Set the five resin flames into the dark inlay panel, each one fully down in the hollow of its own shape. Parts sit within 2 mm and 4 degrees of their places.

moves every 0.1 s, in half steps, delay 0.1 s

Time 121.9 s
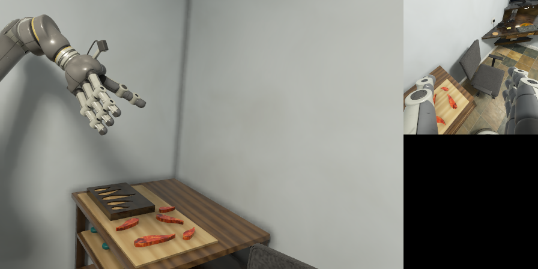C510 R451524449580560492478516404152t500408676i530590678m500590678r470590678e337479533

hold
Ri500503499r500503499
Ri500513494r500513494
Ri500520490r500520490
Ri500528482r500528482
Ri500522485r500522485
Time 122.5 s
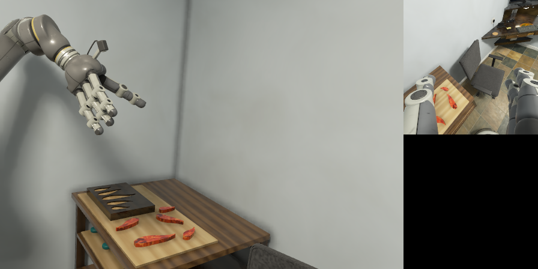C510 R451524449580560492478516404152t500408676i530609669m500590678r470609669e337479533

Ri500515489r500515489
Ri500508494r500508494
hold
Rt500501500m500499500
R502510506498498501500t500509500m500491500
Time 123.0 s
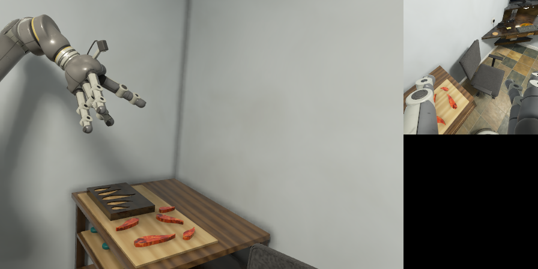C510 R451524449580560492478516404152t500407676i530624658m500590678r470624658e337479533

R505528515496496499500t500512500m500488500
R506546525492494501500t500511500m500489500
R509560535488492502500t500509499m500490499
R511574540485490501500t500508499m500489499
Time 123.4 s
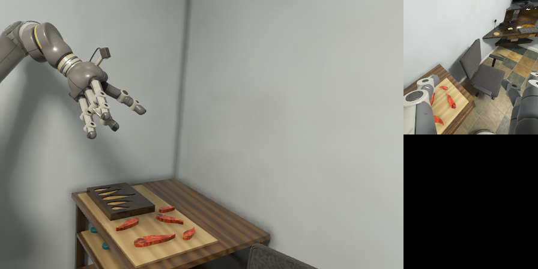C510 R452531453580560492482512402135t500419676i530623658m500577679r470623658e337483537

R513586546485488501500t500507500m500489500
R513590551484488503500t500507500m500488500
R513592551483488506500t500507500m500487500
R515592552484486509500t500507500m500488500
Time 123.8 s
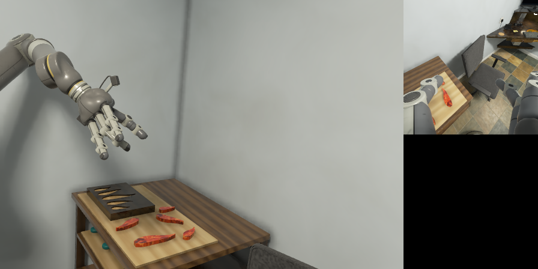C510 R456550463579561492490499400113t500427676i530623658m500564678r470623658e338495544

R515592550485486513500t500508500m500488500
R515590550487486517500t500508500m500488500
R515590552486486521500t500509500m500488500
R517590551488486527500t500510500m500488500
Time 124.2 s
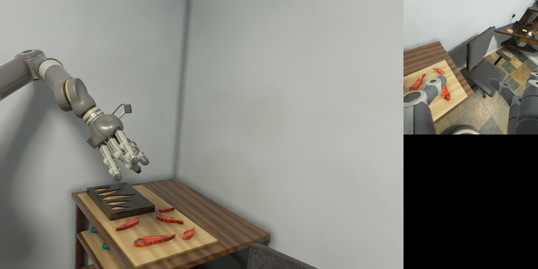C510 R459571474573568493502488401090t500435676i530623658m500549678r470623658e341505549

R516590549489484531500t500510500m500489500
R516588547490482533500t500510500m500495500
R516588549491482537500t500509500m500496500
R519588551494484540500t500511500e565518487
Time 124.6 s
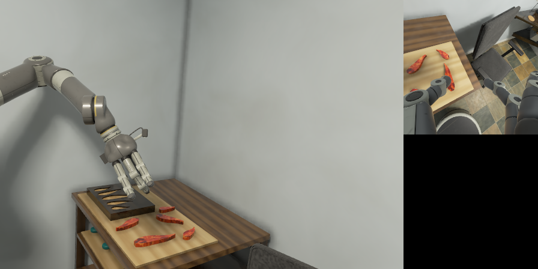C510 R463591485555583494517482403069t500446676i530623658m500538678r470623658e351508548

R520590548496482544500t500511500m500498500e577526483
R520590546496480546500t500512500e587528475
R519588544499482547500t500503499i500501499m500493499r500501499e593532469
R516582541502484544500t500509498i500498502m500483496r500498502e591536463
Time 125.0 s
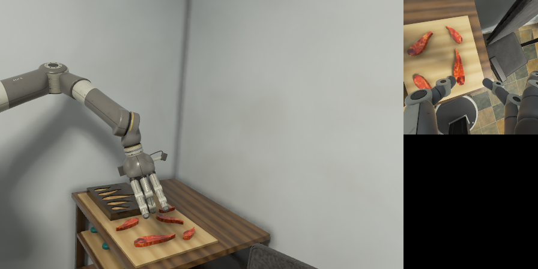C510 R466612496526597497536488407056t500458676i530623658m500537678r470623658e369515543

R513572532502486537500t500504499i500501499m500496499r500501499e580538463
R509558520503490527500t500503500i500502498m500505501r500502498e558538472
R504544511503496514500e538526481
R502528506502498506500i500503497r500503497e518512490
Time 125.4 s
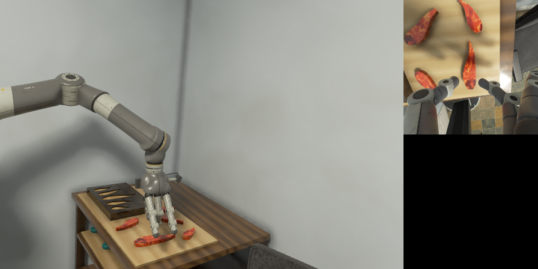C510 R469627502501600499545499411046t500462675i530622659m500532677r470622659e382523536

R501510502e506508498
hold
Ri500504496m500501500r500504496
R500500500
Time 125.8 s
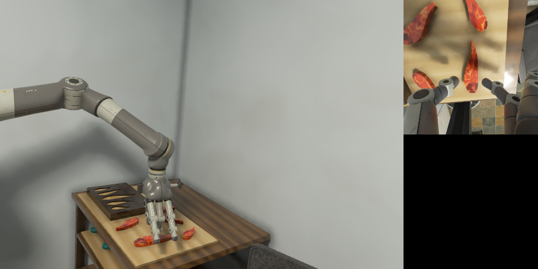C510 R468629503500600500546500411050t500462676i530622660m500535678r470622660e383524536

R499508498
R499520496
R497530497500502500500
R497534499
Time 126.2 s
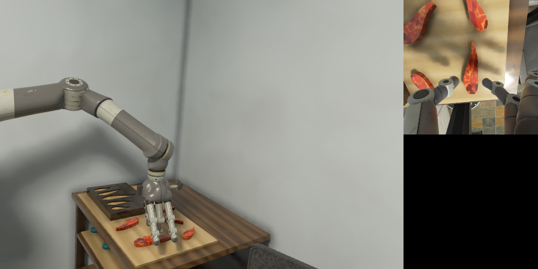C510 R468632502500600500546500411051t500462676i530622659m500536678r470622659e384526536

R499532498
R499528498
R500522500
R500514500
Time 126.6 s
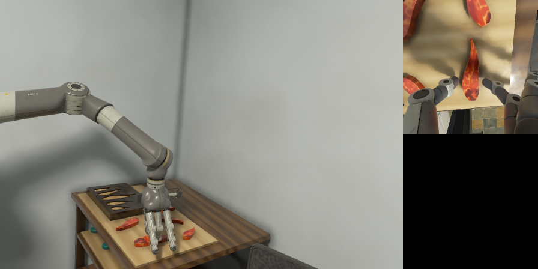C510 R468639502500600500545500411051t500462676i530622659m500536678r470622659e385530536

R500508500
hold
hold
R500500500t500505500i500503497m500495500r500503497
R500498500t500512500m500489500
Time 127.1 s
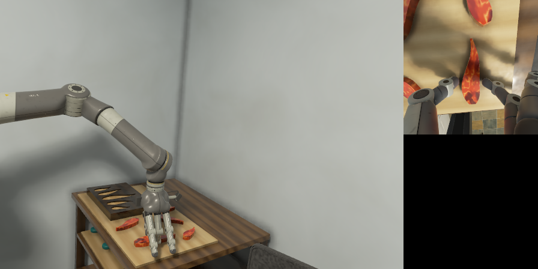C510 R468640502500600500545500411050t500462676i530622660m500536678r470622659e385530536

Rm500488500
R500498500t500502500i500503498m500497500r500502498
R500492500t500503499i500499500m500494498r500499500
R500484500i500495504r500495504
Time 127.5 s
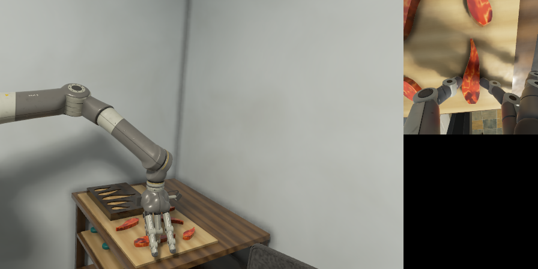C510 R468640502500600500545500411037t500468676i530622659m500529678r470620661e385530536

R496472506t500507498i500492506m500491497r500494505
R489464516i500492506m500492498r500495504
R477466533i500492506r500497502e466480520
R464472550i500492505r500497502e453482528
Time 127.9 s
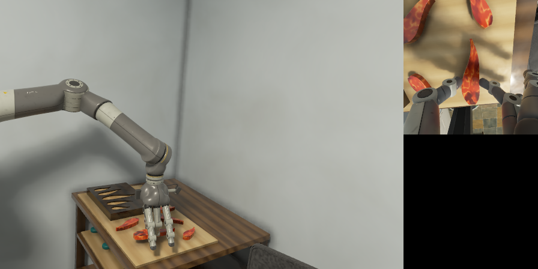C510 R466633506500600500545500411036t500469676i530613666m500528678r470612667e380525538

R454478566500498500500i500492505e442486534
R446484577i500492505r500497502
R438488586i500492505r500497502
R436488593501498502500i500492504r500497502
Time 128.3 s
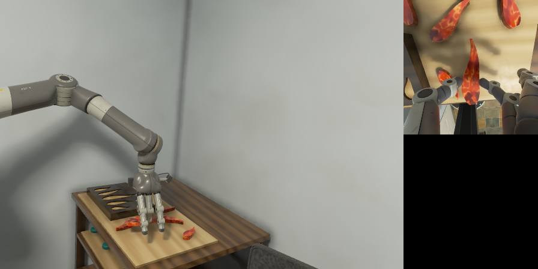C510 R454629523501600500546500411036t500469676i530604672m500528678r470609670e366522546

R433490596501496502500e422496530
R432492594
R432494594498498501500
R433494596
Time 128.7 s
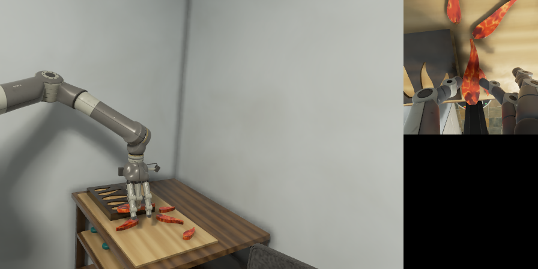C510 R440627544500600500547500412036t500469676i530598675m500528678r470607670e348521553

R435494595501496502500e429504515
R435496591e437510513
R441498583
R447496575500498500500
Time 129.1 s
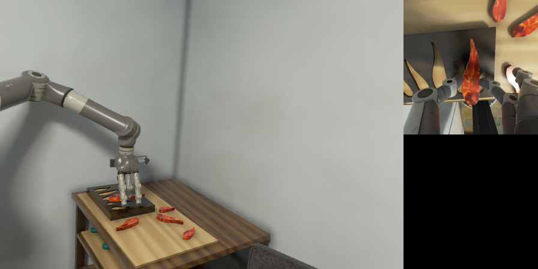C510 R426626564500600500549500413036t500469676i530598675m500528678r470607671e334522556

R456496563
R463500554
R473504540503498501500
R482506527
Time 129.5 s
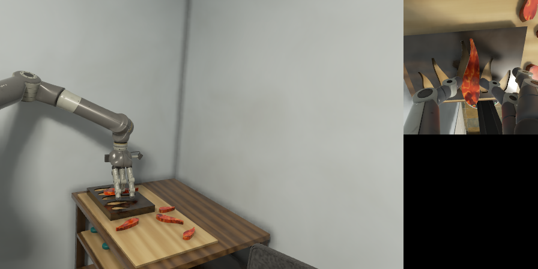C510 R418626577500600500550500413036t500469676i530598675m500528678r470607671e327523556

R490506514
R495508504
R500506500
hold
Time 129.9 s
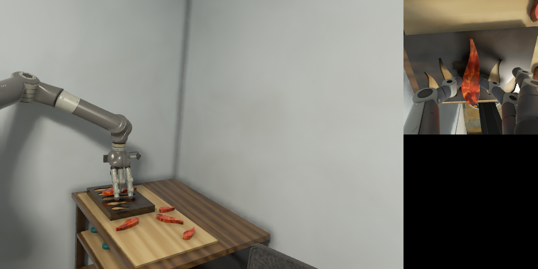C510 R417628578500600500550500414036t500469676i530598675m500528678r470607671e327524557

hold
R499500498
hold
R497506499
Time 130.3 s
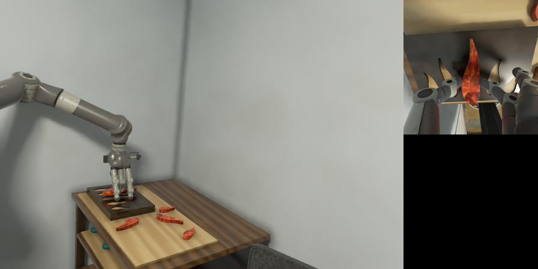C510 R417628578500600500550500413036t500469676i530598675m500528678r470607671e327524557

R497512499500498500500e492514503
R497516499e492516503
R499514498
R499510498
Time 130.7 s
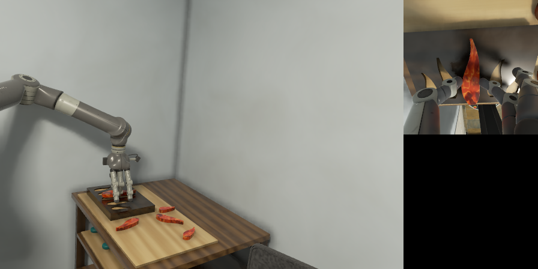C510 R416631578500600500551500414036t500469676i530598675m500528678r470607671e326527557

R500508500
R500506500
hold
hold
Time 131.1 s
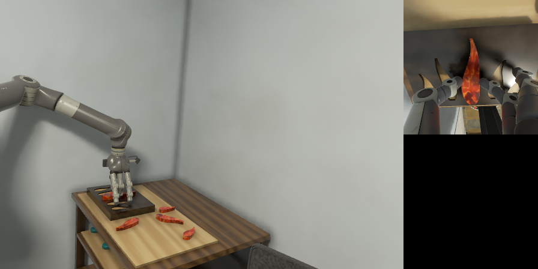C510 R416632578500600500551500414036t500469676i530598675m500528678r470607671e327528557

R500502500t500504499i500499500m500494499
Rt500501500i500499500m500498500
Rt500499500i500501500m500501500
Rt500498500i500501500m500502500
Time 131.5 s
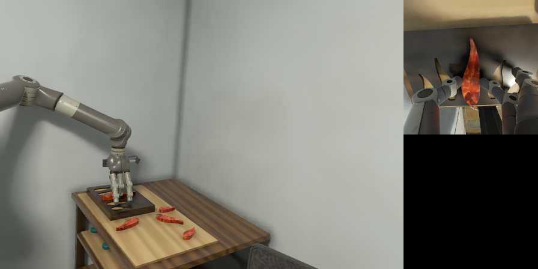C510 R416632578500600500551500414037t500469676i530597675m500529678r470607671e326528557

Rt500497500m500503500
hold
hold
Rm500502500
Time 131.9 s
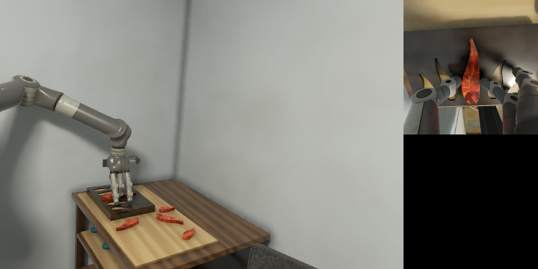C510 R416633578500600500551500414040t500467676i530598675m500530678r470607671e326528557

R502498499t500498500
R503486497m500502500
R510474492499498498500t500499500i500508495r500506496
R529470480500494500500i500516490r500510492
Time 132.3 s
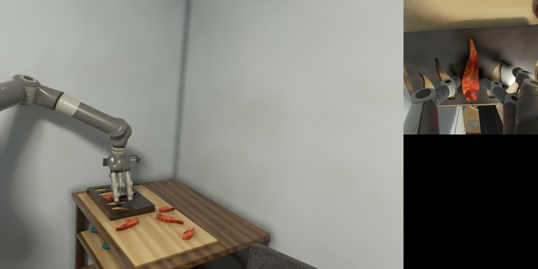C510 R417630577500600500551500414043t500465676i530599674m500532678r470608670e327526557

R553476463500490500500i500516490
R578488449500488500500i500514491
R591496438500486500500i500510493r500505496e581496490
R600498433500484500500i500508494r500506495e590500485
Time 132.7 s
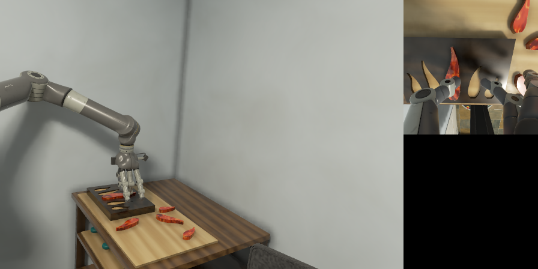C510 R432627567500600500559500419043t500465676i530617663m500532678r470612667e340523555

R603502430500482500500i500507495e596502479
R603504430500482500500r500506495e599508473
R601508430500482500500e597510468
R601508430502482499500i500501499r500506495e595514462
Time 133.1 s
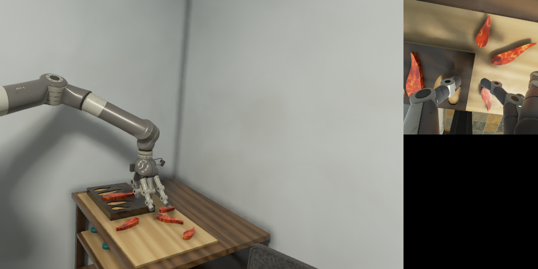C510 R455628551499600500570500429044t500465676i530624657m500532678r470614666e362524548

R603508430501484497500
R602508428499484498500
R601508430499484498500r500505496
R599508431501484497500
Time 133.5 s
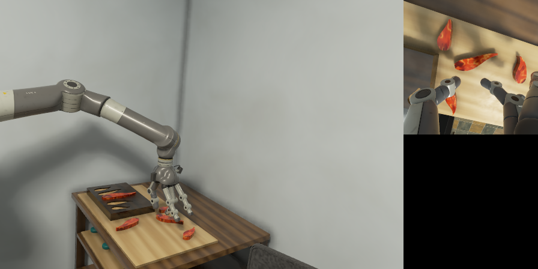C510 R477629535499600500579500438044t500465676i530625657m500532678r470615665e384528536

R596510434502484499500r500505496e586536429
R586510442502486499500r500505496
R572510451499488498500r500505496
R553510463501490497500r500505496
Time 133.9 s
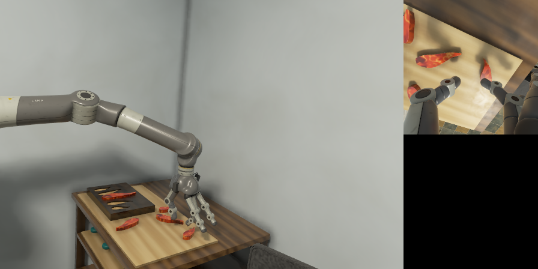C510 R496632521499600500585501447044t500465676i530625657m500532678r470620661e401536520

R536510475501494497500r500505495
R519506487
hold
hold
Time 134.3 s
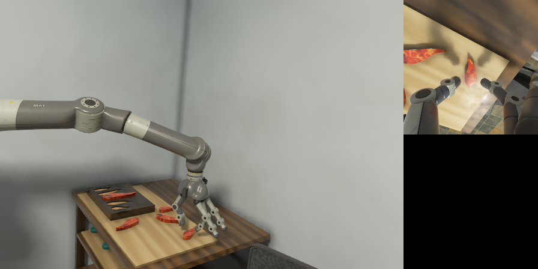C510 R501633518500600500587500450044t500465676i530625657m500532678r470624657e405539514

R499500503
hold
hold
R500510500t500502500i500499501m500498500r500499501
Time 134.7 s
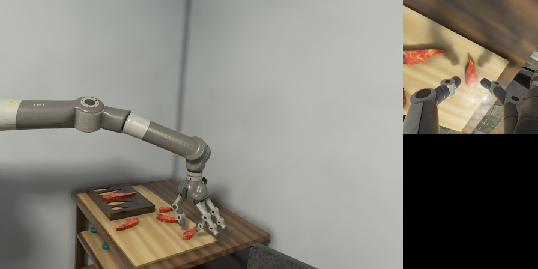C510 R501633518500600500586500450044t500465676i530625657m500532678r470625656e405539515

R501522502t500505499i500494505m500493499r500495504
R502528499t500501500i500499500m500498500r500500501
R502526499i500501499m500501500
R500518500m500503501
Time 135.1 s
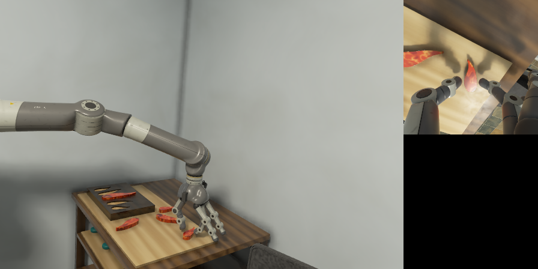C510 R501638518500600500586500450038t500468675i530622659m500529677r470624658e406543513

R498510501
R500506500
Rt500499500
R500500500
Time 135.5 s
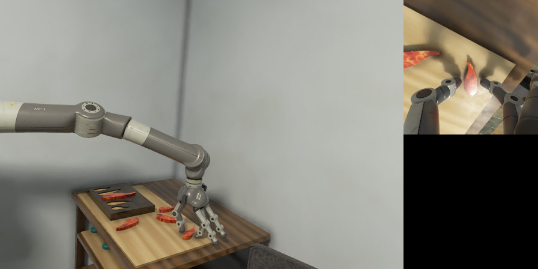C510 R501640518500600500586500450041t500467676i530625657m500531678r470624657e406544513

hold
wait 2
Rt500508500m500491500
Rt500511500m500488500
Rt500511500m500489500
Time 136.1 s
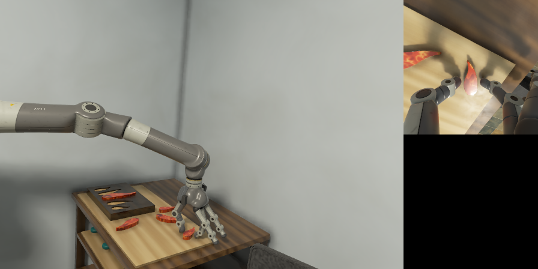C510 R501640518500600500586500450035t500469676i530625657m500528678r470624657e406543513

Rt500503500i500499501m500496499r500499501
Rt500502499i500493506m500494497r500494505
Rr500493506
R500496500t500506498i500492506m500491497r500493506
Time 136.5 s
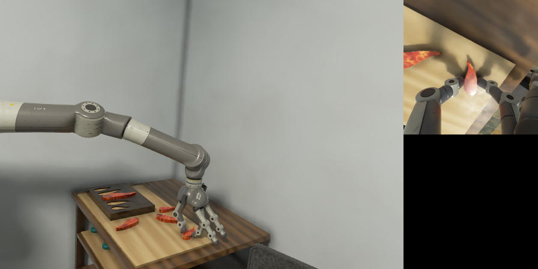C510 R501640518500600500586500450027t500473676i530622660m500523678r470622660e406543513

R500488500i500492506m500492498r500492506
R495478504i500492506m500493499r500492506
R486470509500502500500i500492505
R473468520i500492505m500492498r500494504e470470537
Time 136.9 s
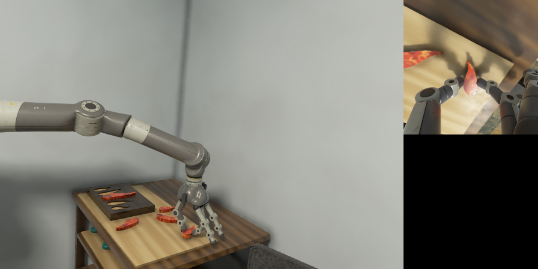C510 R500637519500600500586500449026t500474676i530612667m500523678r470613667e404540516

R457472529498504501500e458468550
R441478543498506501500i500495503e446466560
R427482552500506500500r500497502e436468568
R416486558500506500500
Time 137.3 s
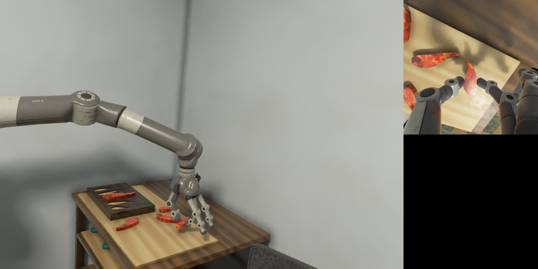C510 R490631526500600500584500446026t500474676i530605671m500523678r470608670e393532529

R409488562498508501500
R404492568499510503500
R403492570499508503500
R403492568499508503500e415484547
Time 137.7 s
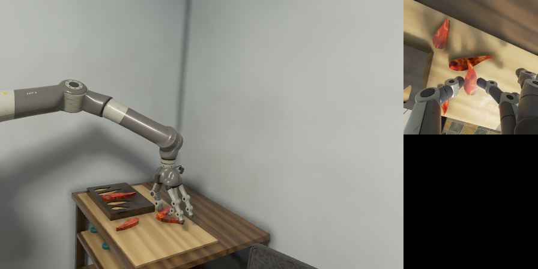C510 R470629541501600500581500441026t500474676i530604672m500523678r470606671e374525542

R403494568499508503500e409488543
R403496568499508503500e411490536
R403496568501508502500e411488530
R403496568501510502500e411492525
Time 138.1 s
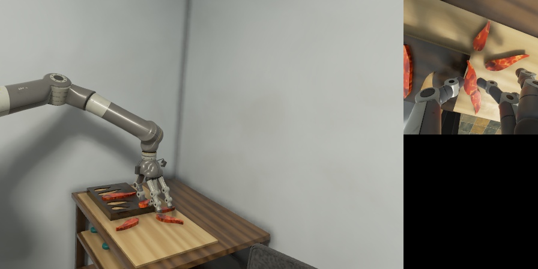C510 R449627556500600500577500436026t500474676i530604672m500523678r470606671e354522551

R404496566498508501500
R404496566498508501500
R403496568501508502500
R404496568501508502500e420502508
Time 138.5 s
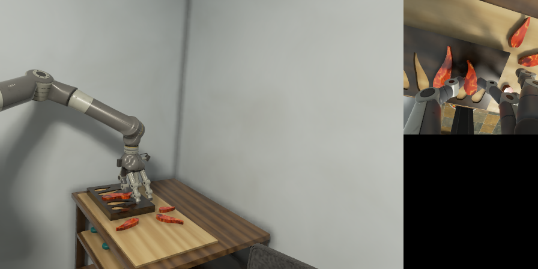C510 R427627571501600500572500431026t500474676i530604672m500523678r470606671e335520555

R406498565501508502500e422508505
R411498563498508501500e427508501
R420498556498508501500e439508499
R432500548501506502500e449508498
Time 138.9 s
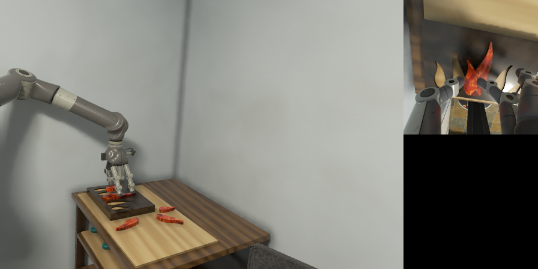C510 R407626586501600500568499426026t500474676i530604672m500523678r470606671e318522556

R442502540501504502500
R454502532501504502500
R460504526
R470506518
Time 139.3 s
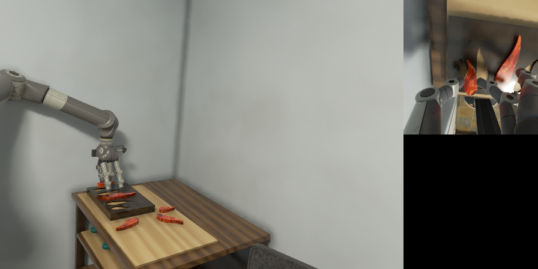C510 R397626594500600500564500423026t500474676i530604672m500523678r470606671e312523556

R477510512
R482510508
hold
hold
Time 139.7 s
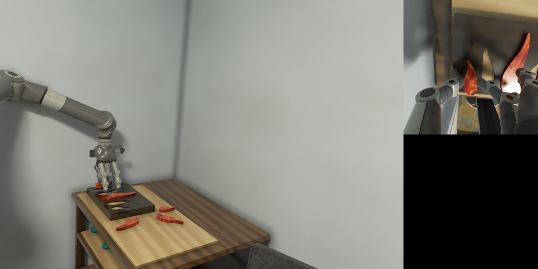C510 R395628595499600500565501424026t500474676i530604672m500523678r470606671e311524556

hold
R486510509
R485516511500496500500
R486520509
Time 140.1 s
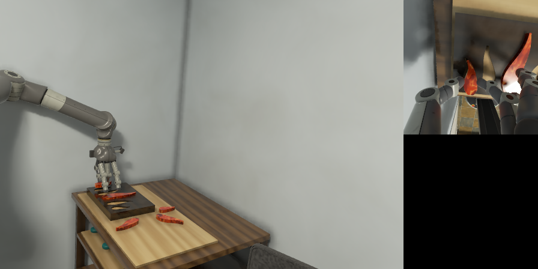C510 R395629596499600501565501424026t500474676i530604672m500523678r470606671e311525556

R489520506
R491518505
R494514506
R494510508
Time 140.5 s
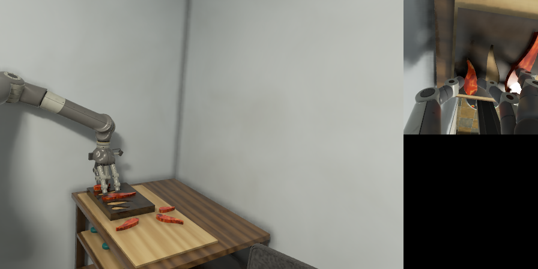C510 R394631596499600501566502425026t500474676i530604672m500523678r470606671e311526556

R494510506
hold
hold
hold
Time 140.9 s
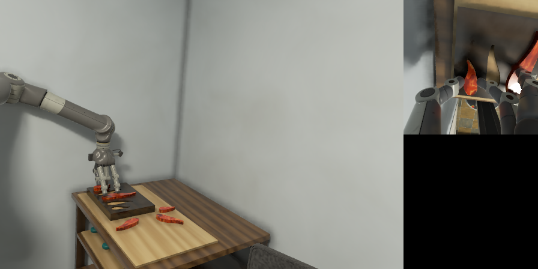C510 R394632596499600501566502425026t500474676i530603672m500523678r470606671e311526556

R496504508
R497502509
hold
R499506509
R499508509
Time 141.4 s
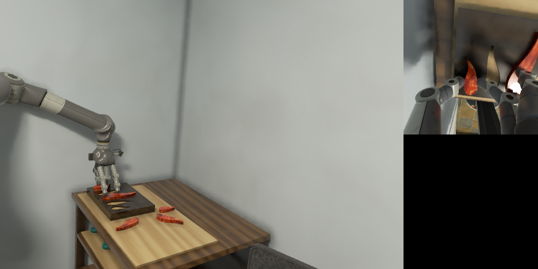C510 R394631596499600501566502425026t500474676i530603672m500523678r470606671e312527556

R498510507
R498510507
hold
hold
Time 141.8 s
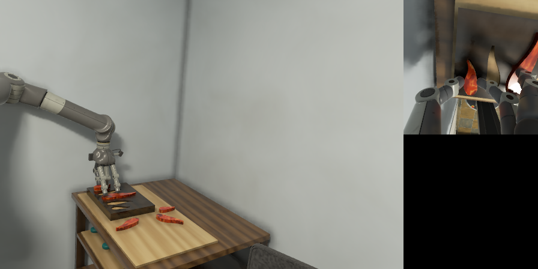C510 R394632596499600501566502425026t500474676i530603672m500523678r470606671e312527556

hold
R500506506
R500504506500500500500
R500504506
hold
R501504508
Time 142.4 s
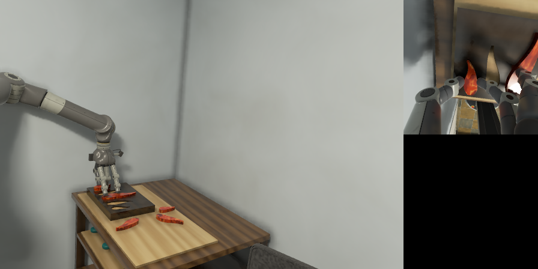C510 R394632596499600502566502425026t500474676i530603672m500523678r470606671e312526556

R499508509
hold
hold
hold
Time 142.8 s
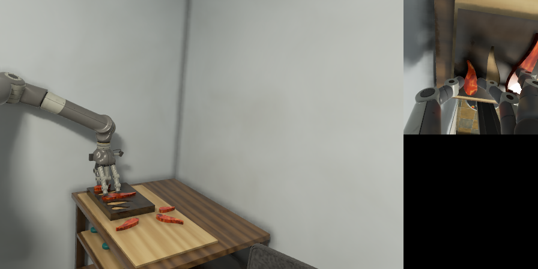C510 R394632596499600502566502425026t500474676i530604672m500523678r470606671e312526556

Rt500503500m500496499
Rt500501500m500499500
Rt500498500m500502500
Rt500497500m500503500
Rt500496500m500503500
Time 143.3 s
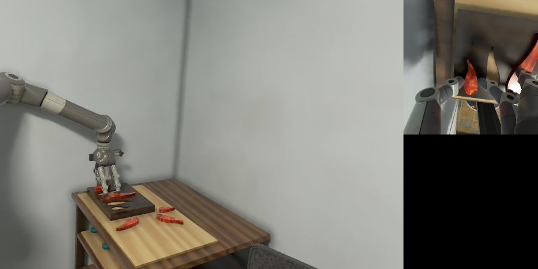C510 R394632596499600502566502425029t500472676i530604672m500525679r470606671e312526556

hold
Rt500499500
hold
R499498504
R503486503
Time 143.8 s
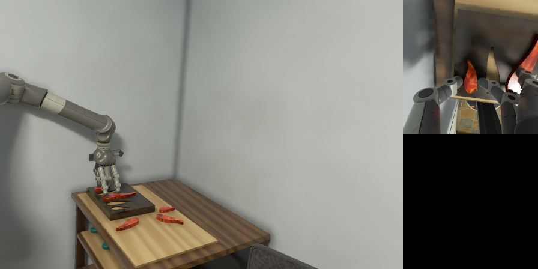C510 R394632596499600501566502425034t500470676i530603672m500527679r470606671e312526556

R516474497500506500500i500504498m500502500r500503498
R497506505498500501500i500512492m500501499r500511493
R497504505i500515490r500513491
Ri500515489r500512491
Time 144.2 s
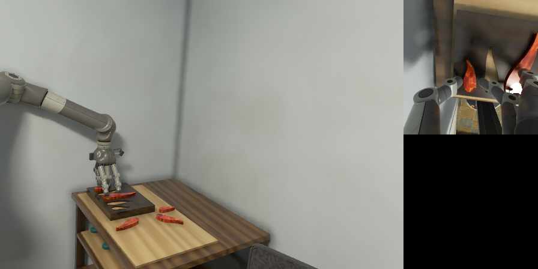C510 R395631596499600501566502425035t500470676i530613666m500528678r470614666e313526556

Ri500511492r500509493
hold
Ri500503497r500505496
Ri500501499r500503497e509480497
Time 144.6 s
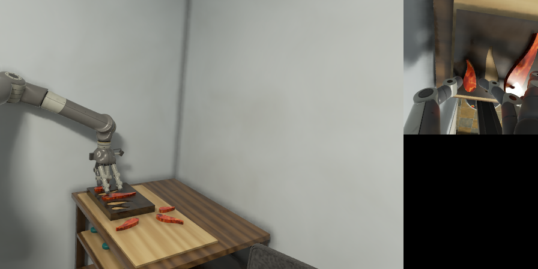C510 R395631596499600501566502425035t500470676i530624658m500528678r470623659e313526556

Re525452492
R499504504r500502498
Rr500504496
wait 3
Re504492499
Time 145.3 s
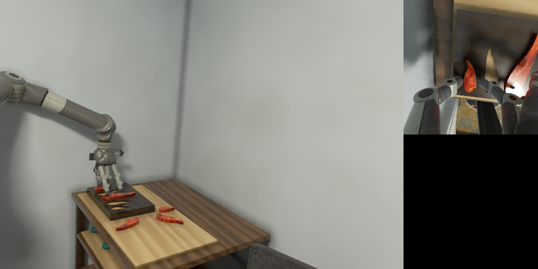C510 R395631596499600501566502425035t500470676i530625657m500528678r470622659e313525556

Re512480498
hold
hold
hold
R509492495t500496499m500504500
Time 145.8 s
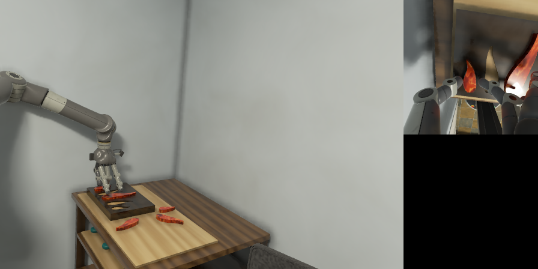C510 R395631596499600501566502425035t500470676i530625657m500528678r470622659e313525556

R520480483500504500500
R499502503500500500500
R499502503t500498500
hold
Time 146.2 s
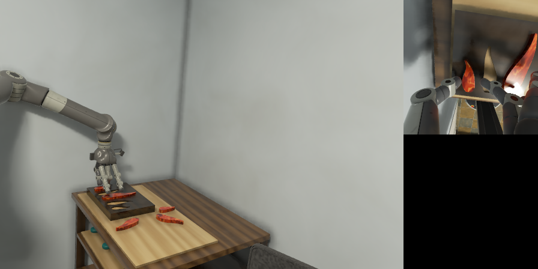C510 R395631595499600501566502425042t500466675i530625657m500532678r470622659e313524556

hold
R499502503
hold
Re508484497
Re518472496
hold
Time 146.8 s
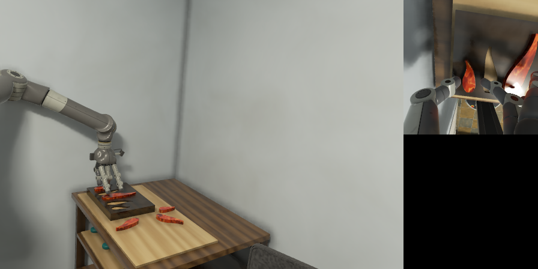C510 R395631596499600501566502425042t500466676i530625657m500532678r470622659e314523556

hold
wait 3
R509488491500502500500
R524476477500504500500
R545474464500510500500
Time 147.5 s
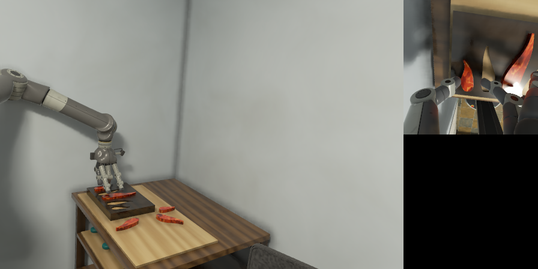C510 R397628594499600501565502424042t500466676i530624657m500532678r470622659e315521556

R566480453500518500500
R581486446500526500500e552502504
R589490443498530501500e558510504
R591496444498532501500e566516503
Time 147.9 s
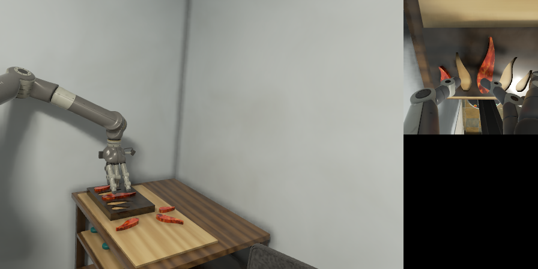C510 R414625582499600501550501413042t500466676i530624657m500532678r470622659e326521556

R594498446500532500500
R593502444500534500500
R594502446499534498500
R594504446499534498500
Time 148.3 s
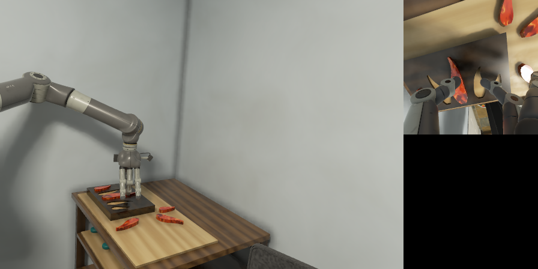C510 R434625569499600500526501403042t500466676i530624657m500532678r470622659e342524555

R594506448499534498500e576528487
R594506448499536498500e579536484
R594508448500536500500e581536477
R594510448502536499500
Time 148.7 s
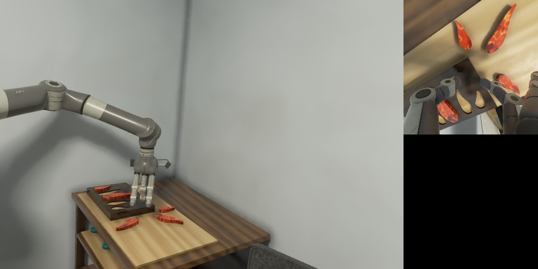C510 R455627557499600500499500400042t500466676i530624657m500532678r470622659e361532550

R595512449501534497500
R584516453499532498500
R571516461499528498500
R552520472501520497500
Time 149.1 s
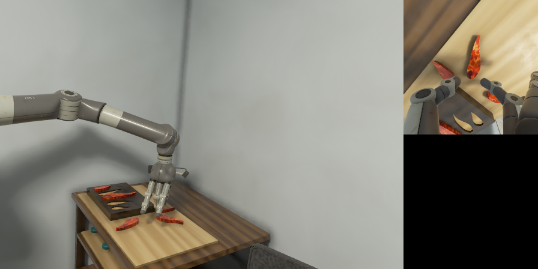C510 R473630547499600499475499403042t500466676i530624657m500532678r470622659e378538542

R534520482501512497500
R515514493
R504504499
hold
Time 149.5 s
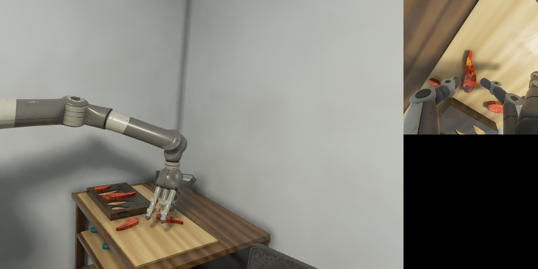C510 R478633544500600500469500405042t500466676i530624657m500532678r470622659e382541539

hold
hold
Re503484497
Re508464491
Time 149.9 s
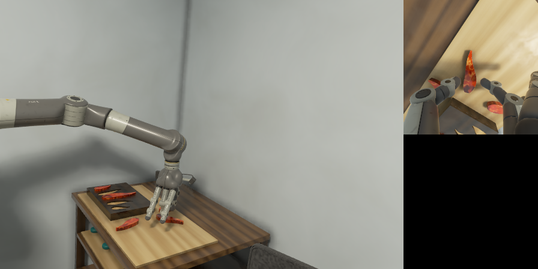C510 R478633544500600500470500405042t500466676i530624657m500532678r470622659e382540539

Re513458487
Re514458485
Re515458482
Re516460480
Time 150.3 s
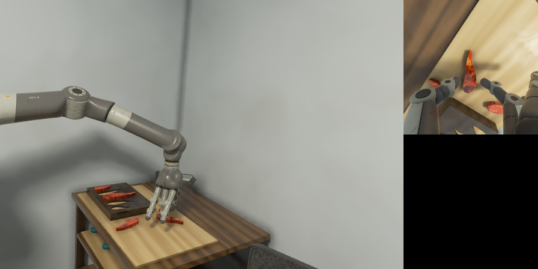C510 R478633544500600500470500405042t500466676i530624657m500532678r470622659e385530536

R500498500500502500500e518460477
Re518466477
Re517468475
Re519470475
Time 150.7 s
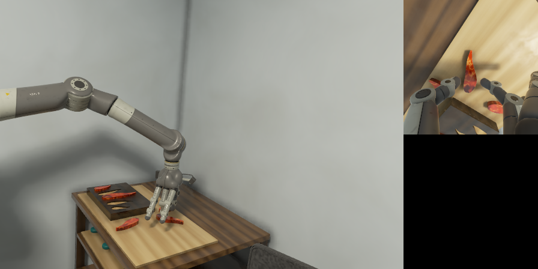C510 R478633544500600500469500405042t500466676i530624657m500532678r470622659e389523530

Re518470473
Re520476472
Re518476471
Re518480473
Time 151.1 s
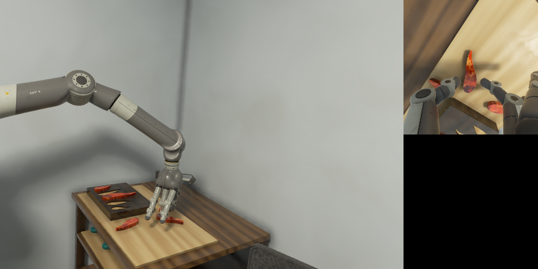C510 R478633544500600500469500405042t500466676i530624657m500532678r470622659e393517524

hold
hold
hold
R500512500
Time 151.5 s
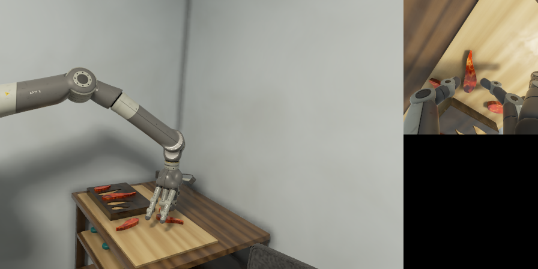C510 R478633544500600500469500405042t500466676i530624657m500532678r470622659e394516522

R502524499
R500528500
R500524500
R500518500
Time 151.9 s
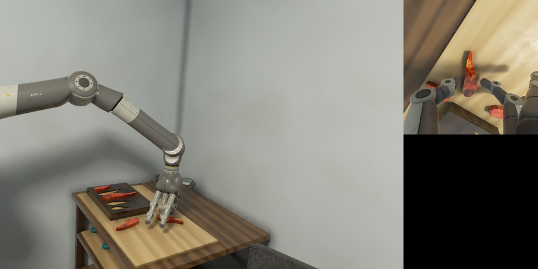C510 R478638545500600500469500405042t500466676i530624657m500532678r470622659e395519523

R500512500
R500506500
hold
R499500498
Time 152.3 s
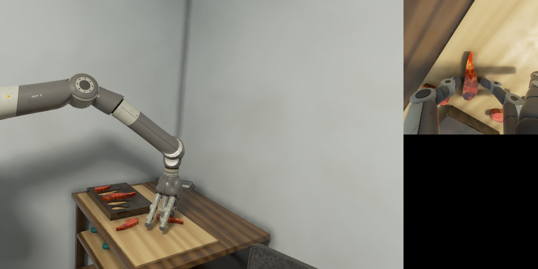C510 R478640545500600500469500405042t500466676i530624657m500532678r470622659e396520523

hold
R500500500t500504500m500496500r500503498
Rt500511500m500488500
Rt500511500
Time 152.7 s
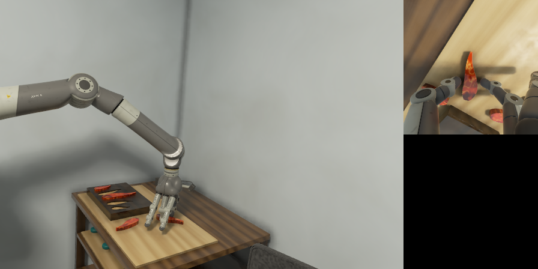C510 R478640544500600500469500405036t500469676i530624657m500528678r470623658e396520523

Rt500501500m500498500r500501499
Rt500503499i500496504m500495498r500496504
Ri500493506r500493506
R500498500t500505499i500493506m500493498
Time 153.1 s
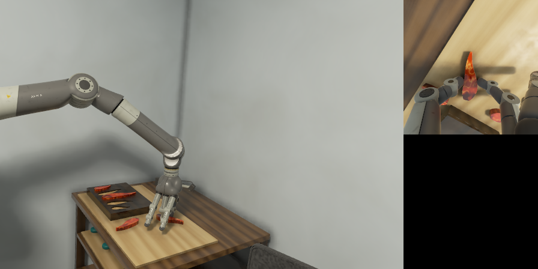C510 R478640544500600500469500405027t500473676i530622660m500524678r470622660e396520523

R500492500i500492506r500492506
R498482501500498500500i500492506r500492506
R494468502500496500500i500493505r500492506
R487456506500494500500i500493505r500492505
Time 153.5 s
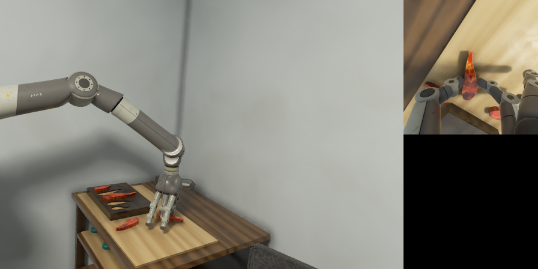C510 R477636545500600500470500405027t500473676i530612667m500523678r470612667e395517523

R466454520500486500500r500495503
R446460533500476500500
R424472544498466501500i500498501r500496502
R410480551498458501500
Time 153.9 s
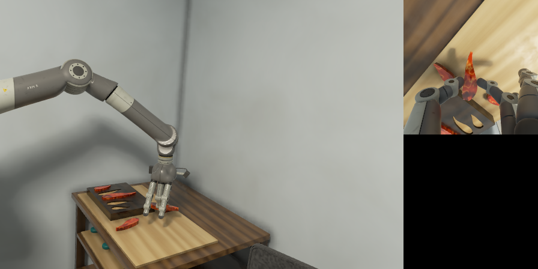C510 R466628551500600500487500401027t500474676i530608670m500523678r470607670e387506526

R399488559498454501500
R394490563500452500500i500498501r500498501e448454513
R391494564501452502500
R392496561499452503500
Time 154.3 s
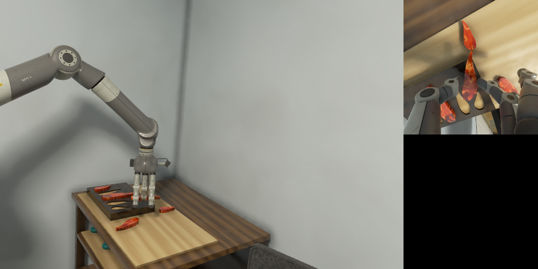C510 R444626565501600501523500403026t500474676i530606671m500523678r470603672e374495529

R392498561498452501500i500497501
R394500561500452500500
R401500556501456502500
R413500550499460503500
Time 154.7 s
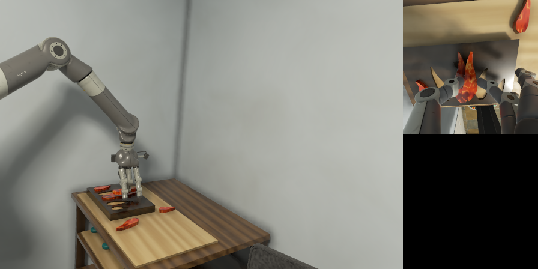C510 R421626579500600500556500417026t500474676i530603672m500523678r470603672e363490533

R428502543498466501500
R439502537500472500500
R454504526501480502500
R468508517501486502500
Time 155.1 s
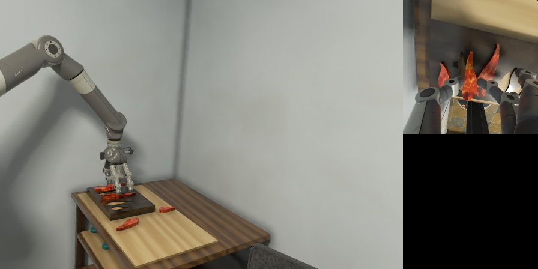C510 R407626587500600500573500432026t500474676i530603672m500523678r470603672e357490535

R482510510
R493510504
R500506500
hold
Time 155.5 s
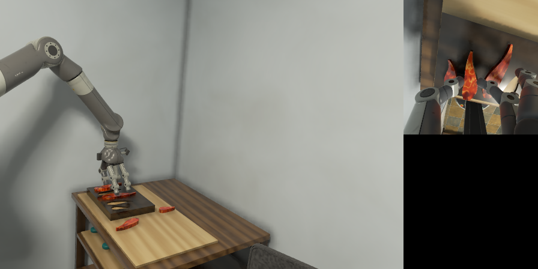C510 R405628588500600500575500434026t500474676i530603672m500523678r470603672e357491536

hold
hold
R500506500500498500500
R502512499
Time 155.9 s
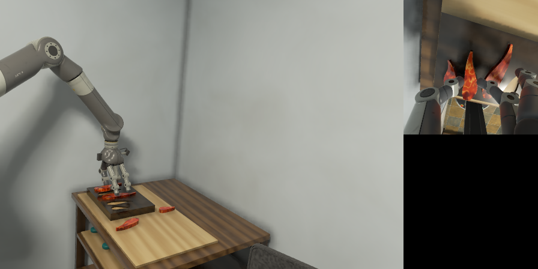C510 R405629588500600500576500434026t500474676i530603672m500523678r470603672e357491536

R502514499
R500512500
R499510498
R499508498
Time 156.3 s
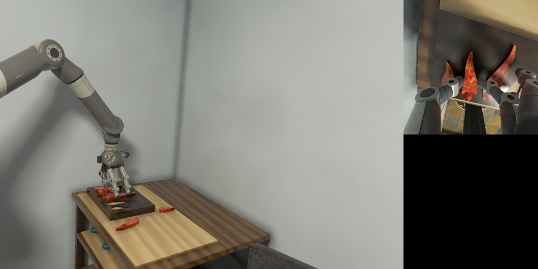C510 R405632588500600500576500435026t500474676i530603672m500523678r470603672e358493537

R500506500
hold
hold
hold
R502498499
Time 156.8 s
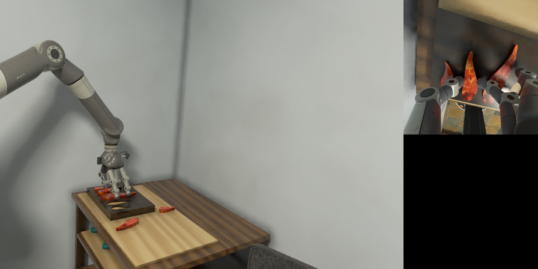C510 R405632588500600500576500435026t500474676i530603672m500523678r470603672e358493537

R502496499
hold
hold
R500502500
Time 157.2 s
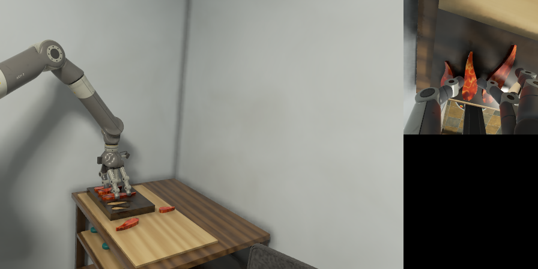C510 R405632588500600500576500435026t500474676i530603672m500523678r470603672e358493537

R500504500
hold
hold
Rt500503499m500496499
Rt500501500m500499500
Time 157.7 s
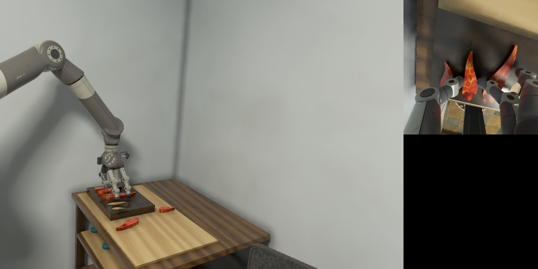C510 R405632588500600500576500435027t500474676i530603672m500524678r470603672e358493537

Rt500499500m500501500
Rt500497500m500502500
Rt500497500m500503500
Rm500502500
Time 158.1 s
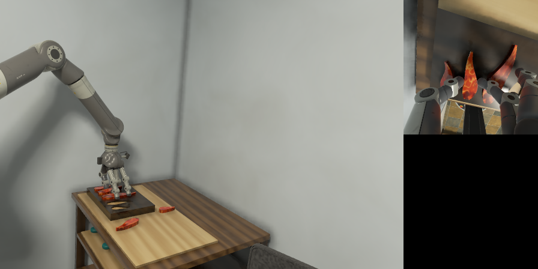C510 R405632588500600500576500435030t500472676i530603672m500526678r470603672e358493537

Rt500498500
hold
R502498499t500498500
R502486499
R506472498t500499500i500504498r500504498
R523462492500502500500i500512493m500501500r500512492
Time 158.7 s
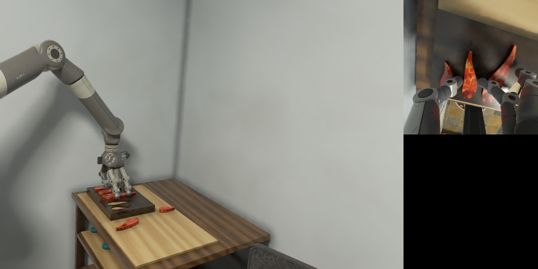C510 R406630588500600500576500435034t500469676i530603672m500527678r470603672e358491536

R546460487500506500500i500514491r500515490
R577474479500510500500i500514490r500515489
R598494472500514500500i500511491r500510492
R611508467500516500500i500508493r500507494
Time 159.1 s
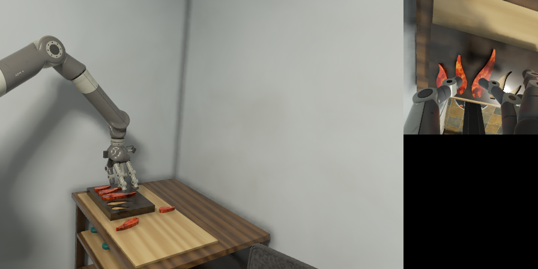C510 R418624584500600500572500430035t500469676i530617663m500528678r470619662e364492533

R616512468500516500500i500505496
R615514466500518500500i500503498r500503498
R615516466500518500500
R614518468502516499500
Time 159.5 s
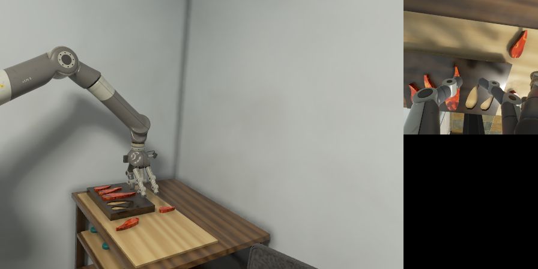C510 R443627577500600499562500422035t500469676i530625657m500528678r470625657e378503531

R608518470502514499500
R596518472501514497500
R579516478501512497500
R556514484502508499500
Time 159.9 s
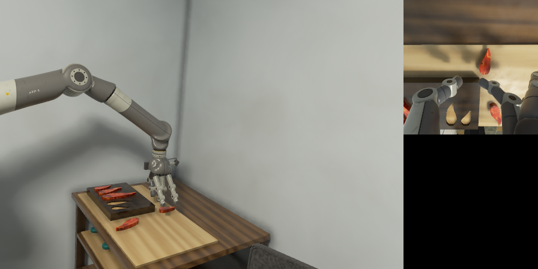C510 R466631570500600500553500415035t500469676i530625657m500528678r470625657e391517527

R540514489500506500500
R522510495
R506504498501500497500
R498498501
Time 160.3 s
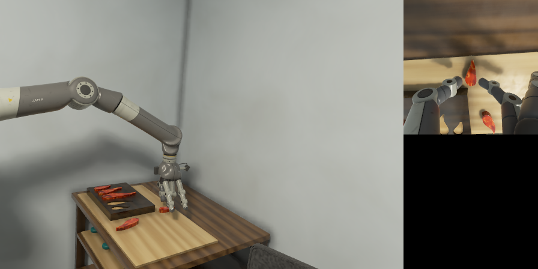C510 R473633568499600500550500413035t500469676i530625657m500528678r470625657e394522525

hold
hold
hold
R502510499t500498500m500503500
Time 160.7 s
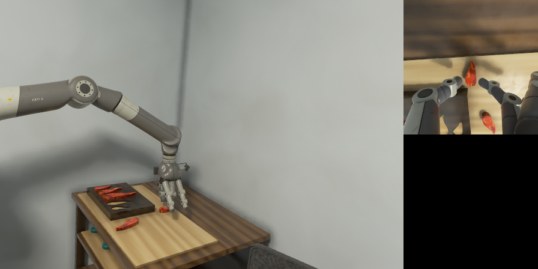C510 R473633568500600500550500413035t500469676i530625657m500528678r470625657e394522525

R502522499500498500500
R502528499
R502526499
R500520500
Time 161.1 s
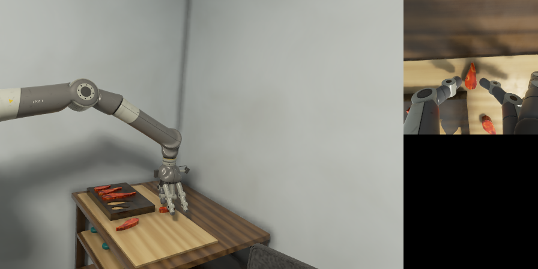C510 R473638568500600500551500414039t500468676i530625657m500530678r470625657e395526525

R500512500500500500500
R500506500
hold
hold
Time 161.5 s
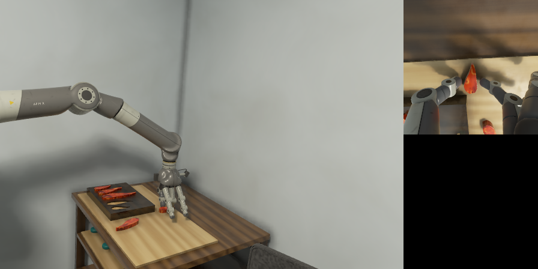C510 R473640568500600500551500414040t500468676i530625657m500531678r470625657e395527525

Rt500504500m500496500
Rt500512500m500488500
Rm500488500
Rt500503499i500499501m500496499r500499501
Rt500503499i500495504m500495498r500495504
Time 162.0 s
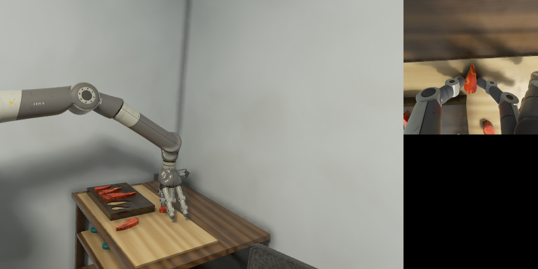C510 R473640568500600500551500414024t500475676i530625657m500523679r470625657e395527525

Ri500493506r500493506
Rt500506499i500493506m500492498r500493506
R500492500i500492506r500492506
R500482500i500493505r500493505
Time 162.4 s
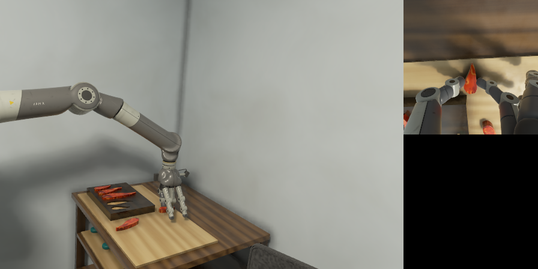C510 R473639568500600500551500414023t500476676i530617664m500522678r470617664e395527525

R498468501
R495456497i500495504r500494504
R482446491500502500500i500494504r500494504
R463444485500504500500i500496503m500492498r500494504
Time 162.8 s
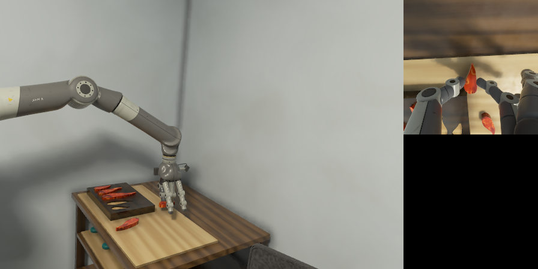C510 R472631567500600500550500414023t500476676i530610669m500522678r470609669e393518525

R437456477500506500500i500500499
R418474468498508501500i500500499r500497501
R403488461498510501500e448412494
R396496459498512501500i500495503r500498501
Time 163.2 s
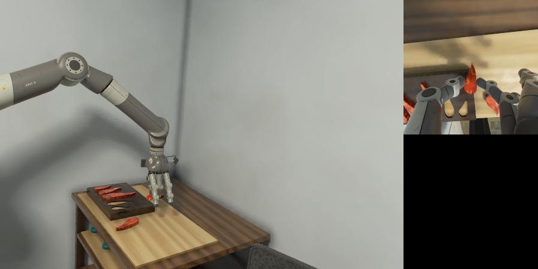C510 R455624561501600501545500411023t500476676i530608669m500522678r470604671e382498524

R400502459499512503500
R408506465499510503500
R423508471498508501500
R436508473498506501500
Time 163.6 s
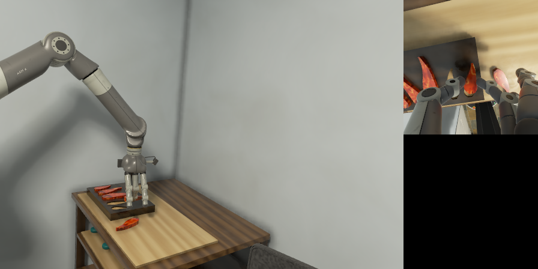C510 R434625553501600501538500407023t500476676i530603672m500522678r470604672e372485523

R453508480499506503500
R466510486
R483512493
R493512498
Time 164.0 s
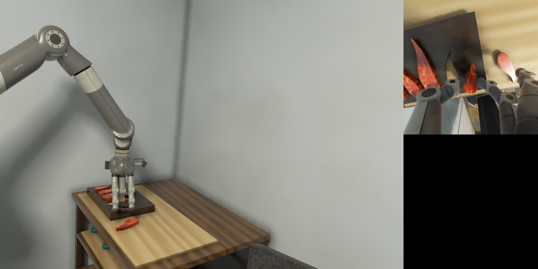C510 R427627550500600500535500406023t500476676i530603672m500522678r470604672e369483523

hold
R502502499
hold
hold
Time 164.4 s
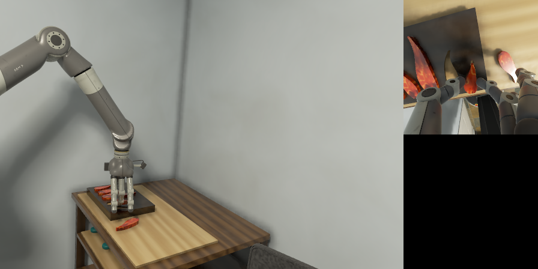C510 R426628550500600500535500407023t500476676i530603672m500522678r470604672e369483523

R501506502500502500500
R503514501
R503516501
R502514499
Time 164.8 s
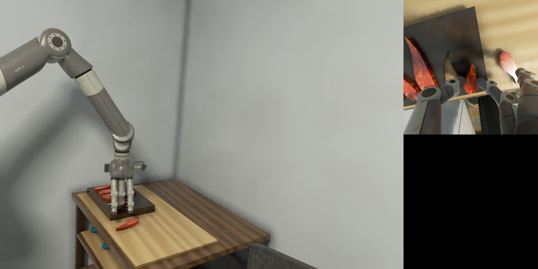C510 R427631550500600500535500406023t500476676i530603672m500522678r470604672e370485524

R500510500
R500506500
R500504500
R500504500
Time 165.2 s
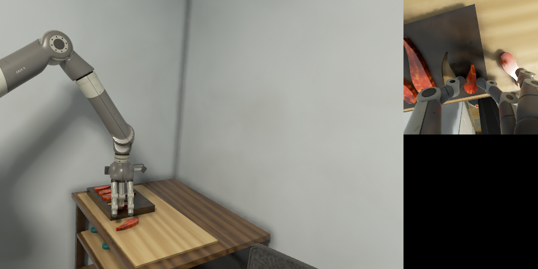C510 R427632550500600500535500406023t500476676i530603672m500522678r470604672e371486524

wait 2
Rt500502499m500496499
Rt500499500m500499500
Rt500498500m500502500
Rt500497500m500503500
Rt500496500m500505500
hold
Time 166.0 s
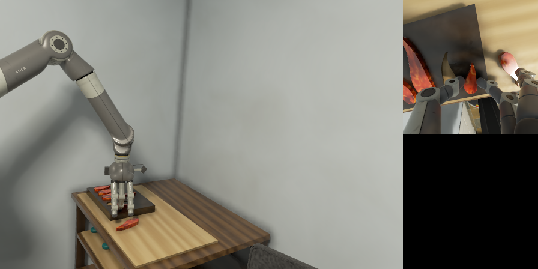C510 R427632550500600500535500406027t500474676i530603672m500524678r470604672e371486524

hold
Rt500497500m500503500
R499496498
R501484497500496500500
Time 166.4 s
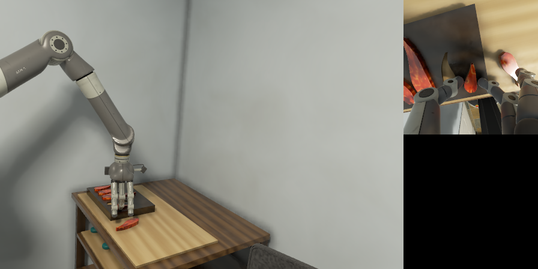C510 R427632550500600500535500406034t500471676i530603672m500528678r470604672e371486524

R509476489500486500500i500508495m500500501r500508495
R519480475500472500500t500501500i500514491m500499500r500514491
R527490461500458500500i500516489r500516489
R537496452500446500500i500513490r500513490
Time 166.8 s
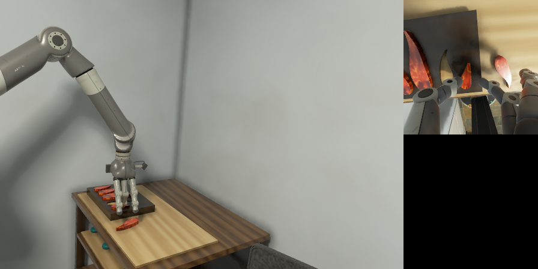C510 R431628545500600500553500415034t500470676i530615665m500528678r470616665e373483519

R537500448500440500500i500509493m500499500r500508493
R541504444500436500500
R538506449500440500500i500503497r500503497
R534508457500450500500
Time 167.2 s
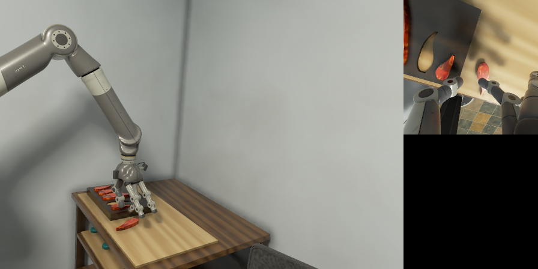C510 R439629534500600500586500449033t500471676i530624658m500527678r470623658e383482509

R525514466500462500500
R516520478500476500500i500501499
R507518489500488500500
R503508497
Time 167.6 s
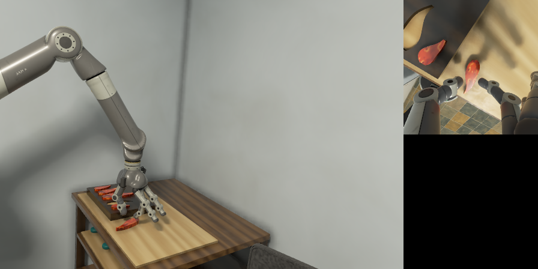C510 R443633528500600500595500468032t500471676i530624657m500527678r470624657e388484504

hold
R500500500500500500500
hold
hold
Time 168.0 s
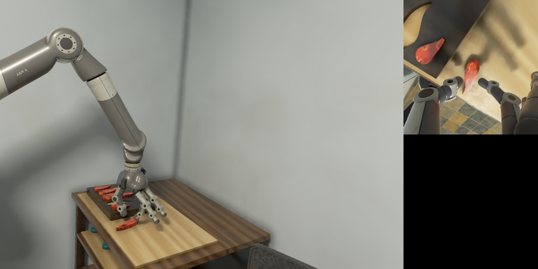C510 R443633528500600500595500468032t500471676i530625657m500527678r470624657e388485504

R500512500t500494500m500506500
R500524500
R500528500500502500500t500494500
R500524500
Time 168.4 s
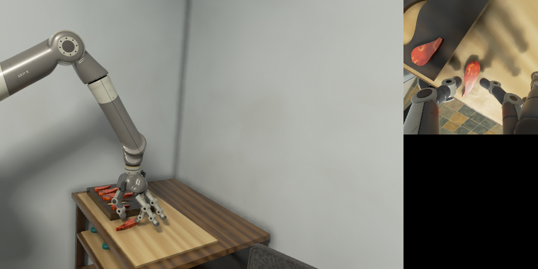C510 R443637528500600500595500467042t500466676i530625657m500532678r470624657e390487505

R498518501
R498512501
R500506500
hold
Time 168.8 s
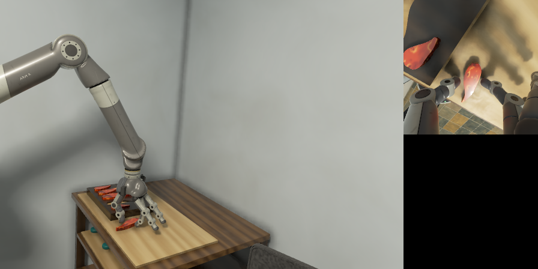C510 R443640528500600500594500467045t500465676i530625657m500533678r470624657e391489506

hold
Rt500504500m500495500
Rt500512500m500488500
Rt500512500
Rt500503499i500499501m500495498r500499501
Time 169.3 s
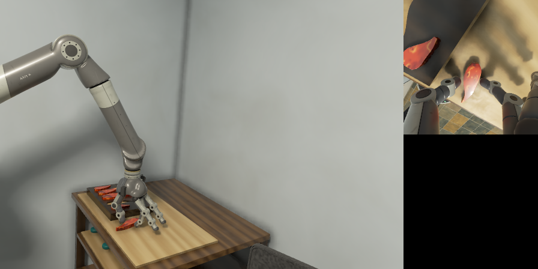C510 R443640528500600500594500467033t500470676i530625657m500526679r470624657e391489506

Rt500502498i500494505m500494497r500495504
Rt500502498i500493506r500493506
R500498500t500506499i500492506m500492498r500492506
R500490500i500492506r500492506
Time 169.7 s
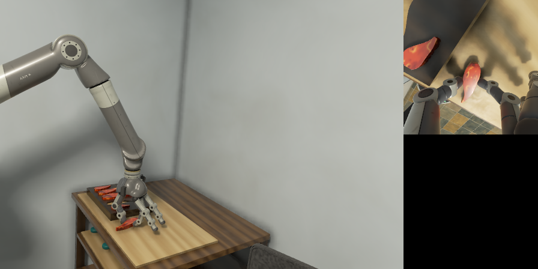C510 R443640528500600500594500467030t500471675i530619661m500525677r470619661e391489506

R500482500500498500500i500492506r500492506
R499468503500494500500i500492505r500493505
R496456506500486500500i500492505r500493505
R492456513500470500500i500492505r500493505
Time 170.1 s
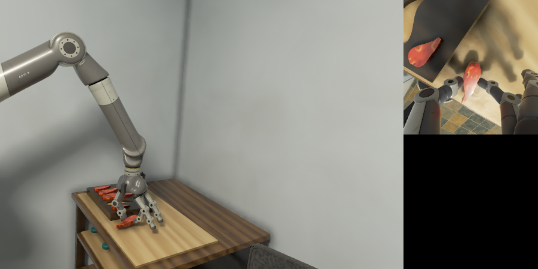C510 R442635529500600500596500471029t500472676i530610668m500525678r470611667e388485504

R485464520500454500500r500493504
R484476527498440501500
R479484532498430501500
R478488537500424500500
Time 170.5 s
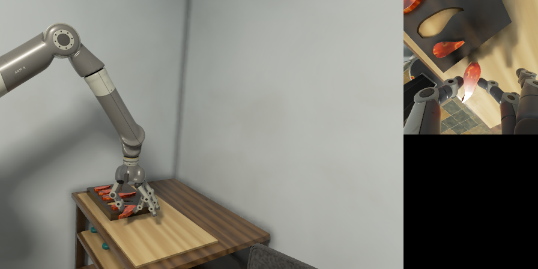C510 R439628534500600500600500509029t500472676i530604672m500525678r470603672e386481502

R476490535500420500500
R476494535501420502500
R477496537501420502500
R477498537500418500500
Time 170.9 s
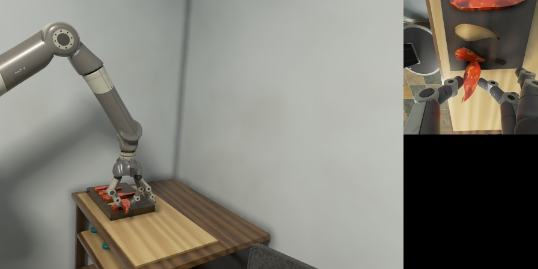C510 R434626542500600500576500565029t500472676i530603672m500525678r470603672e387480500

R477498537500420500500
R477498537500420500500
R478498537500420500500e513508494
R478498535500420500500e515510493
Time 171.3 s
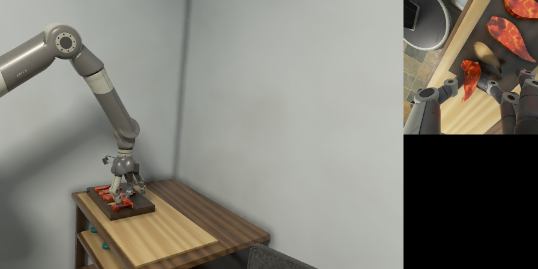C510 R429626550500600500523500597029t500472676i530603672m500525678r470603672e389482500

R478500535500422500500
R478502535500426500500
R480502530500434500500
R485500526500444500500
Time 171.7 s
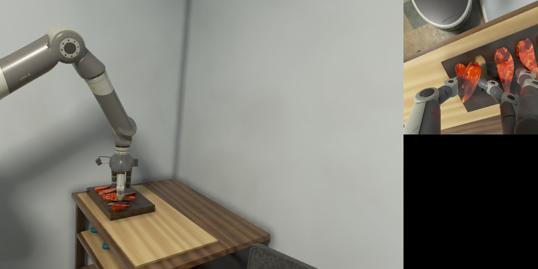C510 R425626558500600500465500594029t500472676i530603672m500525678r470603672e391484500

R488502521500454500500
R489506516500464500500
R491508511502474499500
R496508506502488499500
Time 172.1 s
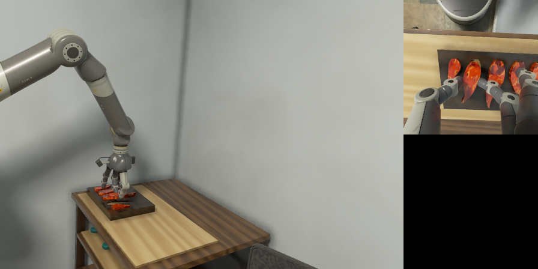C510 R422627562500600500437500577029t500472676i530603672m500525678r470603672e393486500

R498508501
R500506500500500500500
hold
hold
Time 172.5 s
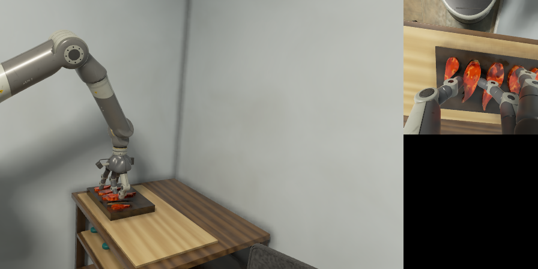C510 R422628563500600500434500575029t500472676i530603672m500525678r470603672e393487501

hold
R500506500500502500500
R500514500500506500500
R500516500
R500514500
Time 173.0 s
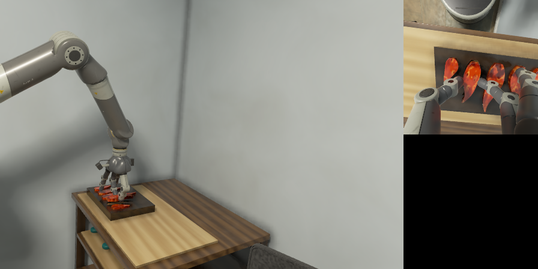C510 R422630563500600500436500577029t500472676i530603672m500525678r470603672e393489502

R499510498
R500506500
R500504500
R500504500
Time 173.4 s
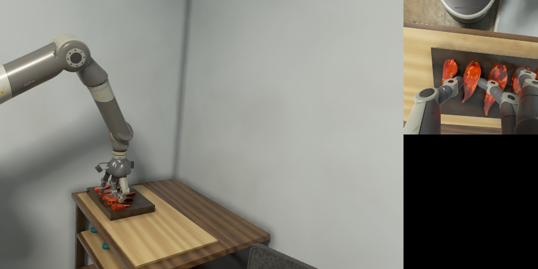C510 R422632563500600500436500577029t500472676i530603672m500525678r470603672e394490502

hold
hold
Rt500503499m500496499
Rt500499500m500499500
Rt500498500m500501500
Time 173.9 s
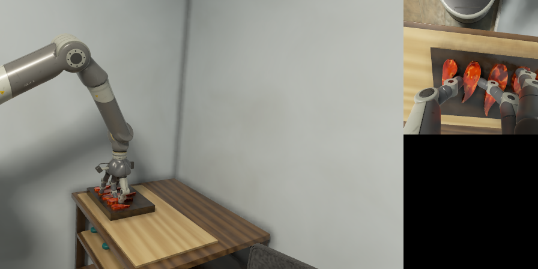C510 R422632563501600500436500577030t500472676i530603672m500525678r470603672e394490503

Rt500497500m500503500
Rt500497500m500503500
hold
Rt500497500m500502500
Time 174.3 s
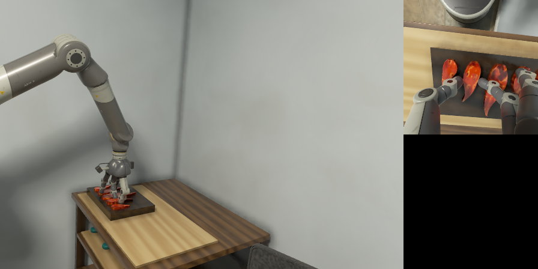C510 R422632563500600500436500577034t500470676i530603672m500527678r470603672e394490503

Rm500502500
R500494500
R500478500
R499458498501500497500i500504498r500504498
R496438493504500494500t500500501i500512492r500512492
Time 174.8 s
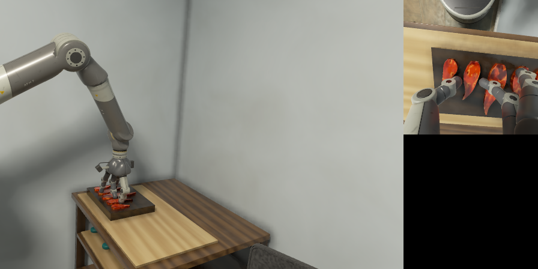C510 R422629563501600500436500577038t500468676i530604672m500529678r470603672e392486501

R490432489513500487500t500501500i500515490r500517489
R486436484526500477500i500515489r500516489e442420454
R486450484529500473500i500511492e436426465
R488470489521500480500r500506495e447452486
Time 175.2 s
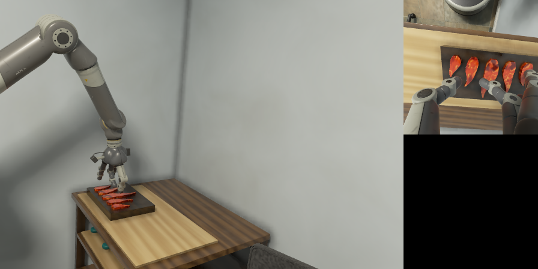C510 R420616560514598514436498577038t500468676i530619661m500529678r470620661e380471493

R492488496513500487500i500503497e462472500
R497494497509500491500i500501499e463480510
R498490494509500491500i500501499
R494490494509500491500
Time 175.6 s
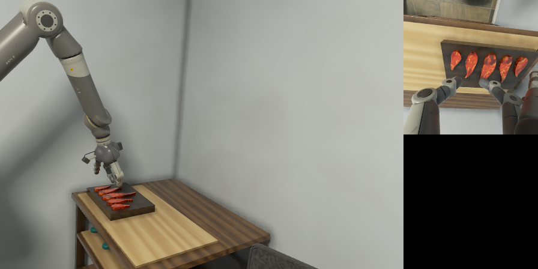C510 R419612559524594524436497577038t500468676i530624658m500529678r470624657e372465495

R494494494509500491500
R496490495511500490500
R494490496509500491500
R495488497509500491500
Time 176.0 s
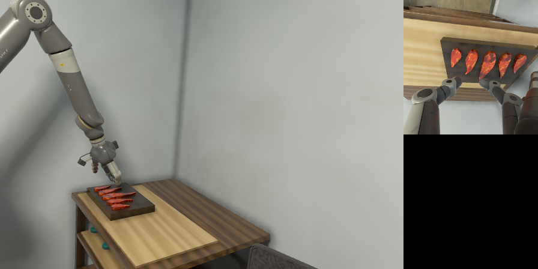C510 R418610558530590531436495576038t500468676i530625657m500529678r470624657e358463503

R497490497509500491500e447500537
R497492497509500491500e457502529
R499492496509500491500e462504525
R497492497509500489500e467504521
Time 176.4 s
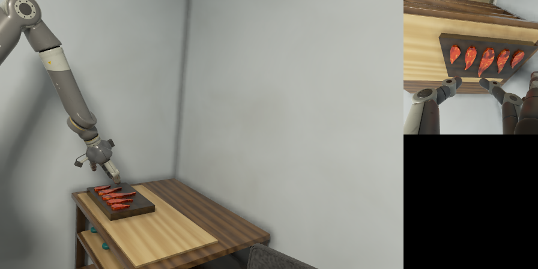C510 R417608558536585538435494576038t500468676i530625657m500529678r470624657e349463510

R496492495511500488500e469506521
R496490493515500487500
R496492495513500487500
hold
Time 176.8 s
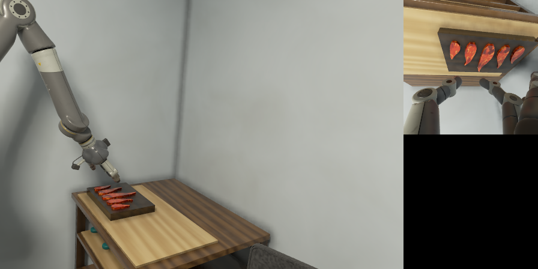C510 R416606557543578545435493575038t500468676i530625657m500529678r470624657e343464514

hold
R502500499
hold
hold
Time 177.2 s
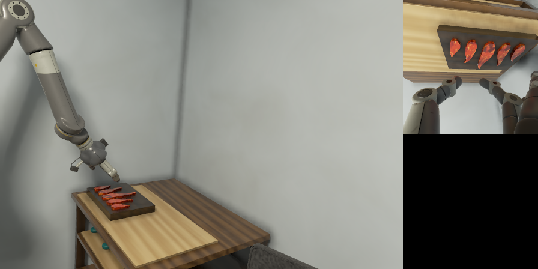C510 R416606557545577546435493575038t500468676i530625657m500529678r470624657e342464514

hold
hold
hold
hold
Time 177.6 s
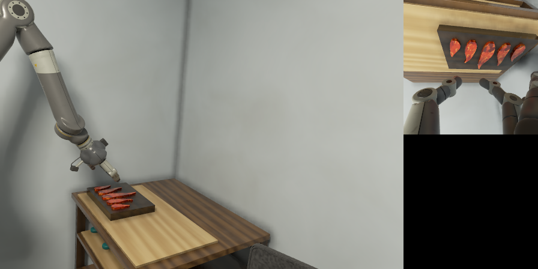C510 R416605557545577546435493575038t500468676i530625657m500529678r470624657e342464514

hold
hold
hold
hold
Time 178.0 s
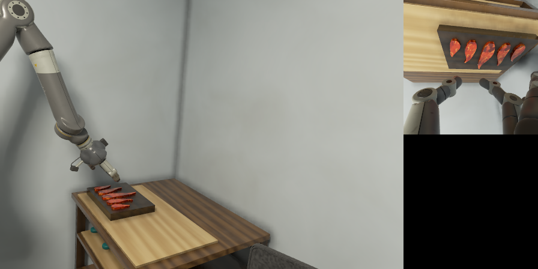C510 R416606557545577546435493575038t500468676i530625657m500529678r470624657e342464514

done
